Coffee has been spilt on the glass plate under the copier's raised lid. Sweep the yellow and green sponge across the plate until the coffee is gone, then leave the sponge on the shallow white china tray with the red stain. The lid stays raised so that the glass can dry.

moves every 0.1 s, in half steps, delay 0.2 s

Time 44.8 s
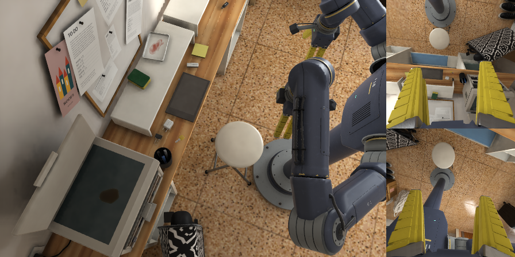C571 R604723401500600500516500599110e614688483 L571710336500600500484500401110e571673252

hold
L491504506502496500500
L479512514504490501500
L460522527506482501500
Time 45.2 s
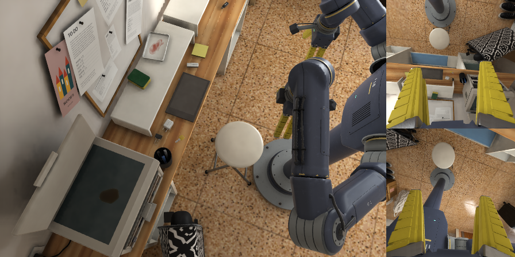C571 R604723401500600500516500599110e614688483 L571710336500600500485500401110e571673252

L442530538510476502497
L426538547512470502500
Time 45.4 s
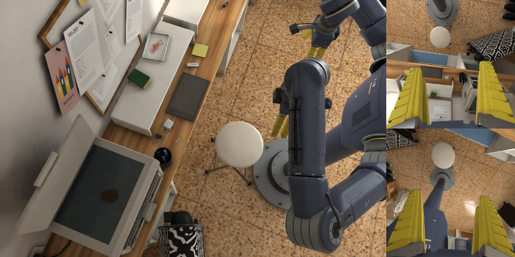C571 R604723401500600500516500599110e614688483 L568712338500600502490502401110e570674253

L415544553514464501500
L410546558516460501500
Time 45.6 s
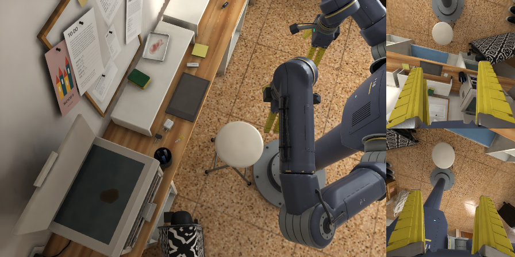C571 R604723401500600500516500599110e614688483 L561716343499600506499506400107e567677255

L409548560518460501497
L409548560518462499500
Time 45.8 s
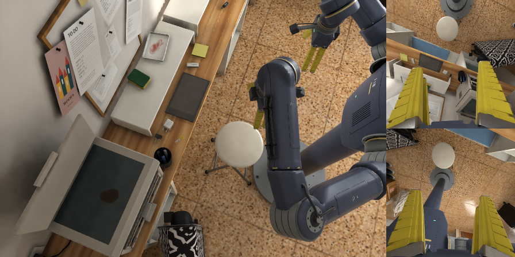C571 R604723401500600500516500599110e614688483 L551721349498599510514511402107e563681259

L409548560519462497500
L408546558519460497500
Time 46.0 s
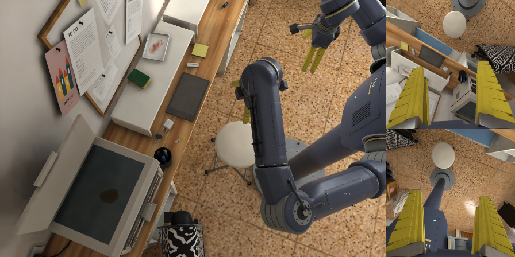C571 R604723401500600500516500599110e614688483 L541726355497599516528517405104e559686262

L410546558519460497497
L409548560519462497500
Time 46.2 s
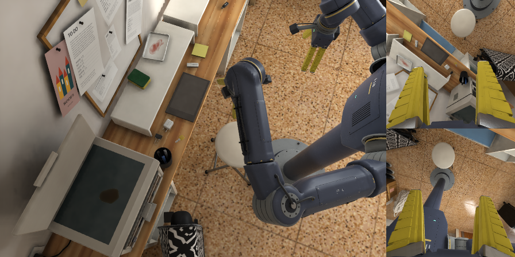C571 R604723401500600500516500599110e614688483 L529732364495597523545523414104e554695269

L409548560519462495500
L410550558519458495500
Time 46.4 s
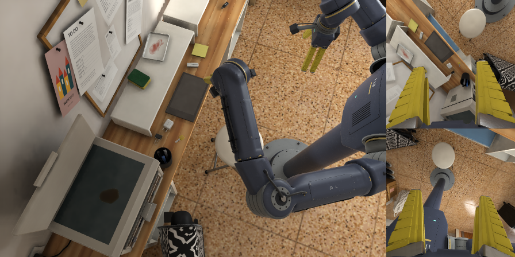C571 R604723401500600500516500599110e614688483 L522736368494596527555526420101e552698271

L410552556521456496497
L414554555523454496500
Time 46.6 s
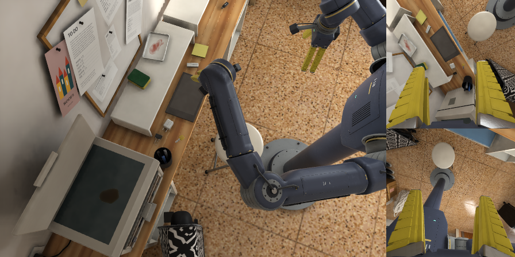C571 R604723401500600500516500599110e614688483 L512741375492594533566529431101e549703276

L419554552523454498500
L426554547522454500500
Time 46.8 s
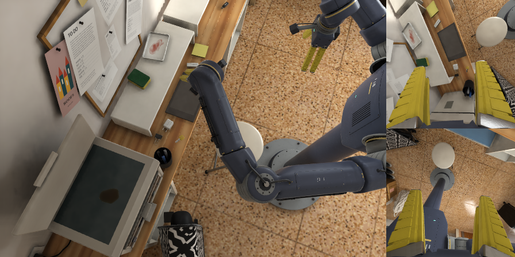C571 R604723401500600500516500599110e614688483 L502747381489592538577532445099e547709282

L433554544522454500497
L435552541525456499500
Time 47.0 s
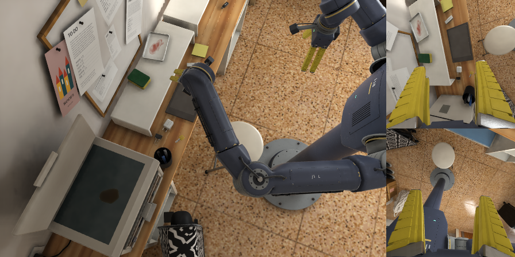C571 R604723401500600500516500599110e614688483 L494753387483589542586534462099e545716286

L438552537527456499500
L442552536527456499500e500574524
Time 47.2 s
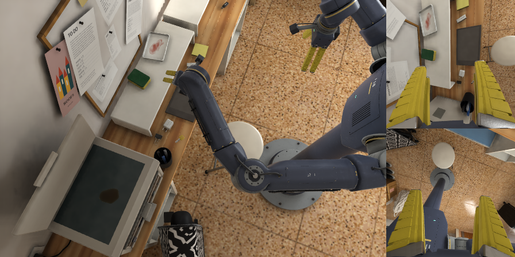C571 R604723401500600500516500599110e614688483 L487759391477586546591536480096e544722290

L447552535529456499500
L449552533531458500500
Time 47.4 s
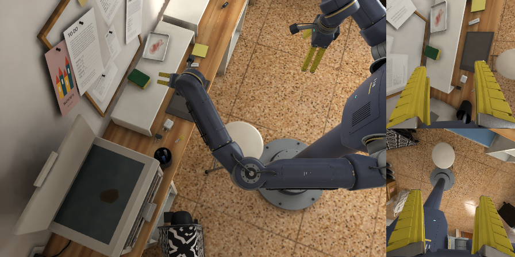C571 R604723401500600500516500599110e614688483 L479766396468580550594535503096e544733295

L452550530531458500497
L454550528533460500500
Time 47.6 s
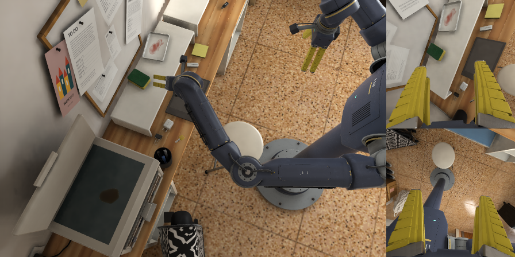C571 R604723401500600500516500599110e614688483 L475770399463577553593533517096e544737296

L456548530535462500500
L456548526536462501500
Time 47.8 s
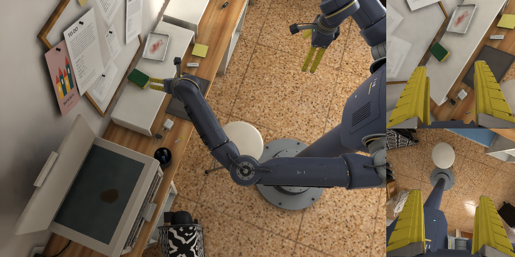C571 R604723401500600500516500599110e614688483 L470776402456571555589529534096e545744299

L458550527536464501500
L459548525537468499500
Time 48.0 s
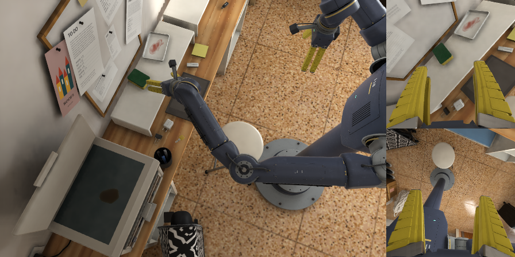C571 R604723401500600500516500599110e614688483 L465781405448564556584523550094e546751302

L463544524537472499500
L470534519531476500500
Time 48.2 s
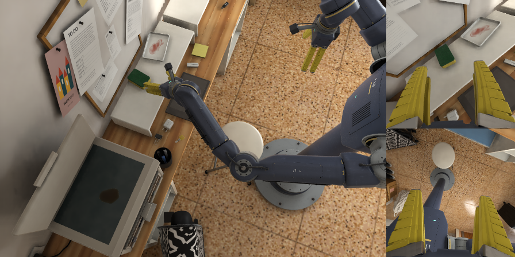C571 R604723401500600500516500599110e614688483 L459788409440556558575513565094e549762308

L479524514522484500500
L486512508514490503500
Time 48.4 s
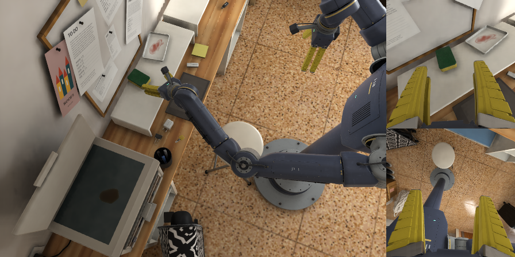C571 R604723401500600500516500599110e614688483 L457791410437551559570506571094e551766310

hold
L498500500
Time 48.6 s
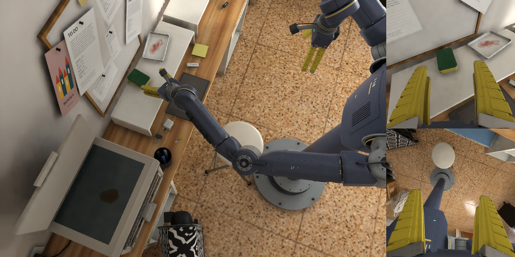C571 R604723401500600500516500599110e614688483 L455794412434546559566500575094e553771314

hold
hold
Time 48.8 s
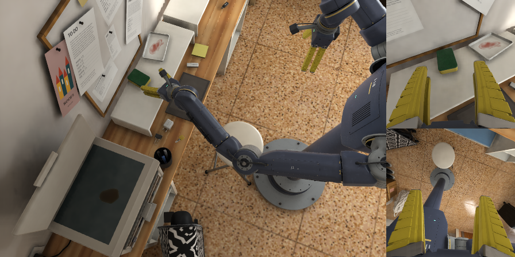C571 R604723401500600500516500599110e614688483 L455794412433546559566500575094e553771314

L496502501500498500500
L491506504502494502500
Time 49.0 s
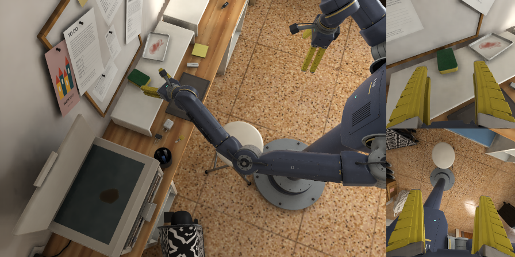C571 R604723401500600500516500599110e614688483 L455794412433546559566500575094e553771315

L485510505503488505500
L482516509505484507500e507504526
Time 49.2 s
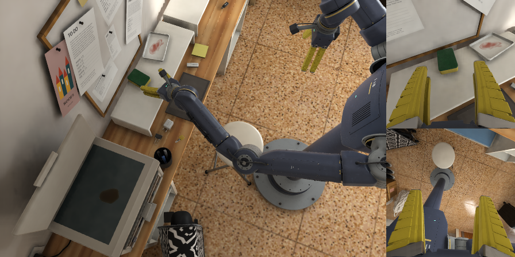C571 R604723401500600500516500599110e614688483 L454794412432545558565500576094e553771315

L482518511507484507500e495476517
L486514510505490507500e486460512
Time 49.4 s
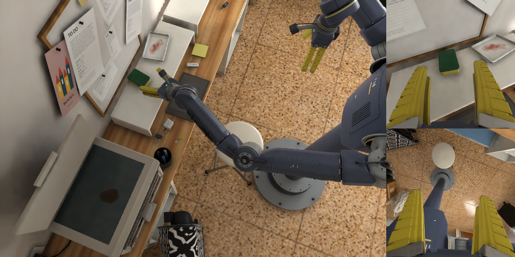C571 R604723401500600500516500599110e614688483 L452795413429543555561500579094e554772318

L486512508501494504500e486454512
L490514510502496500500e486444522
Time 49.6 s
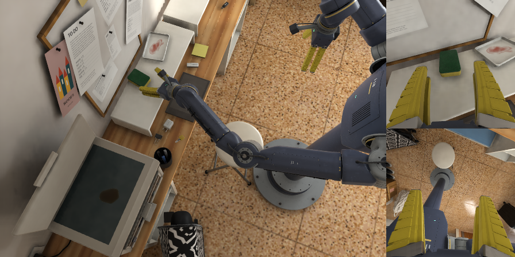C571 R604723401500600500516500599110e614688483 L450798414424539552556500583094e553768320

L486512508502496500500e487438528
L479516504e500462543
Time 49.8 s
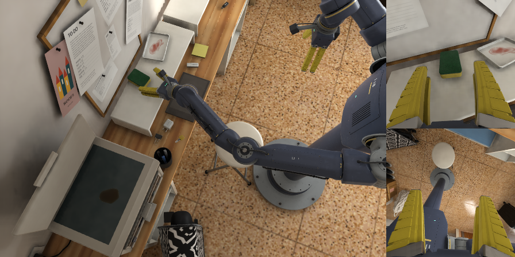C571 R604723401500600500516500599110e614688483 L449799415423538551555500583094e553765321

L474522507500498500500e515490562
L481522513
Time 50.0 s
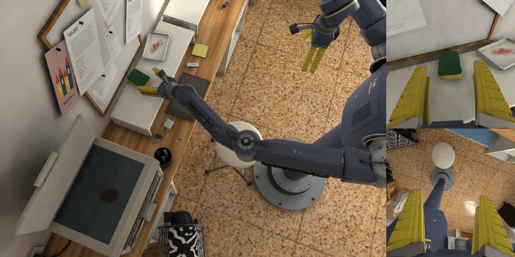C571 R604723401500600500516500599110e614688483 L447800416422537550554500584094e551759324

L488514508
L493516505498500498500
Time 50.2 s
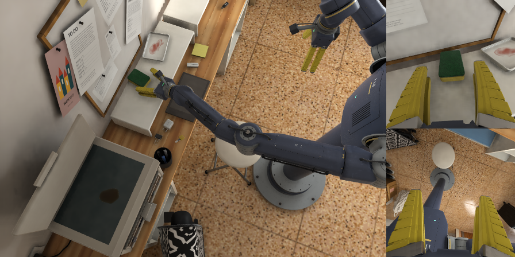C571 R604723401500600500516500599110e614688483 L444803417422537550554500584094e554758334

L493512505
L495500507500498502500
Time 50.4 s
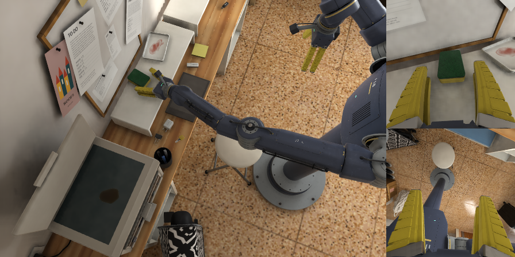C571 R604723401500600500516500599110e614688483 L443804417422538550554500584094e555758337

L496498501
hold
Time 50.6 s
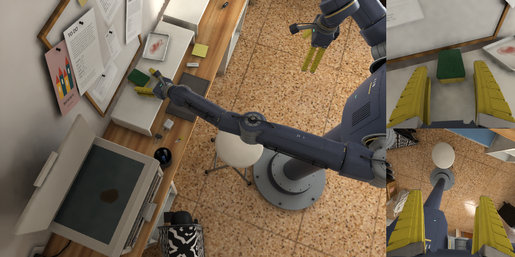C571 R604723401500600500516500599110e614688483 L443805418422538550554500584094e557758342

L500500500500500500460
L502500502500500498460
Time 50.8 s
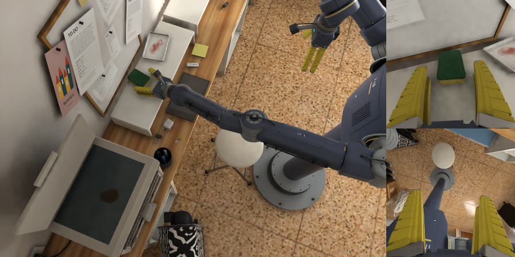C571 R604723401500600500516500599110e614688483 L442805418422537550554501584094e559759344

L500500500500500500460
L500500500500500500500
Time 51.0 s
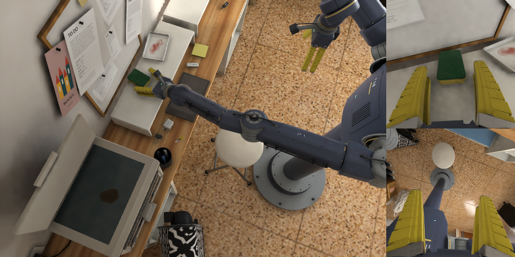C571 R604723401500600500516500599110e614688483 L442805418422537550554500584094e559759344

hold
L500500500500500500460
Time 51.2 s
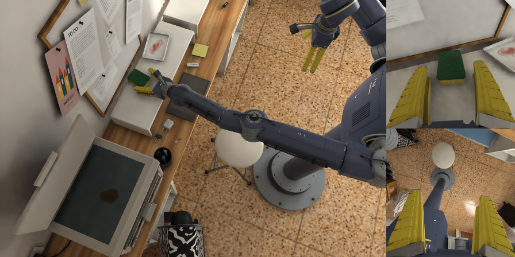C571 R604723401500600500516500599110e614688483 L442805418422537550554500584089e559759344

L500500500500500500466
hold
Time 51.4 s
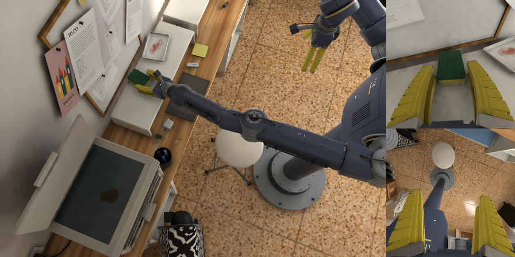C571 R604723401500600500516500599110e614688483 L442805418422538550554500584059e559759344

hold
hold
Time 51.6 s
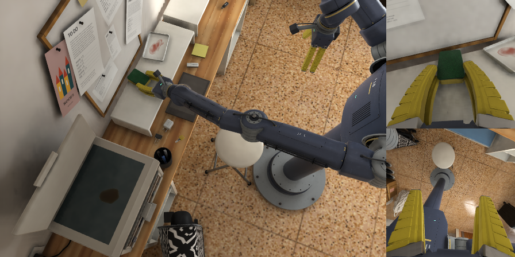C571 R604723401500600500516500599110e614688483 L442805418422538550554500584054e559759344

hold
L500500500500500500496
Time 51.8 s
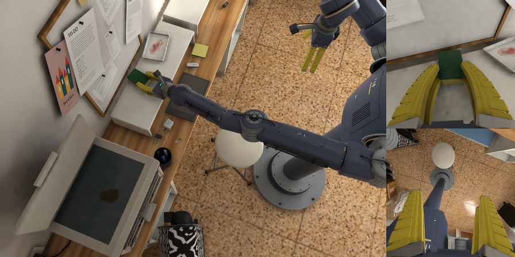C571 R604723401500600500516500599110e614688483 L442805418422538550554500584041e559759344

hold
hold
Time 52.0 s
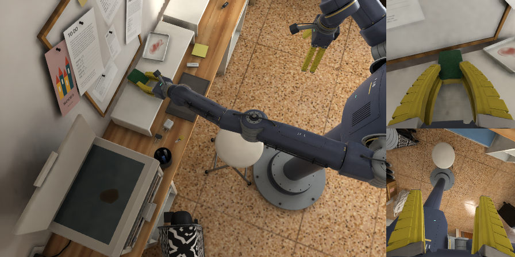C571 R604723401500600500516500599110e614688483 L442805418422538550554500584039e559759344

L502492498500502500500
L507480497500504500500
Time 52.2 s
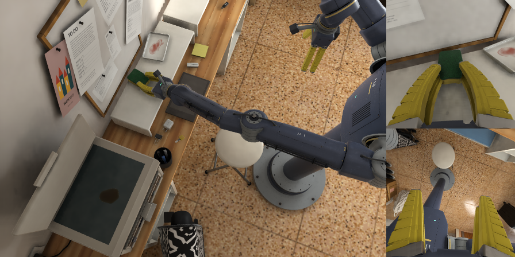C571 R604723401500600500516500599110e614688483 L442805418422538550554500584039e559759344

L508470491500504500500e464474430
L513456486500506500500e463460418
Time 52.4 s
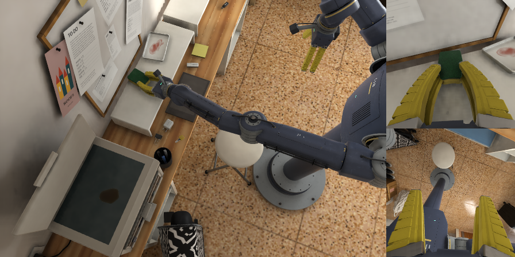C571 R604723401500600500516500599110e614688483 L443804418422538550554500584039e558758343

L519440477500508498500e461448405
L520432457499506496500e462438397
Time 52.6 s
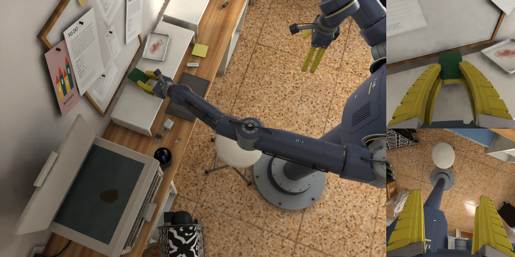C571 R604723401500600500516500599110e614688483 L444800417423538551556500583039e554756335

L519432443497502493500e470430399
L517436432496498491500e477426404
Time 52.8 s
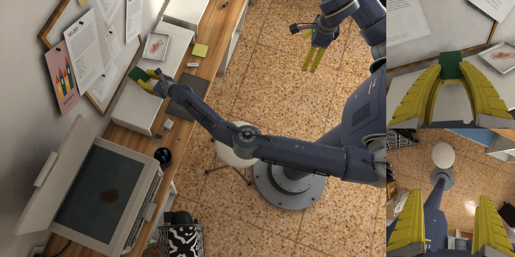C571 R604723401500600500516500599110e614688483 L446793414424538553558500582039e550751325

L515440421496494491500e484424412
L514440415496492489500
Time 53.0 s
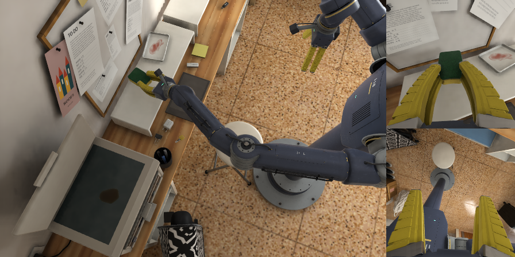C571 R604723401500600500516500599110e614688483 L448786408425540552557500582039e546743314

L514440415494492489500
L512440417494492491500
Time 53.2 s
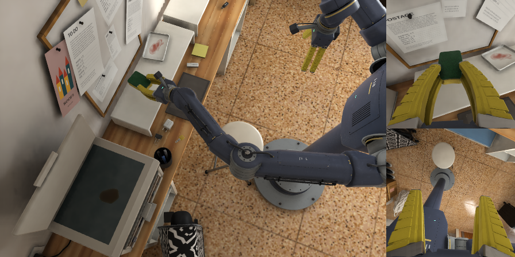C571 R604723401500600500516500599110e614688483 L449779399425543550555500584039e544736305

L510440414494492491500e509428430
L508444412496488489500e512430437
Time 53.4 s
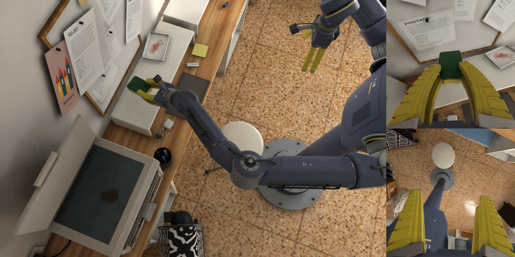C571 R604723401500600500516500599110e614688483 L451772390425547546552499585039e544728296

L507446410494486491500e515436442
L503454407494482491500e516444446
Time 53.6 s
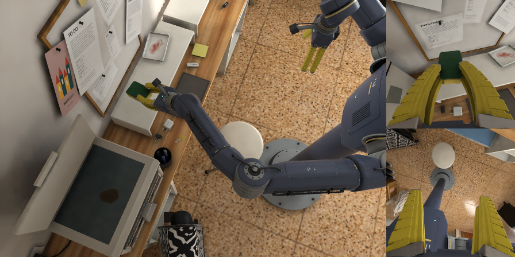C571 R604723401500600500516500599110e614688483 L452766380424549543549499587039e545721288

L498458402495478493500e517452450
L494466399495474495500e516460456
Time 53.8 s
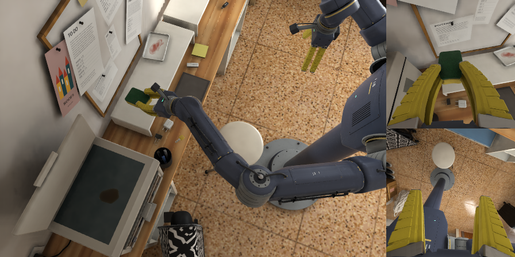C571 R604723401500600500516500599110e614688483 L452759368423553536542500591039e547711278

L491470399494470497500e517466464
L486478400496466499500e513474472
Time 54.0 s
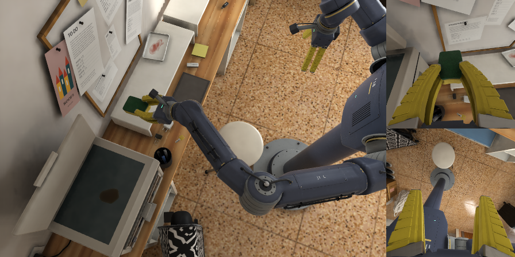C571 R604723401500600500516500599110e614688483 L452756360422554530536500593039e548709275

L482482399497464504500e511480476
L480490403497464506500e510488481
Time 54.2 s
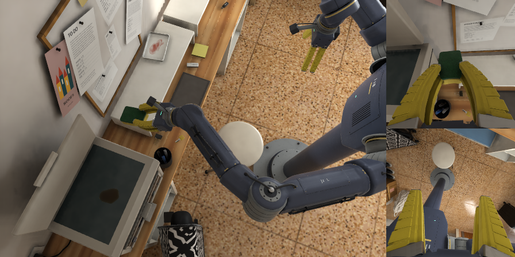C571 R604723401500600500516500599110e614688483 L451753349419555520525502597039e550705271

L479494407499464508500e505494487
L478500412500466512500e504500491
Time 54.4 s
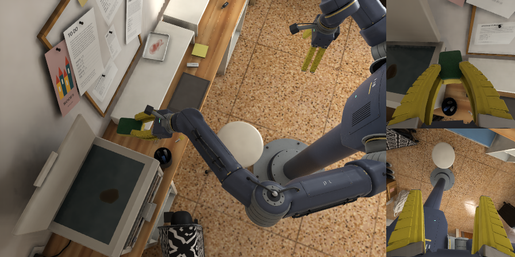C571 R604723401500600500516500599110e614688483 L449751338416553509512502599039e551703268

L477500416499466516500
L480502423499468516500
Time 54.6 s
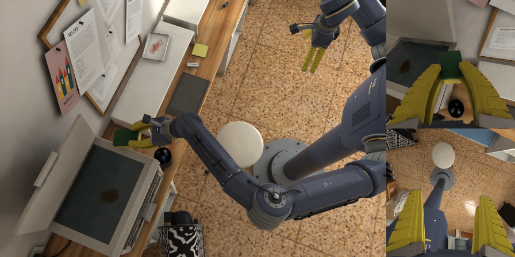C571 R604723401500600500516500599110e614688483 L447751329414551498499503600039e552703266

L482502432501474516500
L486502444500480512500e500504500
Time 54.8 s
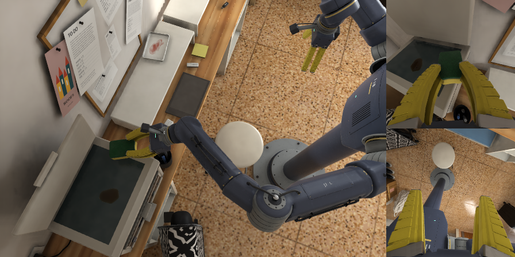C571 R604723401500600500516500599110e614688483 L444751320412545487487502599039e552703265

L489502461500486508500e500488508
L495498483499492506500e500486510
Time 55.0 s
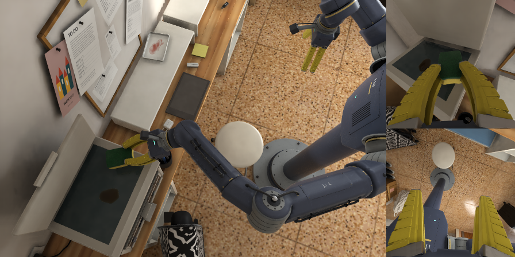C571 R604723401500600500516500599110e614688483 L442751313411540480478501598039e552705264

hold
hold
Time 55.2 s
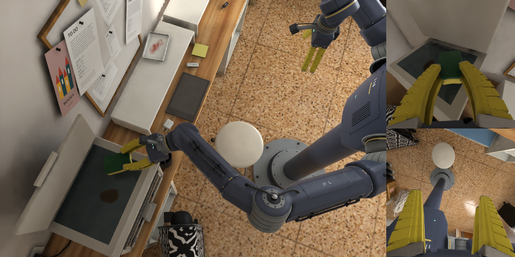C571 R604723401500600500516500599110e614688483 L441751309411538476474500597039e552703265

hold
L494514489500500498500
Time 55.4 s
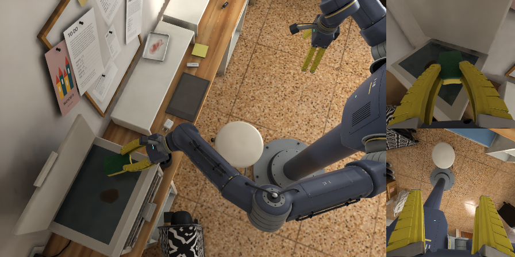C571 R604723401500600500516500599110e614688483 L441751309411537475473500596039e552703265

L488528475503500494500
L484540466503500493500
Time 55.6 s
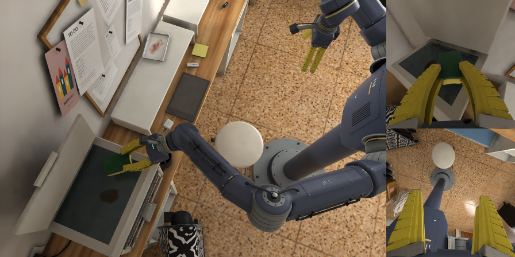C571 R604723401500600500516500599110e614688483 L441751309411537475473500596039e552703265

L482542466501500492500
L484542466501500494500
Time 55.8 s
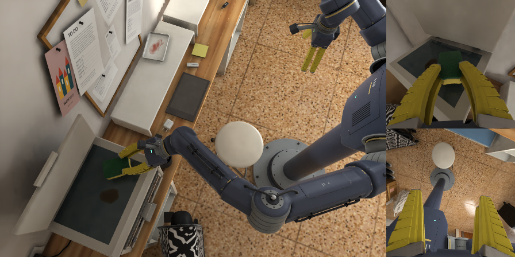C571 R604723401500600500516500599110e614688483 L440755306412540476473500596039e552705264

L487538471501500496500
L489528471
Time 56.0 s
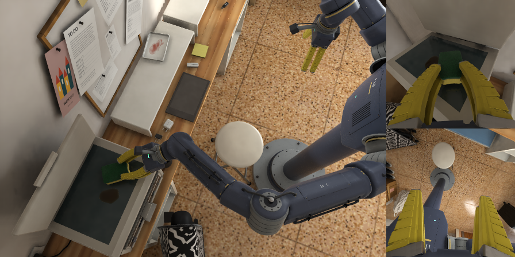C571 R604723401500600500516500599110e614688483 L438759302413543475473500596039e552708263

L487520469
L484510454e505508483
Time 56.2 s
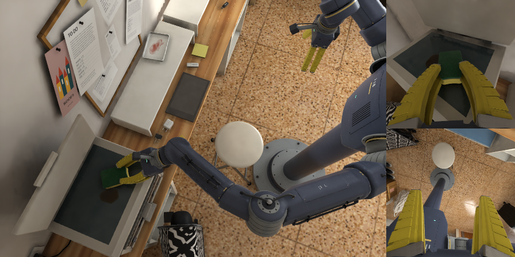C571 R604723401500600500516500599110e614688483 L436763299413544476473500596039e552711262

L480504441e508506479
L477502437
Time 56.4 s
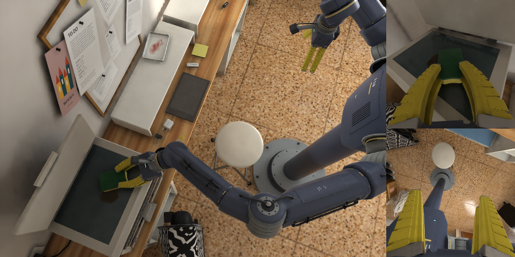C571 R604723401500600500516500599110e614688483 L435765295413544476473500596039e552713260

L475502436
L475502436
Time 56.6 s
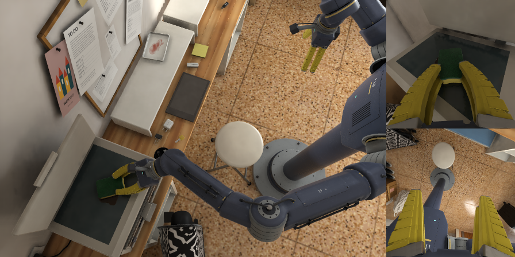C571 R604723401500600500516500599110e614688483 L432765288413544476473500596039e552713258

L479500439
L490500445
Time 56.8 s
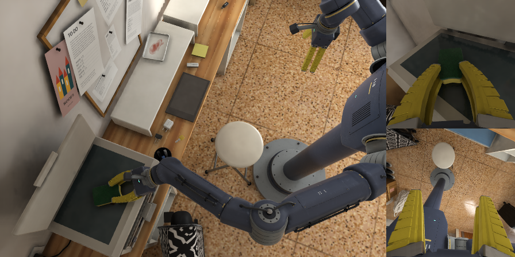C571 R604723401500600500516500599110e614688483 L430765281413544476473500596039e553715256

L503500462
L513502505e506490491
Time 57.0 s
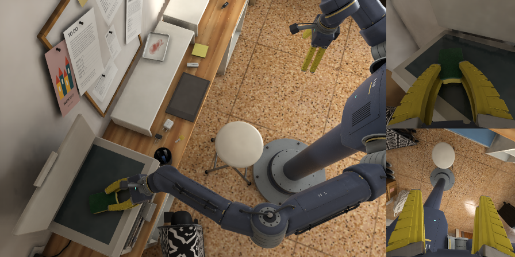C571 R604723401500600500516500599110e614688483 L428765274414544476473500596039e554717252

L521500543
L525500564
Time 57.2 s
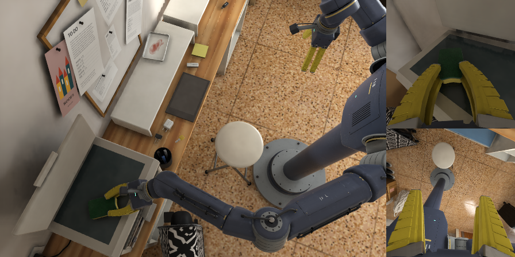C571 R604723401500600500516500599110e614688483 L428765272413544476473500596039e555717251

L525500564
L523500563
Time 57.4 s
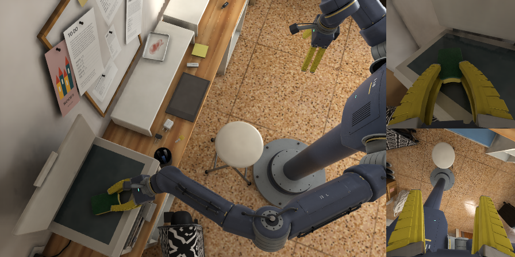C571 R604723401500600500516500599110e614688483 L431765278413544476473500596039e555716252

L522500565e491484525
L523498563e491482527
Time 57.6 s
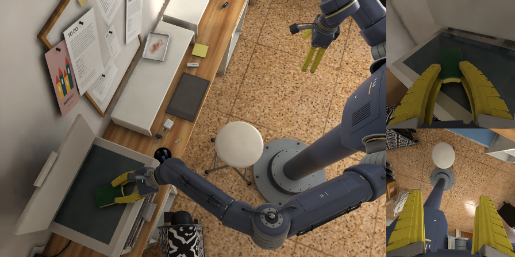C571 R604723401500600500516500599110e614688483 L434765284413543476473500596039e554715253

L521492559e493482525
L519476552e496476522
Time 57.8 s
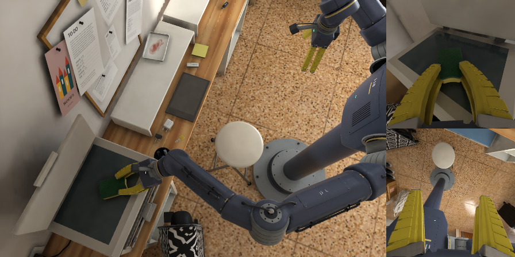C571 R604723401500600500516500599110e614688483 L436765292413543476473500596039e553713256

L518458546500500500500e498468520
L522452557499500504500e499464526
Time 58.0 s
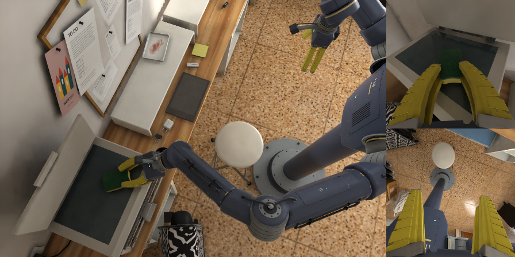C571 R604723401500600500516500599110e614688483 L439763299413543476473500596039e552710260

L527456572499500506500
L528462580499500506500
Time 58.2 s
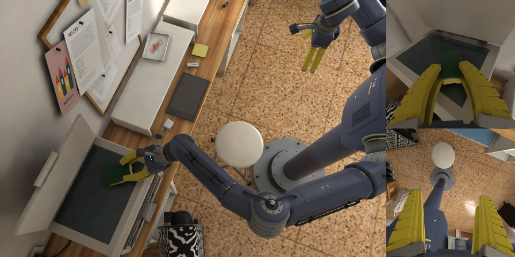C571 R604723401500600500516500599110e614688483 L441759303413543476473500596039e552708261

L527466574499500506500
L522474557499500506500e496472542
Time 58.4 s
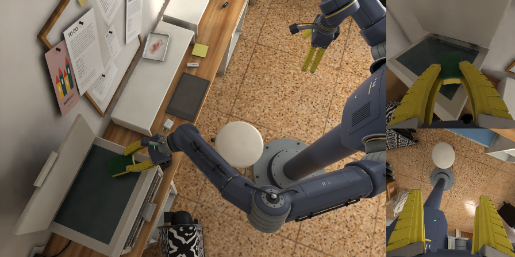C571 R604723401500600500516500599110e614688483 L444754312412541476474500596039e552704264

L515482539
L507490520
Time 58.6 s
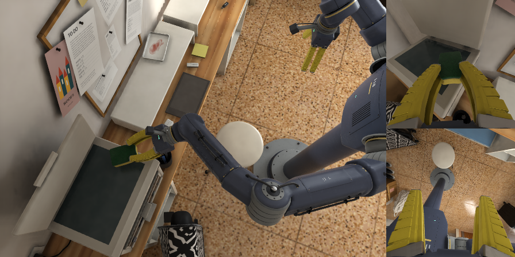C571 R604723401500600500516500599110e614688483 L447750320411538476474499596039e551700271

hold
hold
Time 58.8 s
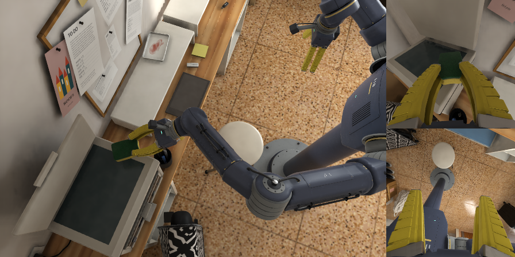C571 R604723401500600500516500599110e614688483 L448749323411538476474500596039e551699272

L507500516498502500500
L518500534498504498500
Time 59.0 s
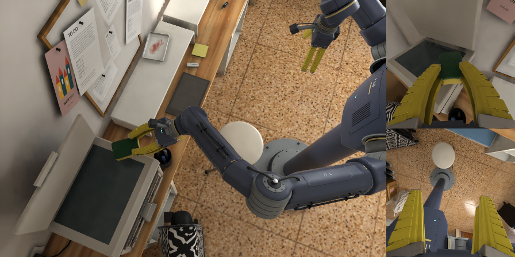C571 R604723401500600500516500599110e614688483 L448749323411538476474500596039e551698273

L530500557500508498500
L537498572501510496500
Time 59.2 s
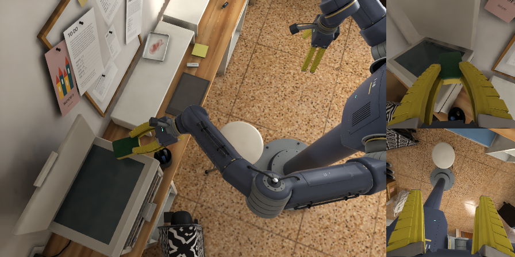C571 R604723401500600500516500599110e614688483 L449749325411538476475500597039e551698274

L541500583501512496500e499482536
L544504590501514496500e499482540
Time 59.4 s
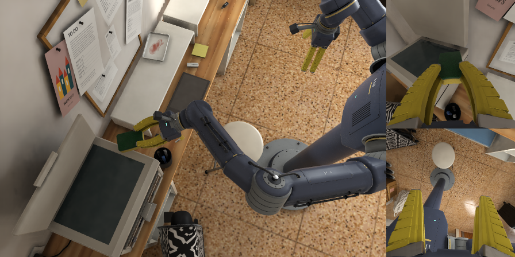C571 R604723401500600500516500599110e614688483 L453749332410539480478500598039e551697276

L543508596501514496500
L537512594501514496500
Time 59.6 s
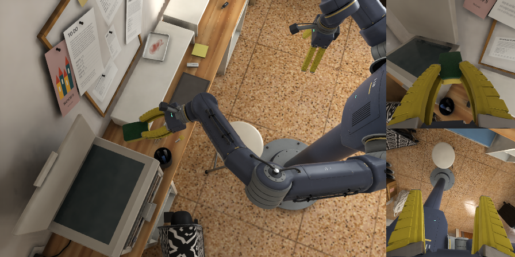C571 R604723401500600500516500599110e614688483 L458749341410540484483500598039e551695279

L533520596501514496500
L529526595500514498500
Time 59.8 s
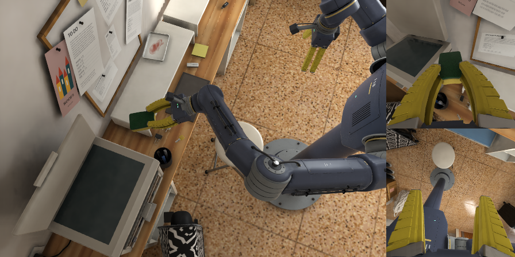C571 R604723401500600500516500599110e614688483 L462750352410541489488500599039e551694284

L523534594500516500500e491518559
L519538593500514500500
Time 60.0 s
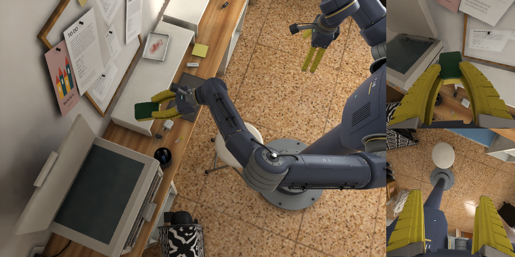C571 R604723401500600500516500599110e614688483 L466752362410543493493500600039e550695290

L513546592500514498500
L510552589500514500500e494536566
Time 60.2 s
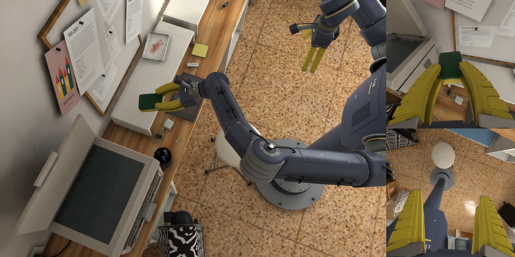C571 R604723401500600500516500599110e614688483 L468756372409542498498501600039e549697296

L503558584500512502500e499534571
L499558583502512502500e501538571
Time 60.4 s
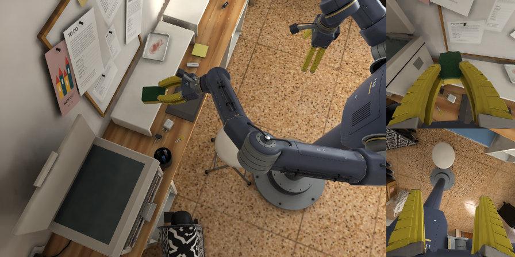C571 R604723401500600500516500599110e614688483 L470763385410543504504501600039e548703307

L495564582502512500500e503546572
L492566578502512500500e505552570
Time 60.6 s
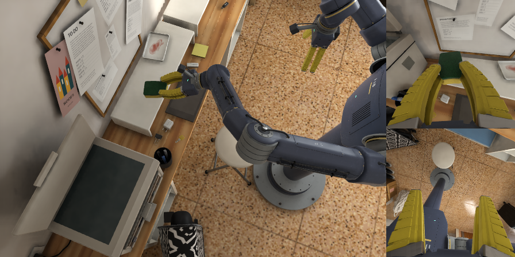C571 R604723401500600500516500599110e614688483 L470768392410542506507501600039e548705311

L492566578502510502500e507556571
L492566576499510504500e511562569
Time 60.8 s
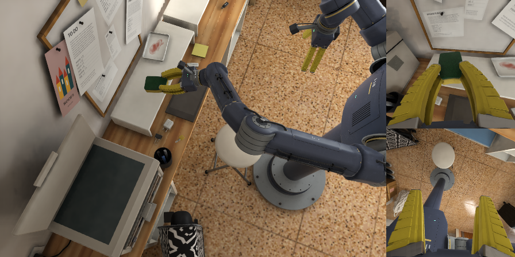C571 R604723401500600500516500599110e614688483 L469775400410542511512500599039e548710320

L492568576499512504500e516570568
L490566573502510502500e520574565
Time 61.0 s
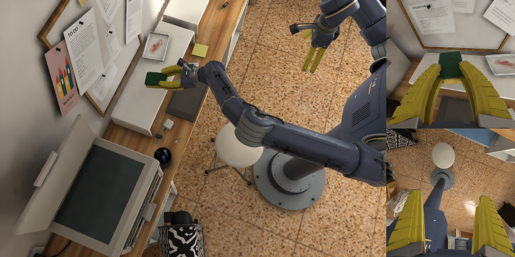C571 R604723401500600500516500599110e614688483 L468782409410542514515500599039e549716327

L490562565502508502500e523574561
L490558551501508504500e525568551
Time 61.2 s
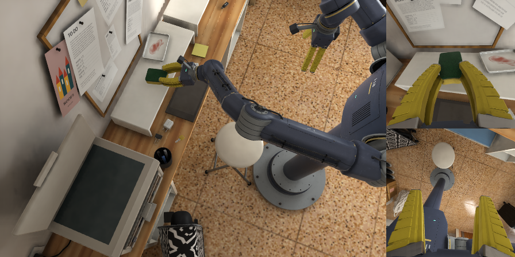C571 R604723401500600500516500599110e614688483 L467789417410541517519500598039e551723335

L490548531e520552536
L490538512e514540523
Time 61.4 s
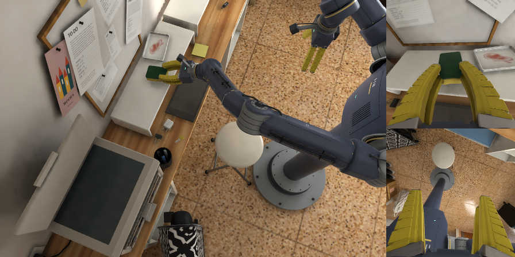C571 R604723401500600500516500599110e614688483 L466796424411540520522500598039e553731342

L489526502502500502500e510528514
L492522500501502504500e508522510
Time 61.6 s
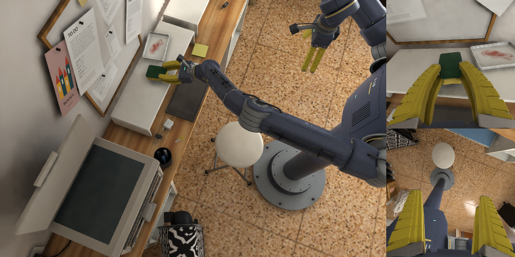C571 R604723401500600500516500599110e614688483 L465802427410539521523500597039e557739348

L496512499
L500506500500500500500
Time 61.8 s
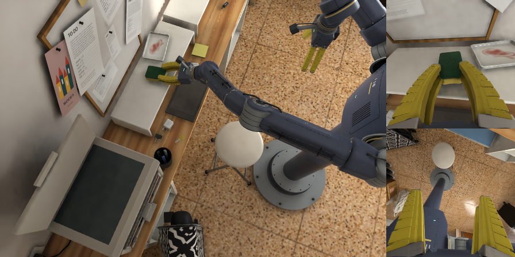C571 R604723401500600500516500599110e614688483 L464804427410538521523500597039e557741349

L500500500
hold
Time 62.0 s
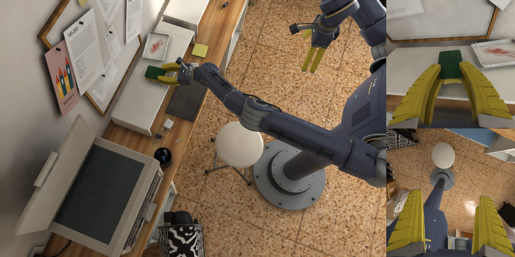C571 R604723401500600500516500599110e614688483 L464805427410537522524500597039e558742349

R498500502500502500500 L500500500500500500538
R491504506500508502500
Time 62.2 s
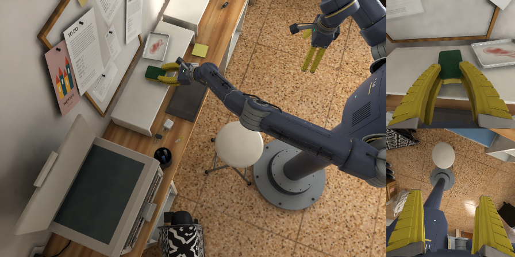C571 R604723401500600500516500599110e614688483 L464805427410538522523500597039e558742349

R481510513499518506500
R470516521498530510500
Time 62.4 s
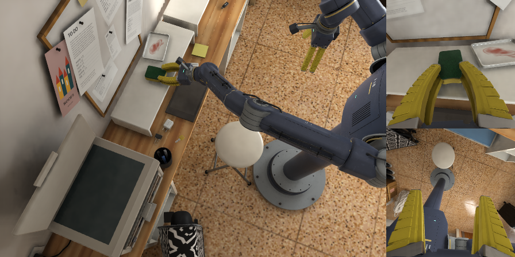C571 R604723401500600500517500598110e615688483 L464805427410538522523500597039e558742349

R458520527497538514500
R451524532497544516500
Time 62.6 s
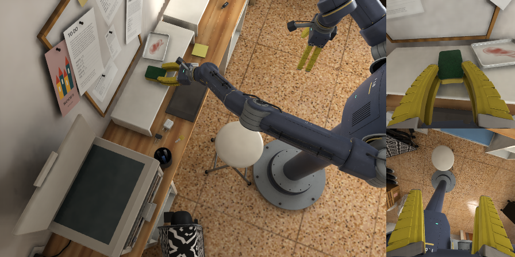C571 R601725403497600500526501597110e615689484 L464805427410538522523500597055e558742349

R449526533495548515496
R445526530493548517500
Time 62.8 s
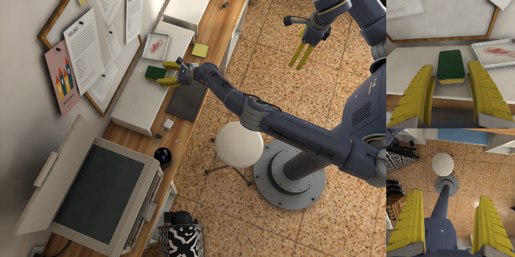C571 R596727406492600499540504592110e617691487 L464805427410538522523500597077e558742349

R445526530493548517495 L500496500
R443528530491548517500e506540522 L509486496498500498500
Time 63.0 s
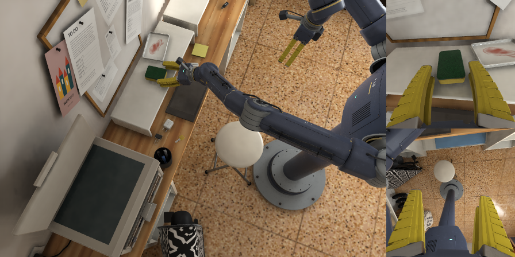C571 R589731410485599499559510580110e619695491 L464805427410538522523500597077e558742349

R442528530488548518495e505544519 L520472492499500496500
R442528528488548518500e503544517 L529460477498504491500
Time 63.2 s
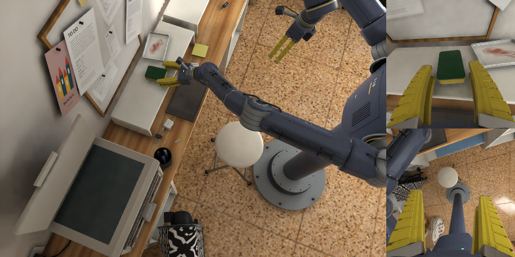C571 R583734414479598499572516567105e620700494 L465804427410538522524500597077e557740349

R442530526487548516500 L534450458494506487500
R439532523487546516500 L537444434492510486500
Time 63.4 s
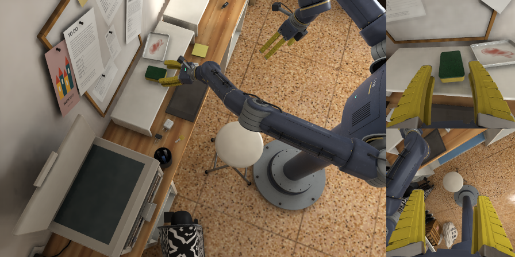C571 R578736416474597499580522556104e620702495 L467801426411540522524500597077e556737347

R436532525485546517500 L539444422493514484500
R435532520483546517500 L540446416493516484500e482402391
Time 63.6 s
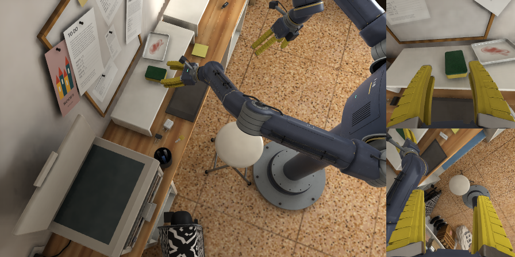C571 R570740420467595499588531536104e620709497 L472793418414545524528502596077e551722335

R433534520483546517497 L540444416493518484500e492406393
R431534520482544519500 L540446416493518484500
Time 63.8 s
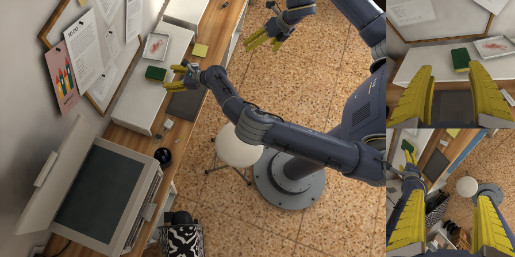C571 R563744422462592499591538517104e620715498 L477787409418550528534503594077e549712324

R430534515480544519496 L539446414493518484500e502434380
R428536513478544518500 L541446414493518484500e506458371
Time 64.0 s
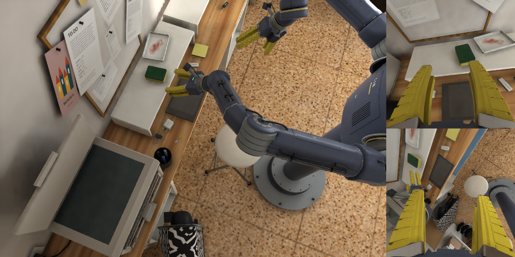C571 R557747424457591500590542504104e619717498 L480783402422554531539503592077e548707318

R426538513476544518500 L540444416494518487500e514460372
R423540510476542518500e490548490 L540444416494520487500e521462376
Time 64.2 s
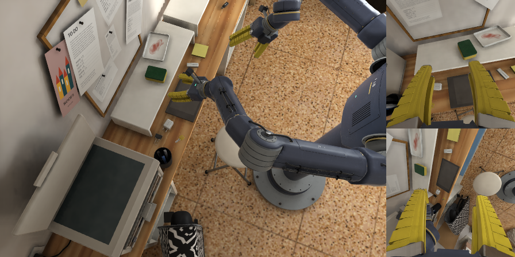C571 R550750426452588501587548485100e618723497 L484777393427559535545503589077e548699305

R421542510476542518497e490530490 L540444416494520487500e529466379
R418542505474540520500e488526488 L537448420496518487500e535468391
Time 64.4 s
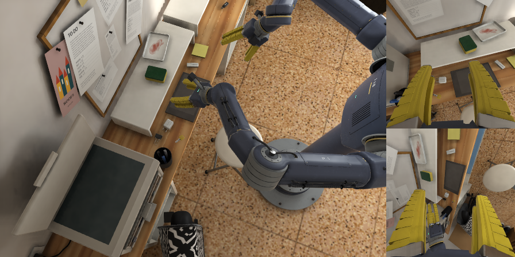C571 R539756428446584502578551463100e616732496 L490770382433563539553503585077e551693285

R416544503472540519500e485524485 L534454429498518489500e533482400
R414546500472540519500e481522480 L526464446500514492500e529490424
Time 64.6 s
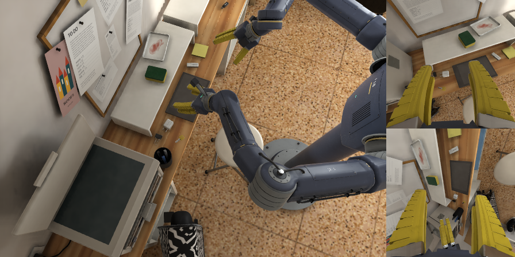C571 R531761428441580503567551446098e615735495 L494764373439567542558502581077e554690272

R411548496472538519500e476526475 L518476461499510494500e521490451
R407550495470538521500e471526468 L510488481
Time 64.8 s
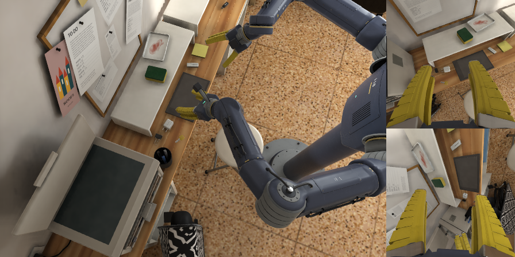C571 R524764429437578504558550435098e614736494 L496760368442568545562501578077e556689267

R403550494468536520497e470526464
R402552490467534522500e467534457 L498500500
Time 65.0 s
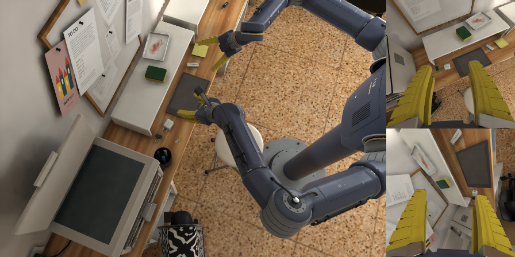C571 R514770429433574505544545423098e611739491 L498758364445569546564500576077e558688261

R404554490467534522500e464538453
R404552490465534522500e463536446
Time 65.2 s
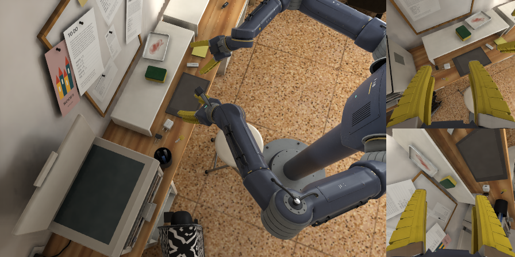C571 R503775428428570506530538412098e607741487 L498758364445569546565500576077e559688261

R403552488465532522500e460520442
R408548489468528520500e460502442
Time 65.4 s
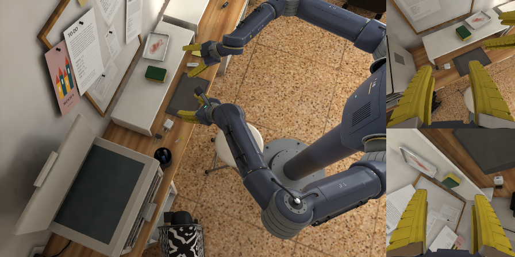C571 R493781428424565507515528405095e604745481 L498758364445570546565500576077e559688261

R418540491470524519500e462494444 L500500498
R438530493477518516497e470494452
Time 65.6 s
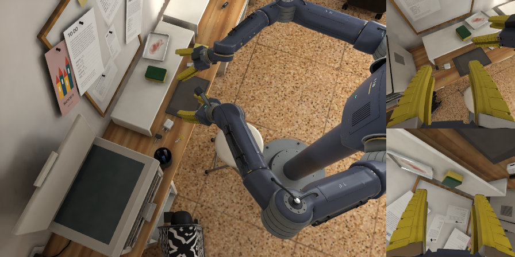C571 R482787426421560509502517401095e599747475 L498758364445570546564500576077e559688261

R459520492484512511500e480498466
R480510496491506506500e489500482
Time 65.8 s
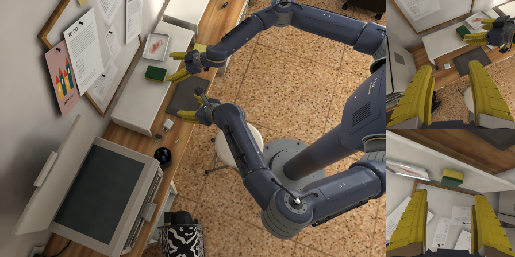C571 R474791426418556509493506400095e595747469 L498758364445570546564500576077e559688261

hold
hold
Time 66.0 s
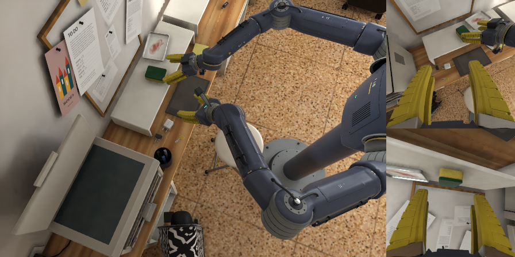C571 R471793425416554510489500401093e593746465 L498758364445570546564500576077e559688261

hold
hold
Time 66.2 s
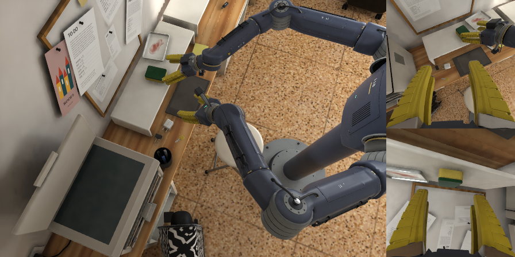C571 R470793425416553510488500401093e592746464 L498758364445570546565500576077e559688260

hold
R491510496500506502500e486472479
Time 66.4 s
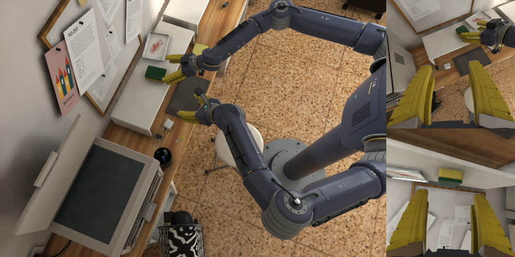C571 R470793425416553510488500401093e592746464 L498758364445570546564500576077e559688260

R482520501501512506500e471444460
R472524507502516509500e466440441
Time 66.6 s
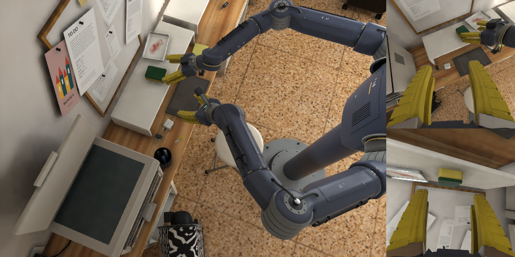C571 R470794425416553511487500401093e591744463 L498758364445570546565500576077e559688260

R469528514502516509500e468462431
R467530512501512506500e477498441
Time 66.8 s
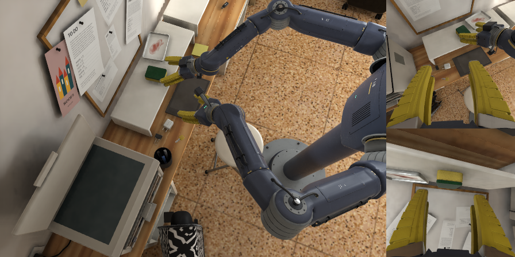C571 R468796425415550515483500401093e589741460 L498758364445570546564500576077e559688260

R468532508e486526455
R472534507
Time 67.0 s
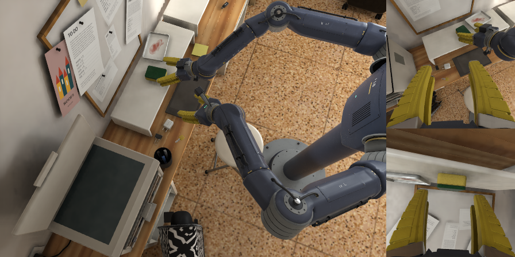C571 R464799427414547520478500403093e586736453 L498758364445570546564500576077e559688260

R477528506
R487516504 L500500500
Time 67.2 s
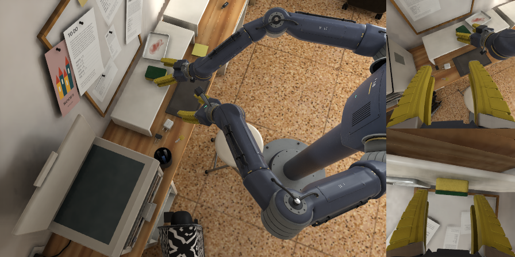C571 R460803428414547521476499403093e584741446 L498758364445570546564500576077e559688261

R496504501
R500502500
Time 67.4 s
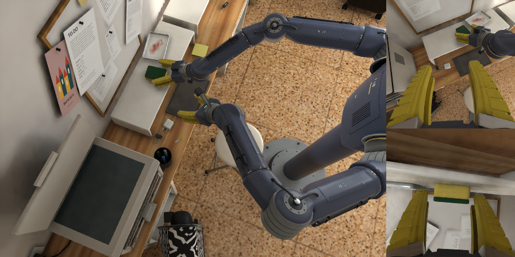C571 R458805429414547521476500403093e583744444 L498758364445570546564500576077e559688260

R500502500500500500460
R500500500500500500460
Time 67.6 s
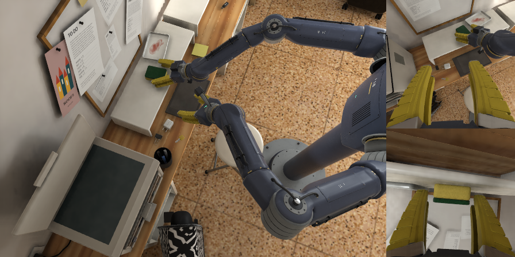C571 R458805429414547521476500403093e583744444 L498758364445570546564500576077e559688261

R500500500500500500460
hold
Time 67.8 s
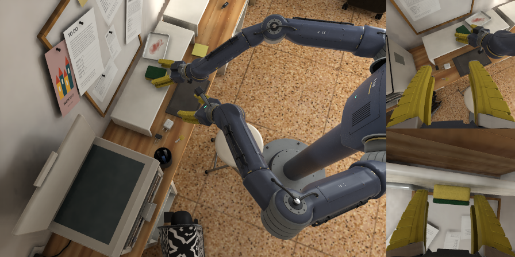C571 R458805429414547521476500403093e583744444 L498758364445570546564500576077e559688261

R500500500500500500460
R500500500500500500466
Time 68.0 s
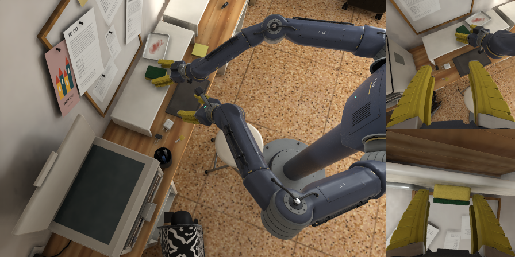C571 R458805429414547521476500403083e583744444 L498758364445570546564500576077e559688261

hold
hold
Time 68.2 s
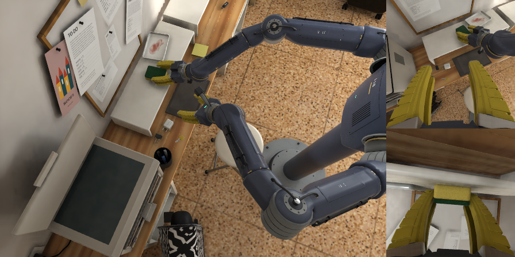C571 R458805429414547521476500403053e583744444 L498758364445570546565500576077e559688261

hold
hold
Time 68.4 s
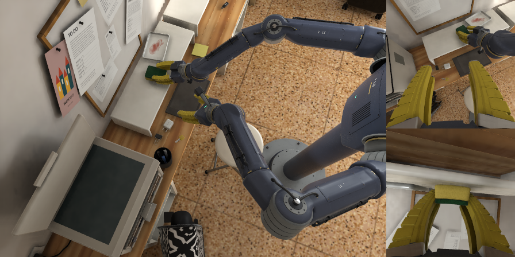C571 R458805429414547521476500403046e583744444 L498758364445570546564500576077e559688261

R500500500500500500496
hold
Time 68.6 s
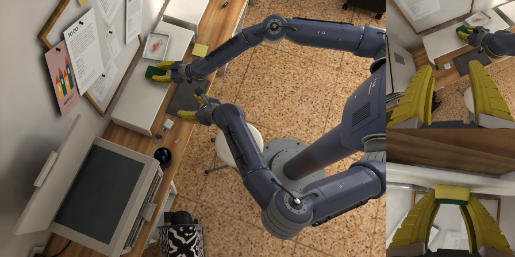C571 R458805429414547521476500403046e583744444 L498758364445570546564500576077e559688261

hold
R506486499
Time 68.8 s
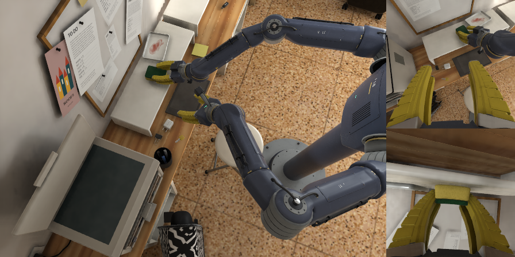C571 R458805429414547521476500403044e583744444 L498758364445570546564500576077e559688261

R513470498
R518452503
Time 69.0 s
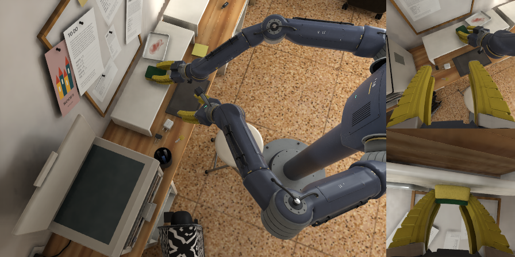C571 R458805429414547521476500403044e583744444 L498758364445570546564500576077e559688261

R520446512
R522456537500498498500e515452548
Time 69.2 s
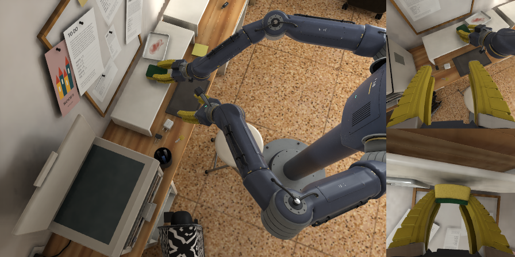C571 R460800429414547521476500403044e584739448 L498758364445569546565500576077e559688260

R521472561
R517488581499498496500
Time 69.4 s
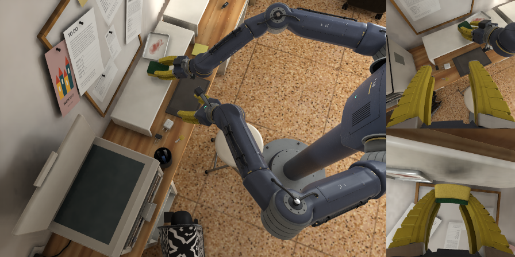C571 R463794432414547521477500403044e586733453 L498758364445569546565500576077e559688260

R514498586499496496500
R512500588e527494552
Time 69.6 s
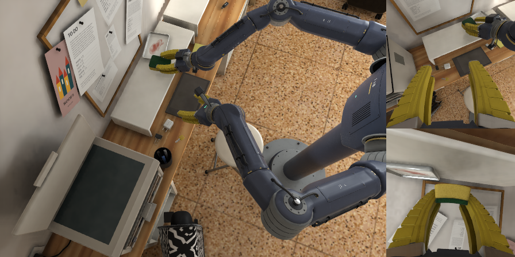C571 R464793438415548520477500403044e587732456 L498758364445569546565500576077e559688260

R514502586498498498500
R513502582499496496500
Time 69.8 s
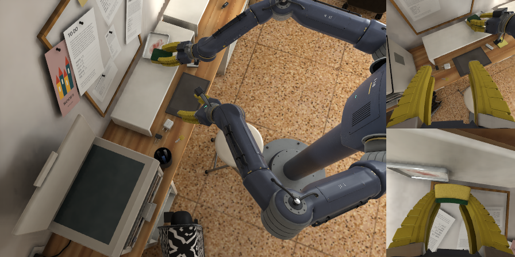C571 R466793447415549519478500402044e590731463 L498758364445569546565500576077e559688260

R513504574
R510502557500498498500
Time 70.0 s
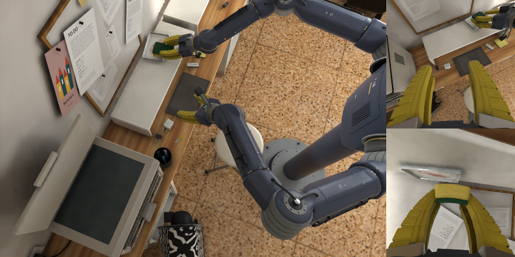C571 R467793457415550518479500402044e593731468 L498758364445569546565500576077e559688260

R505502538
R503500519
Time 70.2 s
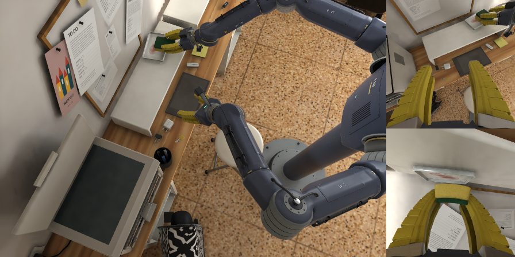C571 R469794464416551517480500402044e596731473 L498758364445569546565500576077e559688260

hold
hold
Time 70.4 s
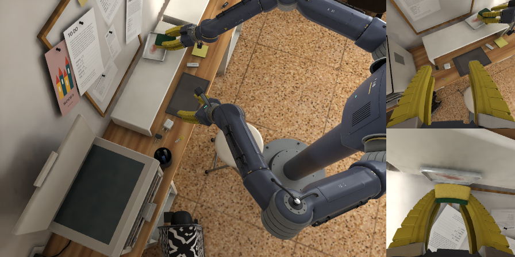C571 R469794468416551517481500402044e597731475 L498758364445569546565500576077e559688260

hold
R487508504e489504484
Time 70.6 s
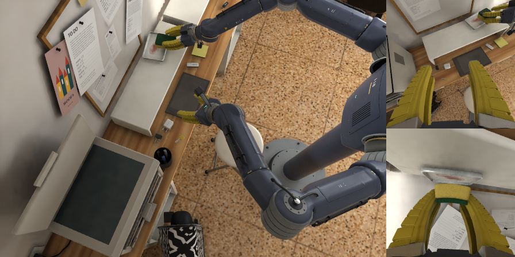C571 R469794468416551517481500402044e597731475 L498758364445570546564500576077e559688260

R473516505500500502500e479516470
R460522505
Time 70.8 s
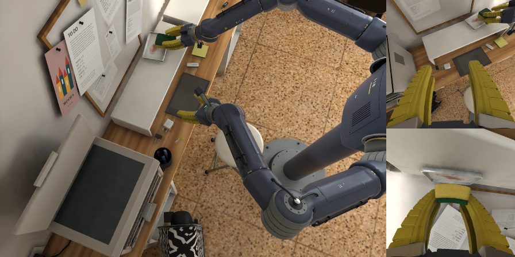C571 R469794468416551517481500402044e597731475 L498758364445570546565500576077e559688261

R458524508501500504500
R462528507
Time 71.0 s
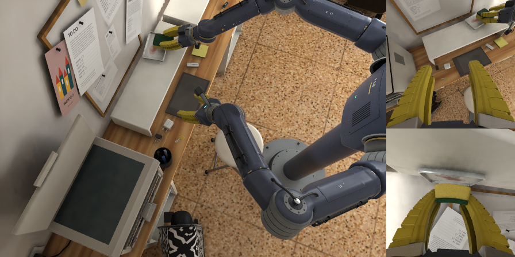C571 R465796468415551516481500402044e595732472 L498758364445570546564500576077e559688261

R470530507501500504500
R479526504
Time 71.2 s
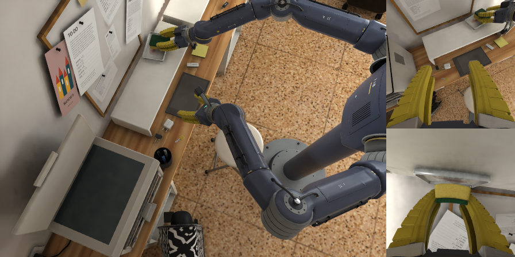C571 R461799469415549516481500402044e592737466 L498758364445570546564500576077e559688261

R486524501501502504500
R492514500
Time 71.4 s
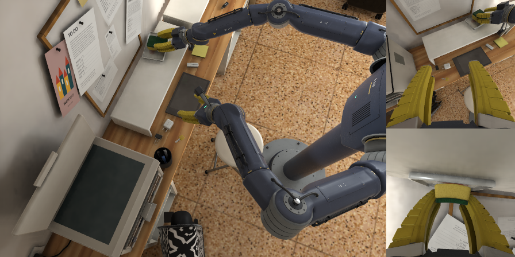C571 R458803470414548516481500402044e589743459 L498758364445570546564500576077e559688261

hold
hold
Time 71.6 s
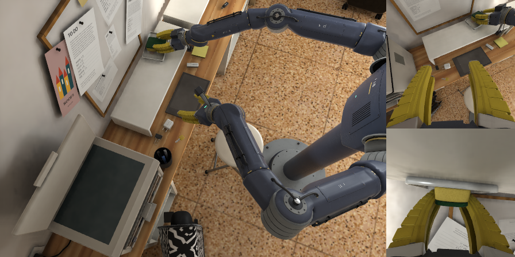C571 R457804470414547517481500402044e589745458 L498758364445570546564500576077e559688261

hold
R500502500500500500533
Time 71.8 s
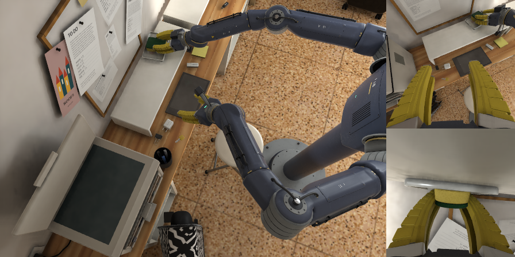C571 R457804470413547517480500402044e588746457 L498758364445570546564500576077e559688261

hold
hold
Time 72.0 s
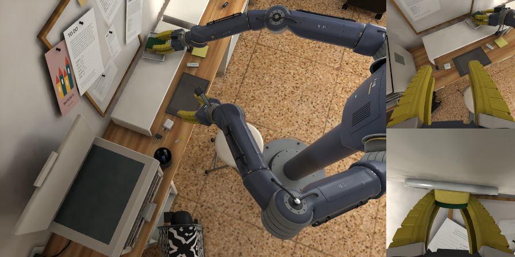C571 R457804470413547517480500402044e589746457 L498758364445570546564500576077e559688261

hold
hold
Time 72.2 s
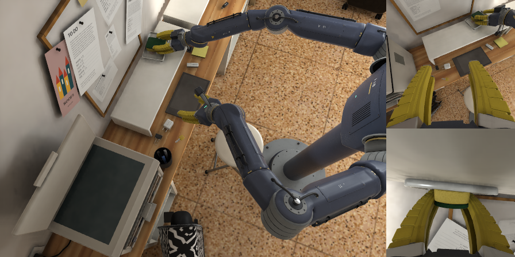C571 R457804470414547517480500402056e589746457 L498758364445570546564500576077e559688261

hold
R502494500
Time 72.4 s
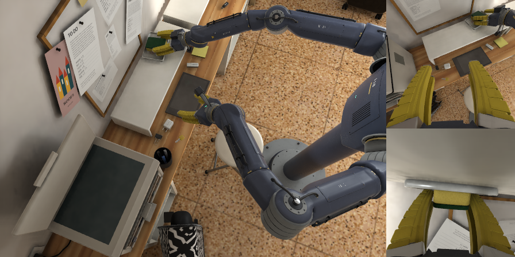C571 R457804470413547517480500402078e589746457 L498758364445570546564500576077e559688261

R511484498498500498500
R519470497499500494500
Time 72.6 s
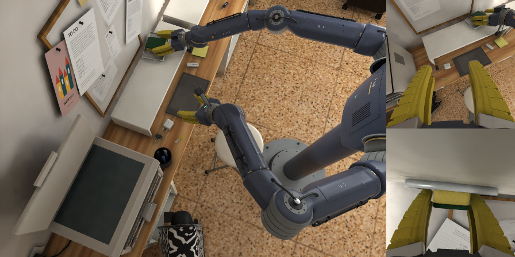C571 R457804470413547517480500402078e589746457 L498758364445570546564500576077e559688260

R527460495499500494500
R538456493499500494500
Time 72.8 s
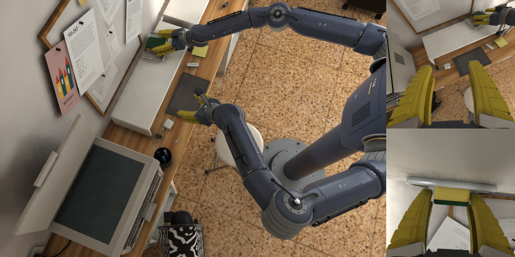C571 R458802470414548517480500402078e589744459 L498758364445570546565500576077e559688260

R549450491498498491500e528422556
R553446490498498491500e529420550
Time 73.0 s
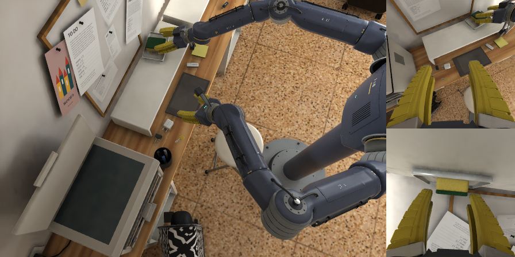C571 R461798469415550517480500402078e591738464 L498758364445569546565500576077e559688260

R550450491497500493500e529430542
R540460493499500494500e525446531
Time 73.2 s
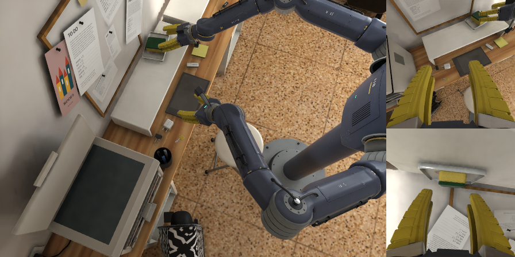C571 R467792468416552517481500402078e594731470 L498758364445569546565500576077e559688260

R529472495e517462519
R517484495499500496500e510476510
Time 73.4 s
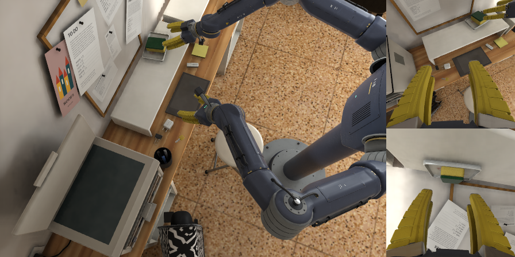C571 R472786467417554516480500402078e598723475 L498758364445569546565500576077e559688260

R507494497e504488503
hold
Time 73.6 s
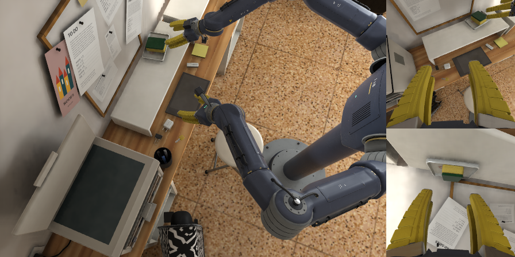C571 R475784467418555516481500402078e600719478 L498758364445569546565500576077e559688260

hold
hold
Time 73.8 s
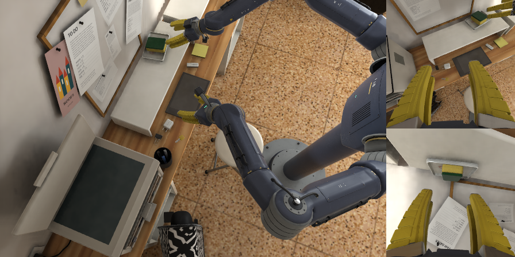C571 R475783467418556516480500402078e600718478 L498758364445570546565500576077e559688260

R500500500
hold
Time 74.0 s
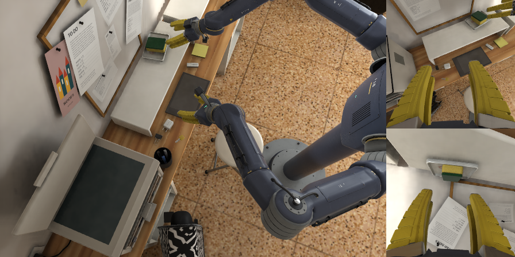C571 R475783467419556516480500402078e600718478 L498758364445570546565500576077e559688260

hold
hold
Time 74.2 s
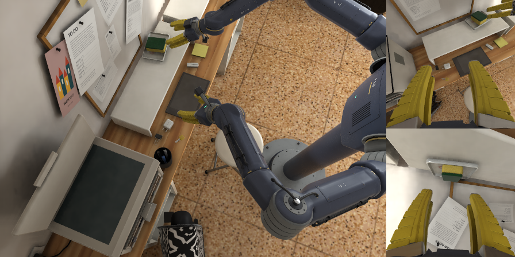C571 R475783467419556516480500402078e600717478 L498758364445570546564500576077e559688261

hold
hold
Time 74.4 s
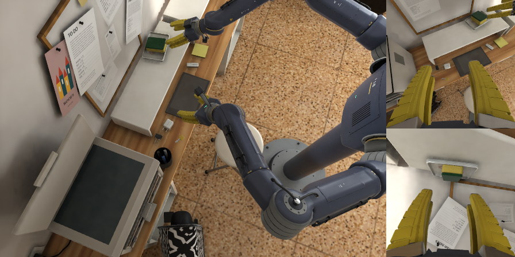C571 R475783467419556516480500402078e600717478 L498758364445570546564500576077e559688261

hold
hold
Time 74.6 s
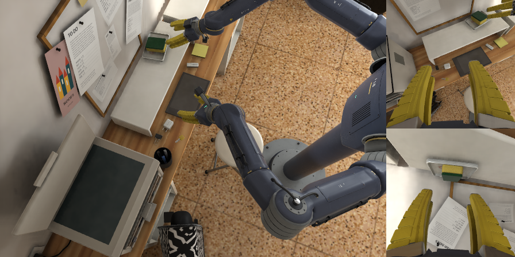C571 R475783467419556516480500402078e600717478 L498758364445570546564500576077e559688261

hold
hold
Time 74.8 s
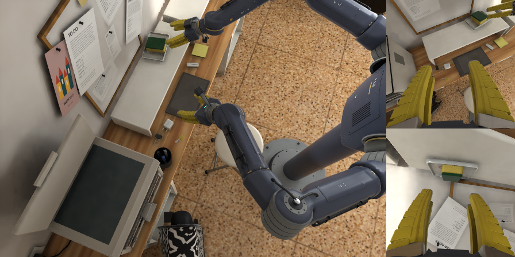C571 R475783467419556516480500402078e600717478 L498758364445570546564500576077e559688261

hold
hold
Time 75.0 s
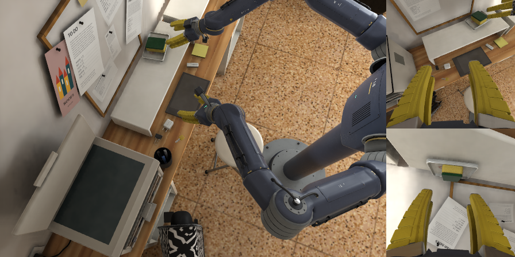C571 R475783467419556516480500402078e600717478 L498758364445570546564500576077e559688261

hold
hold
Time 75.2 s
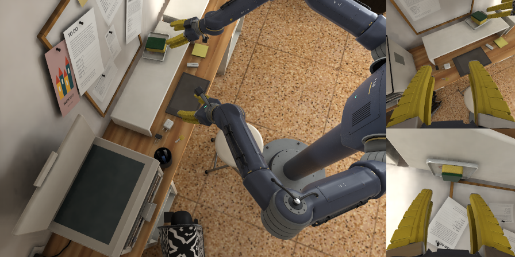C571 R475783466419556516480500402078e600717478 L498758364445570546564500576077e559688261

done
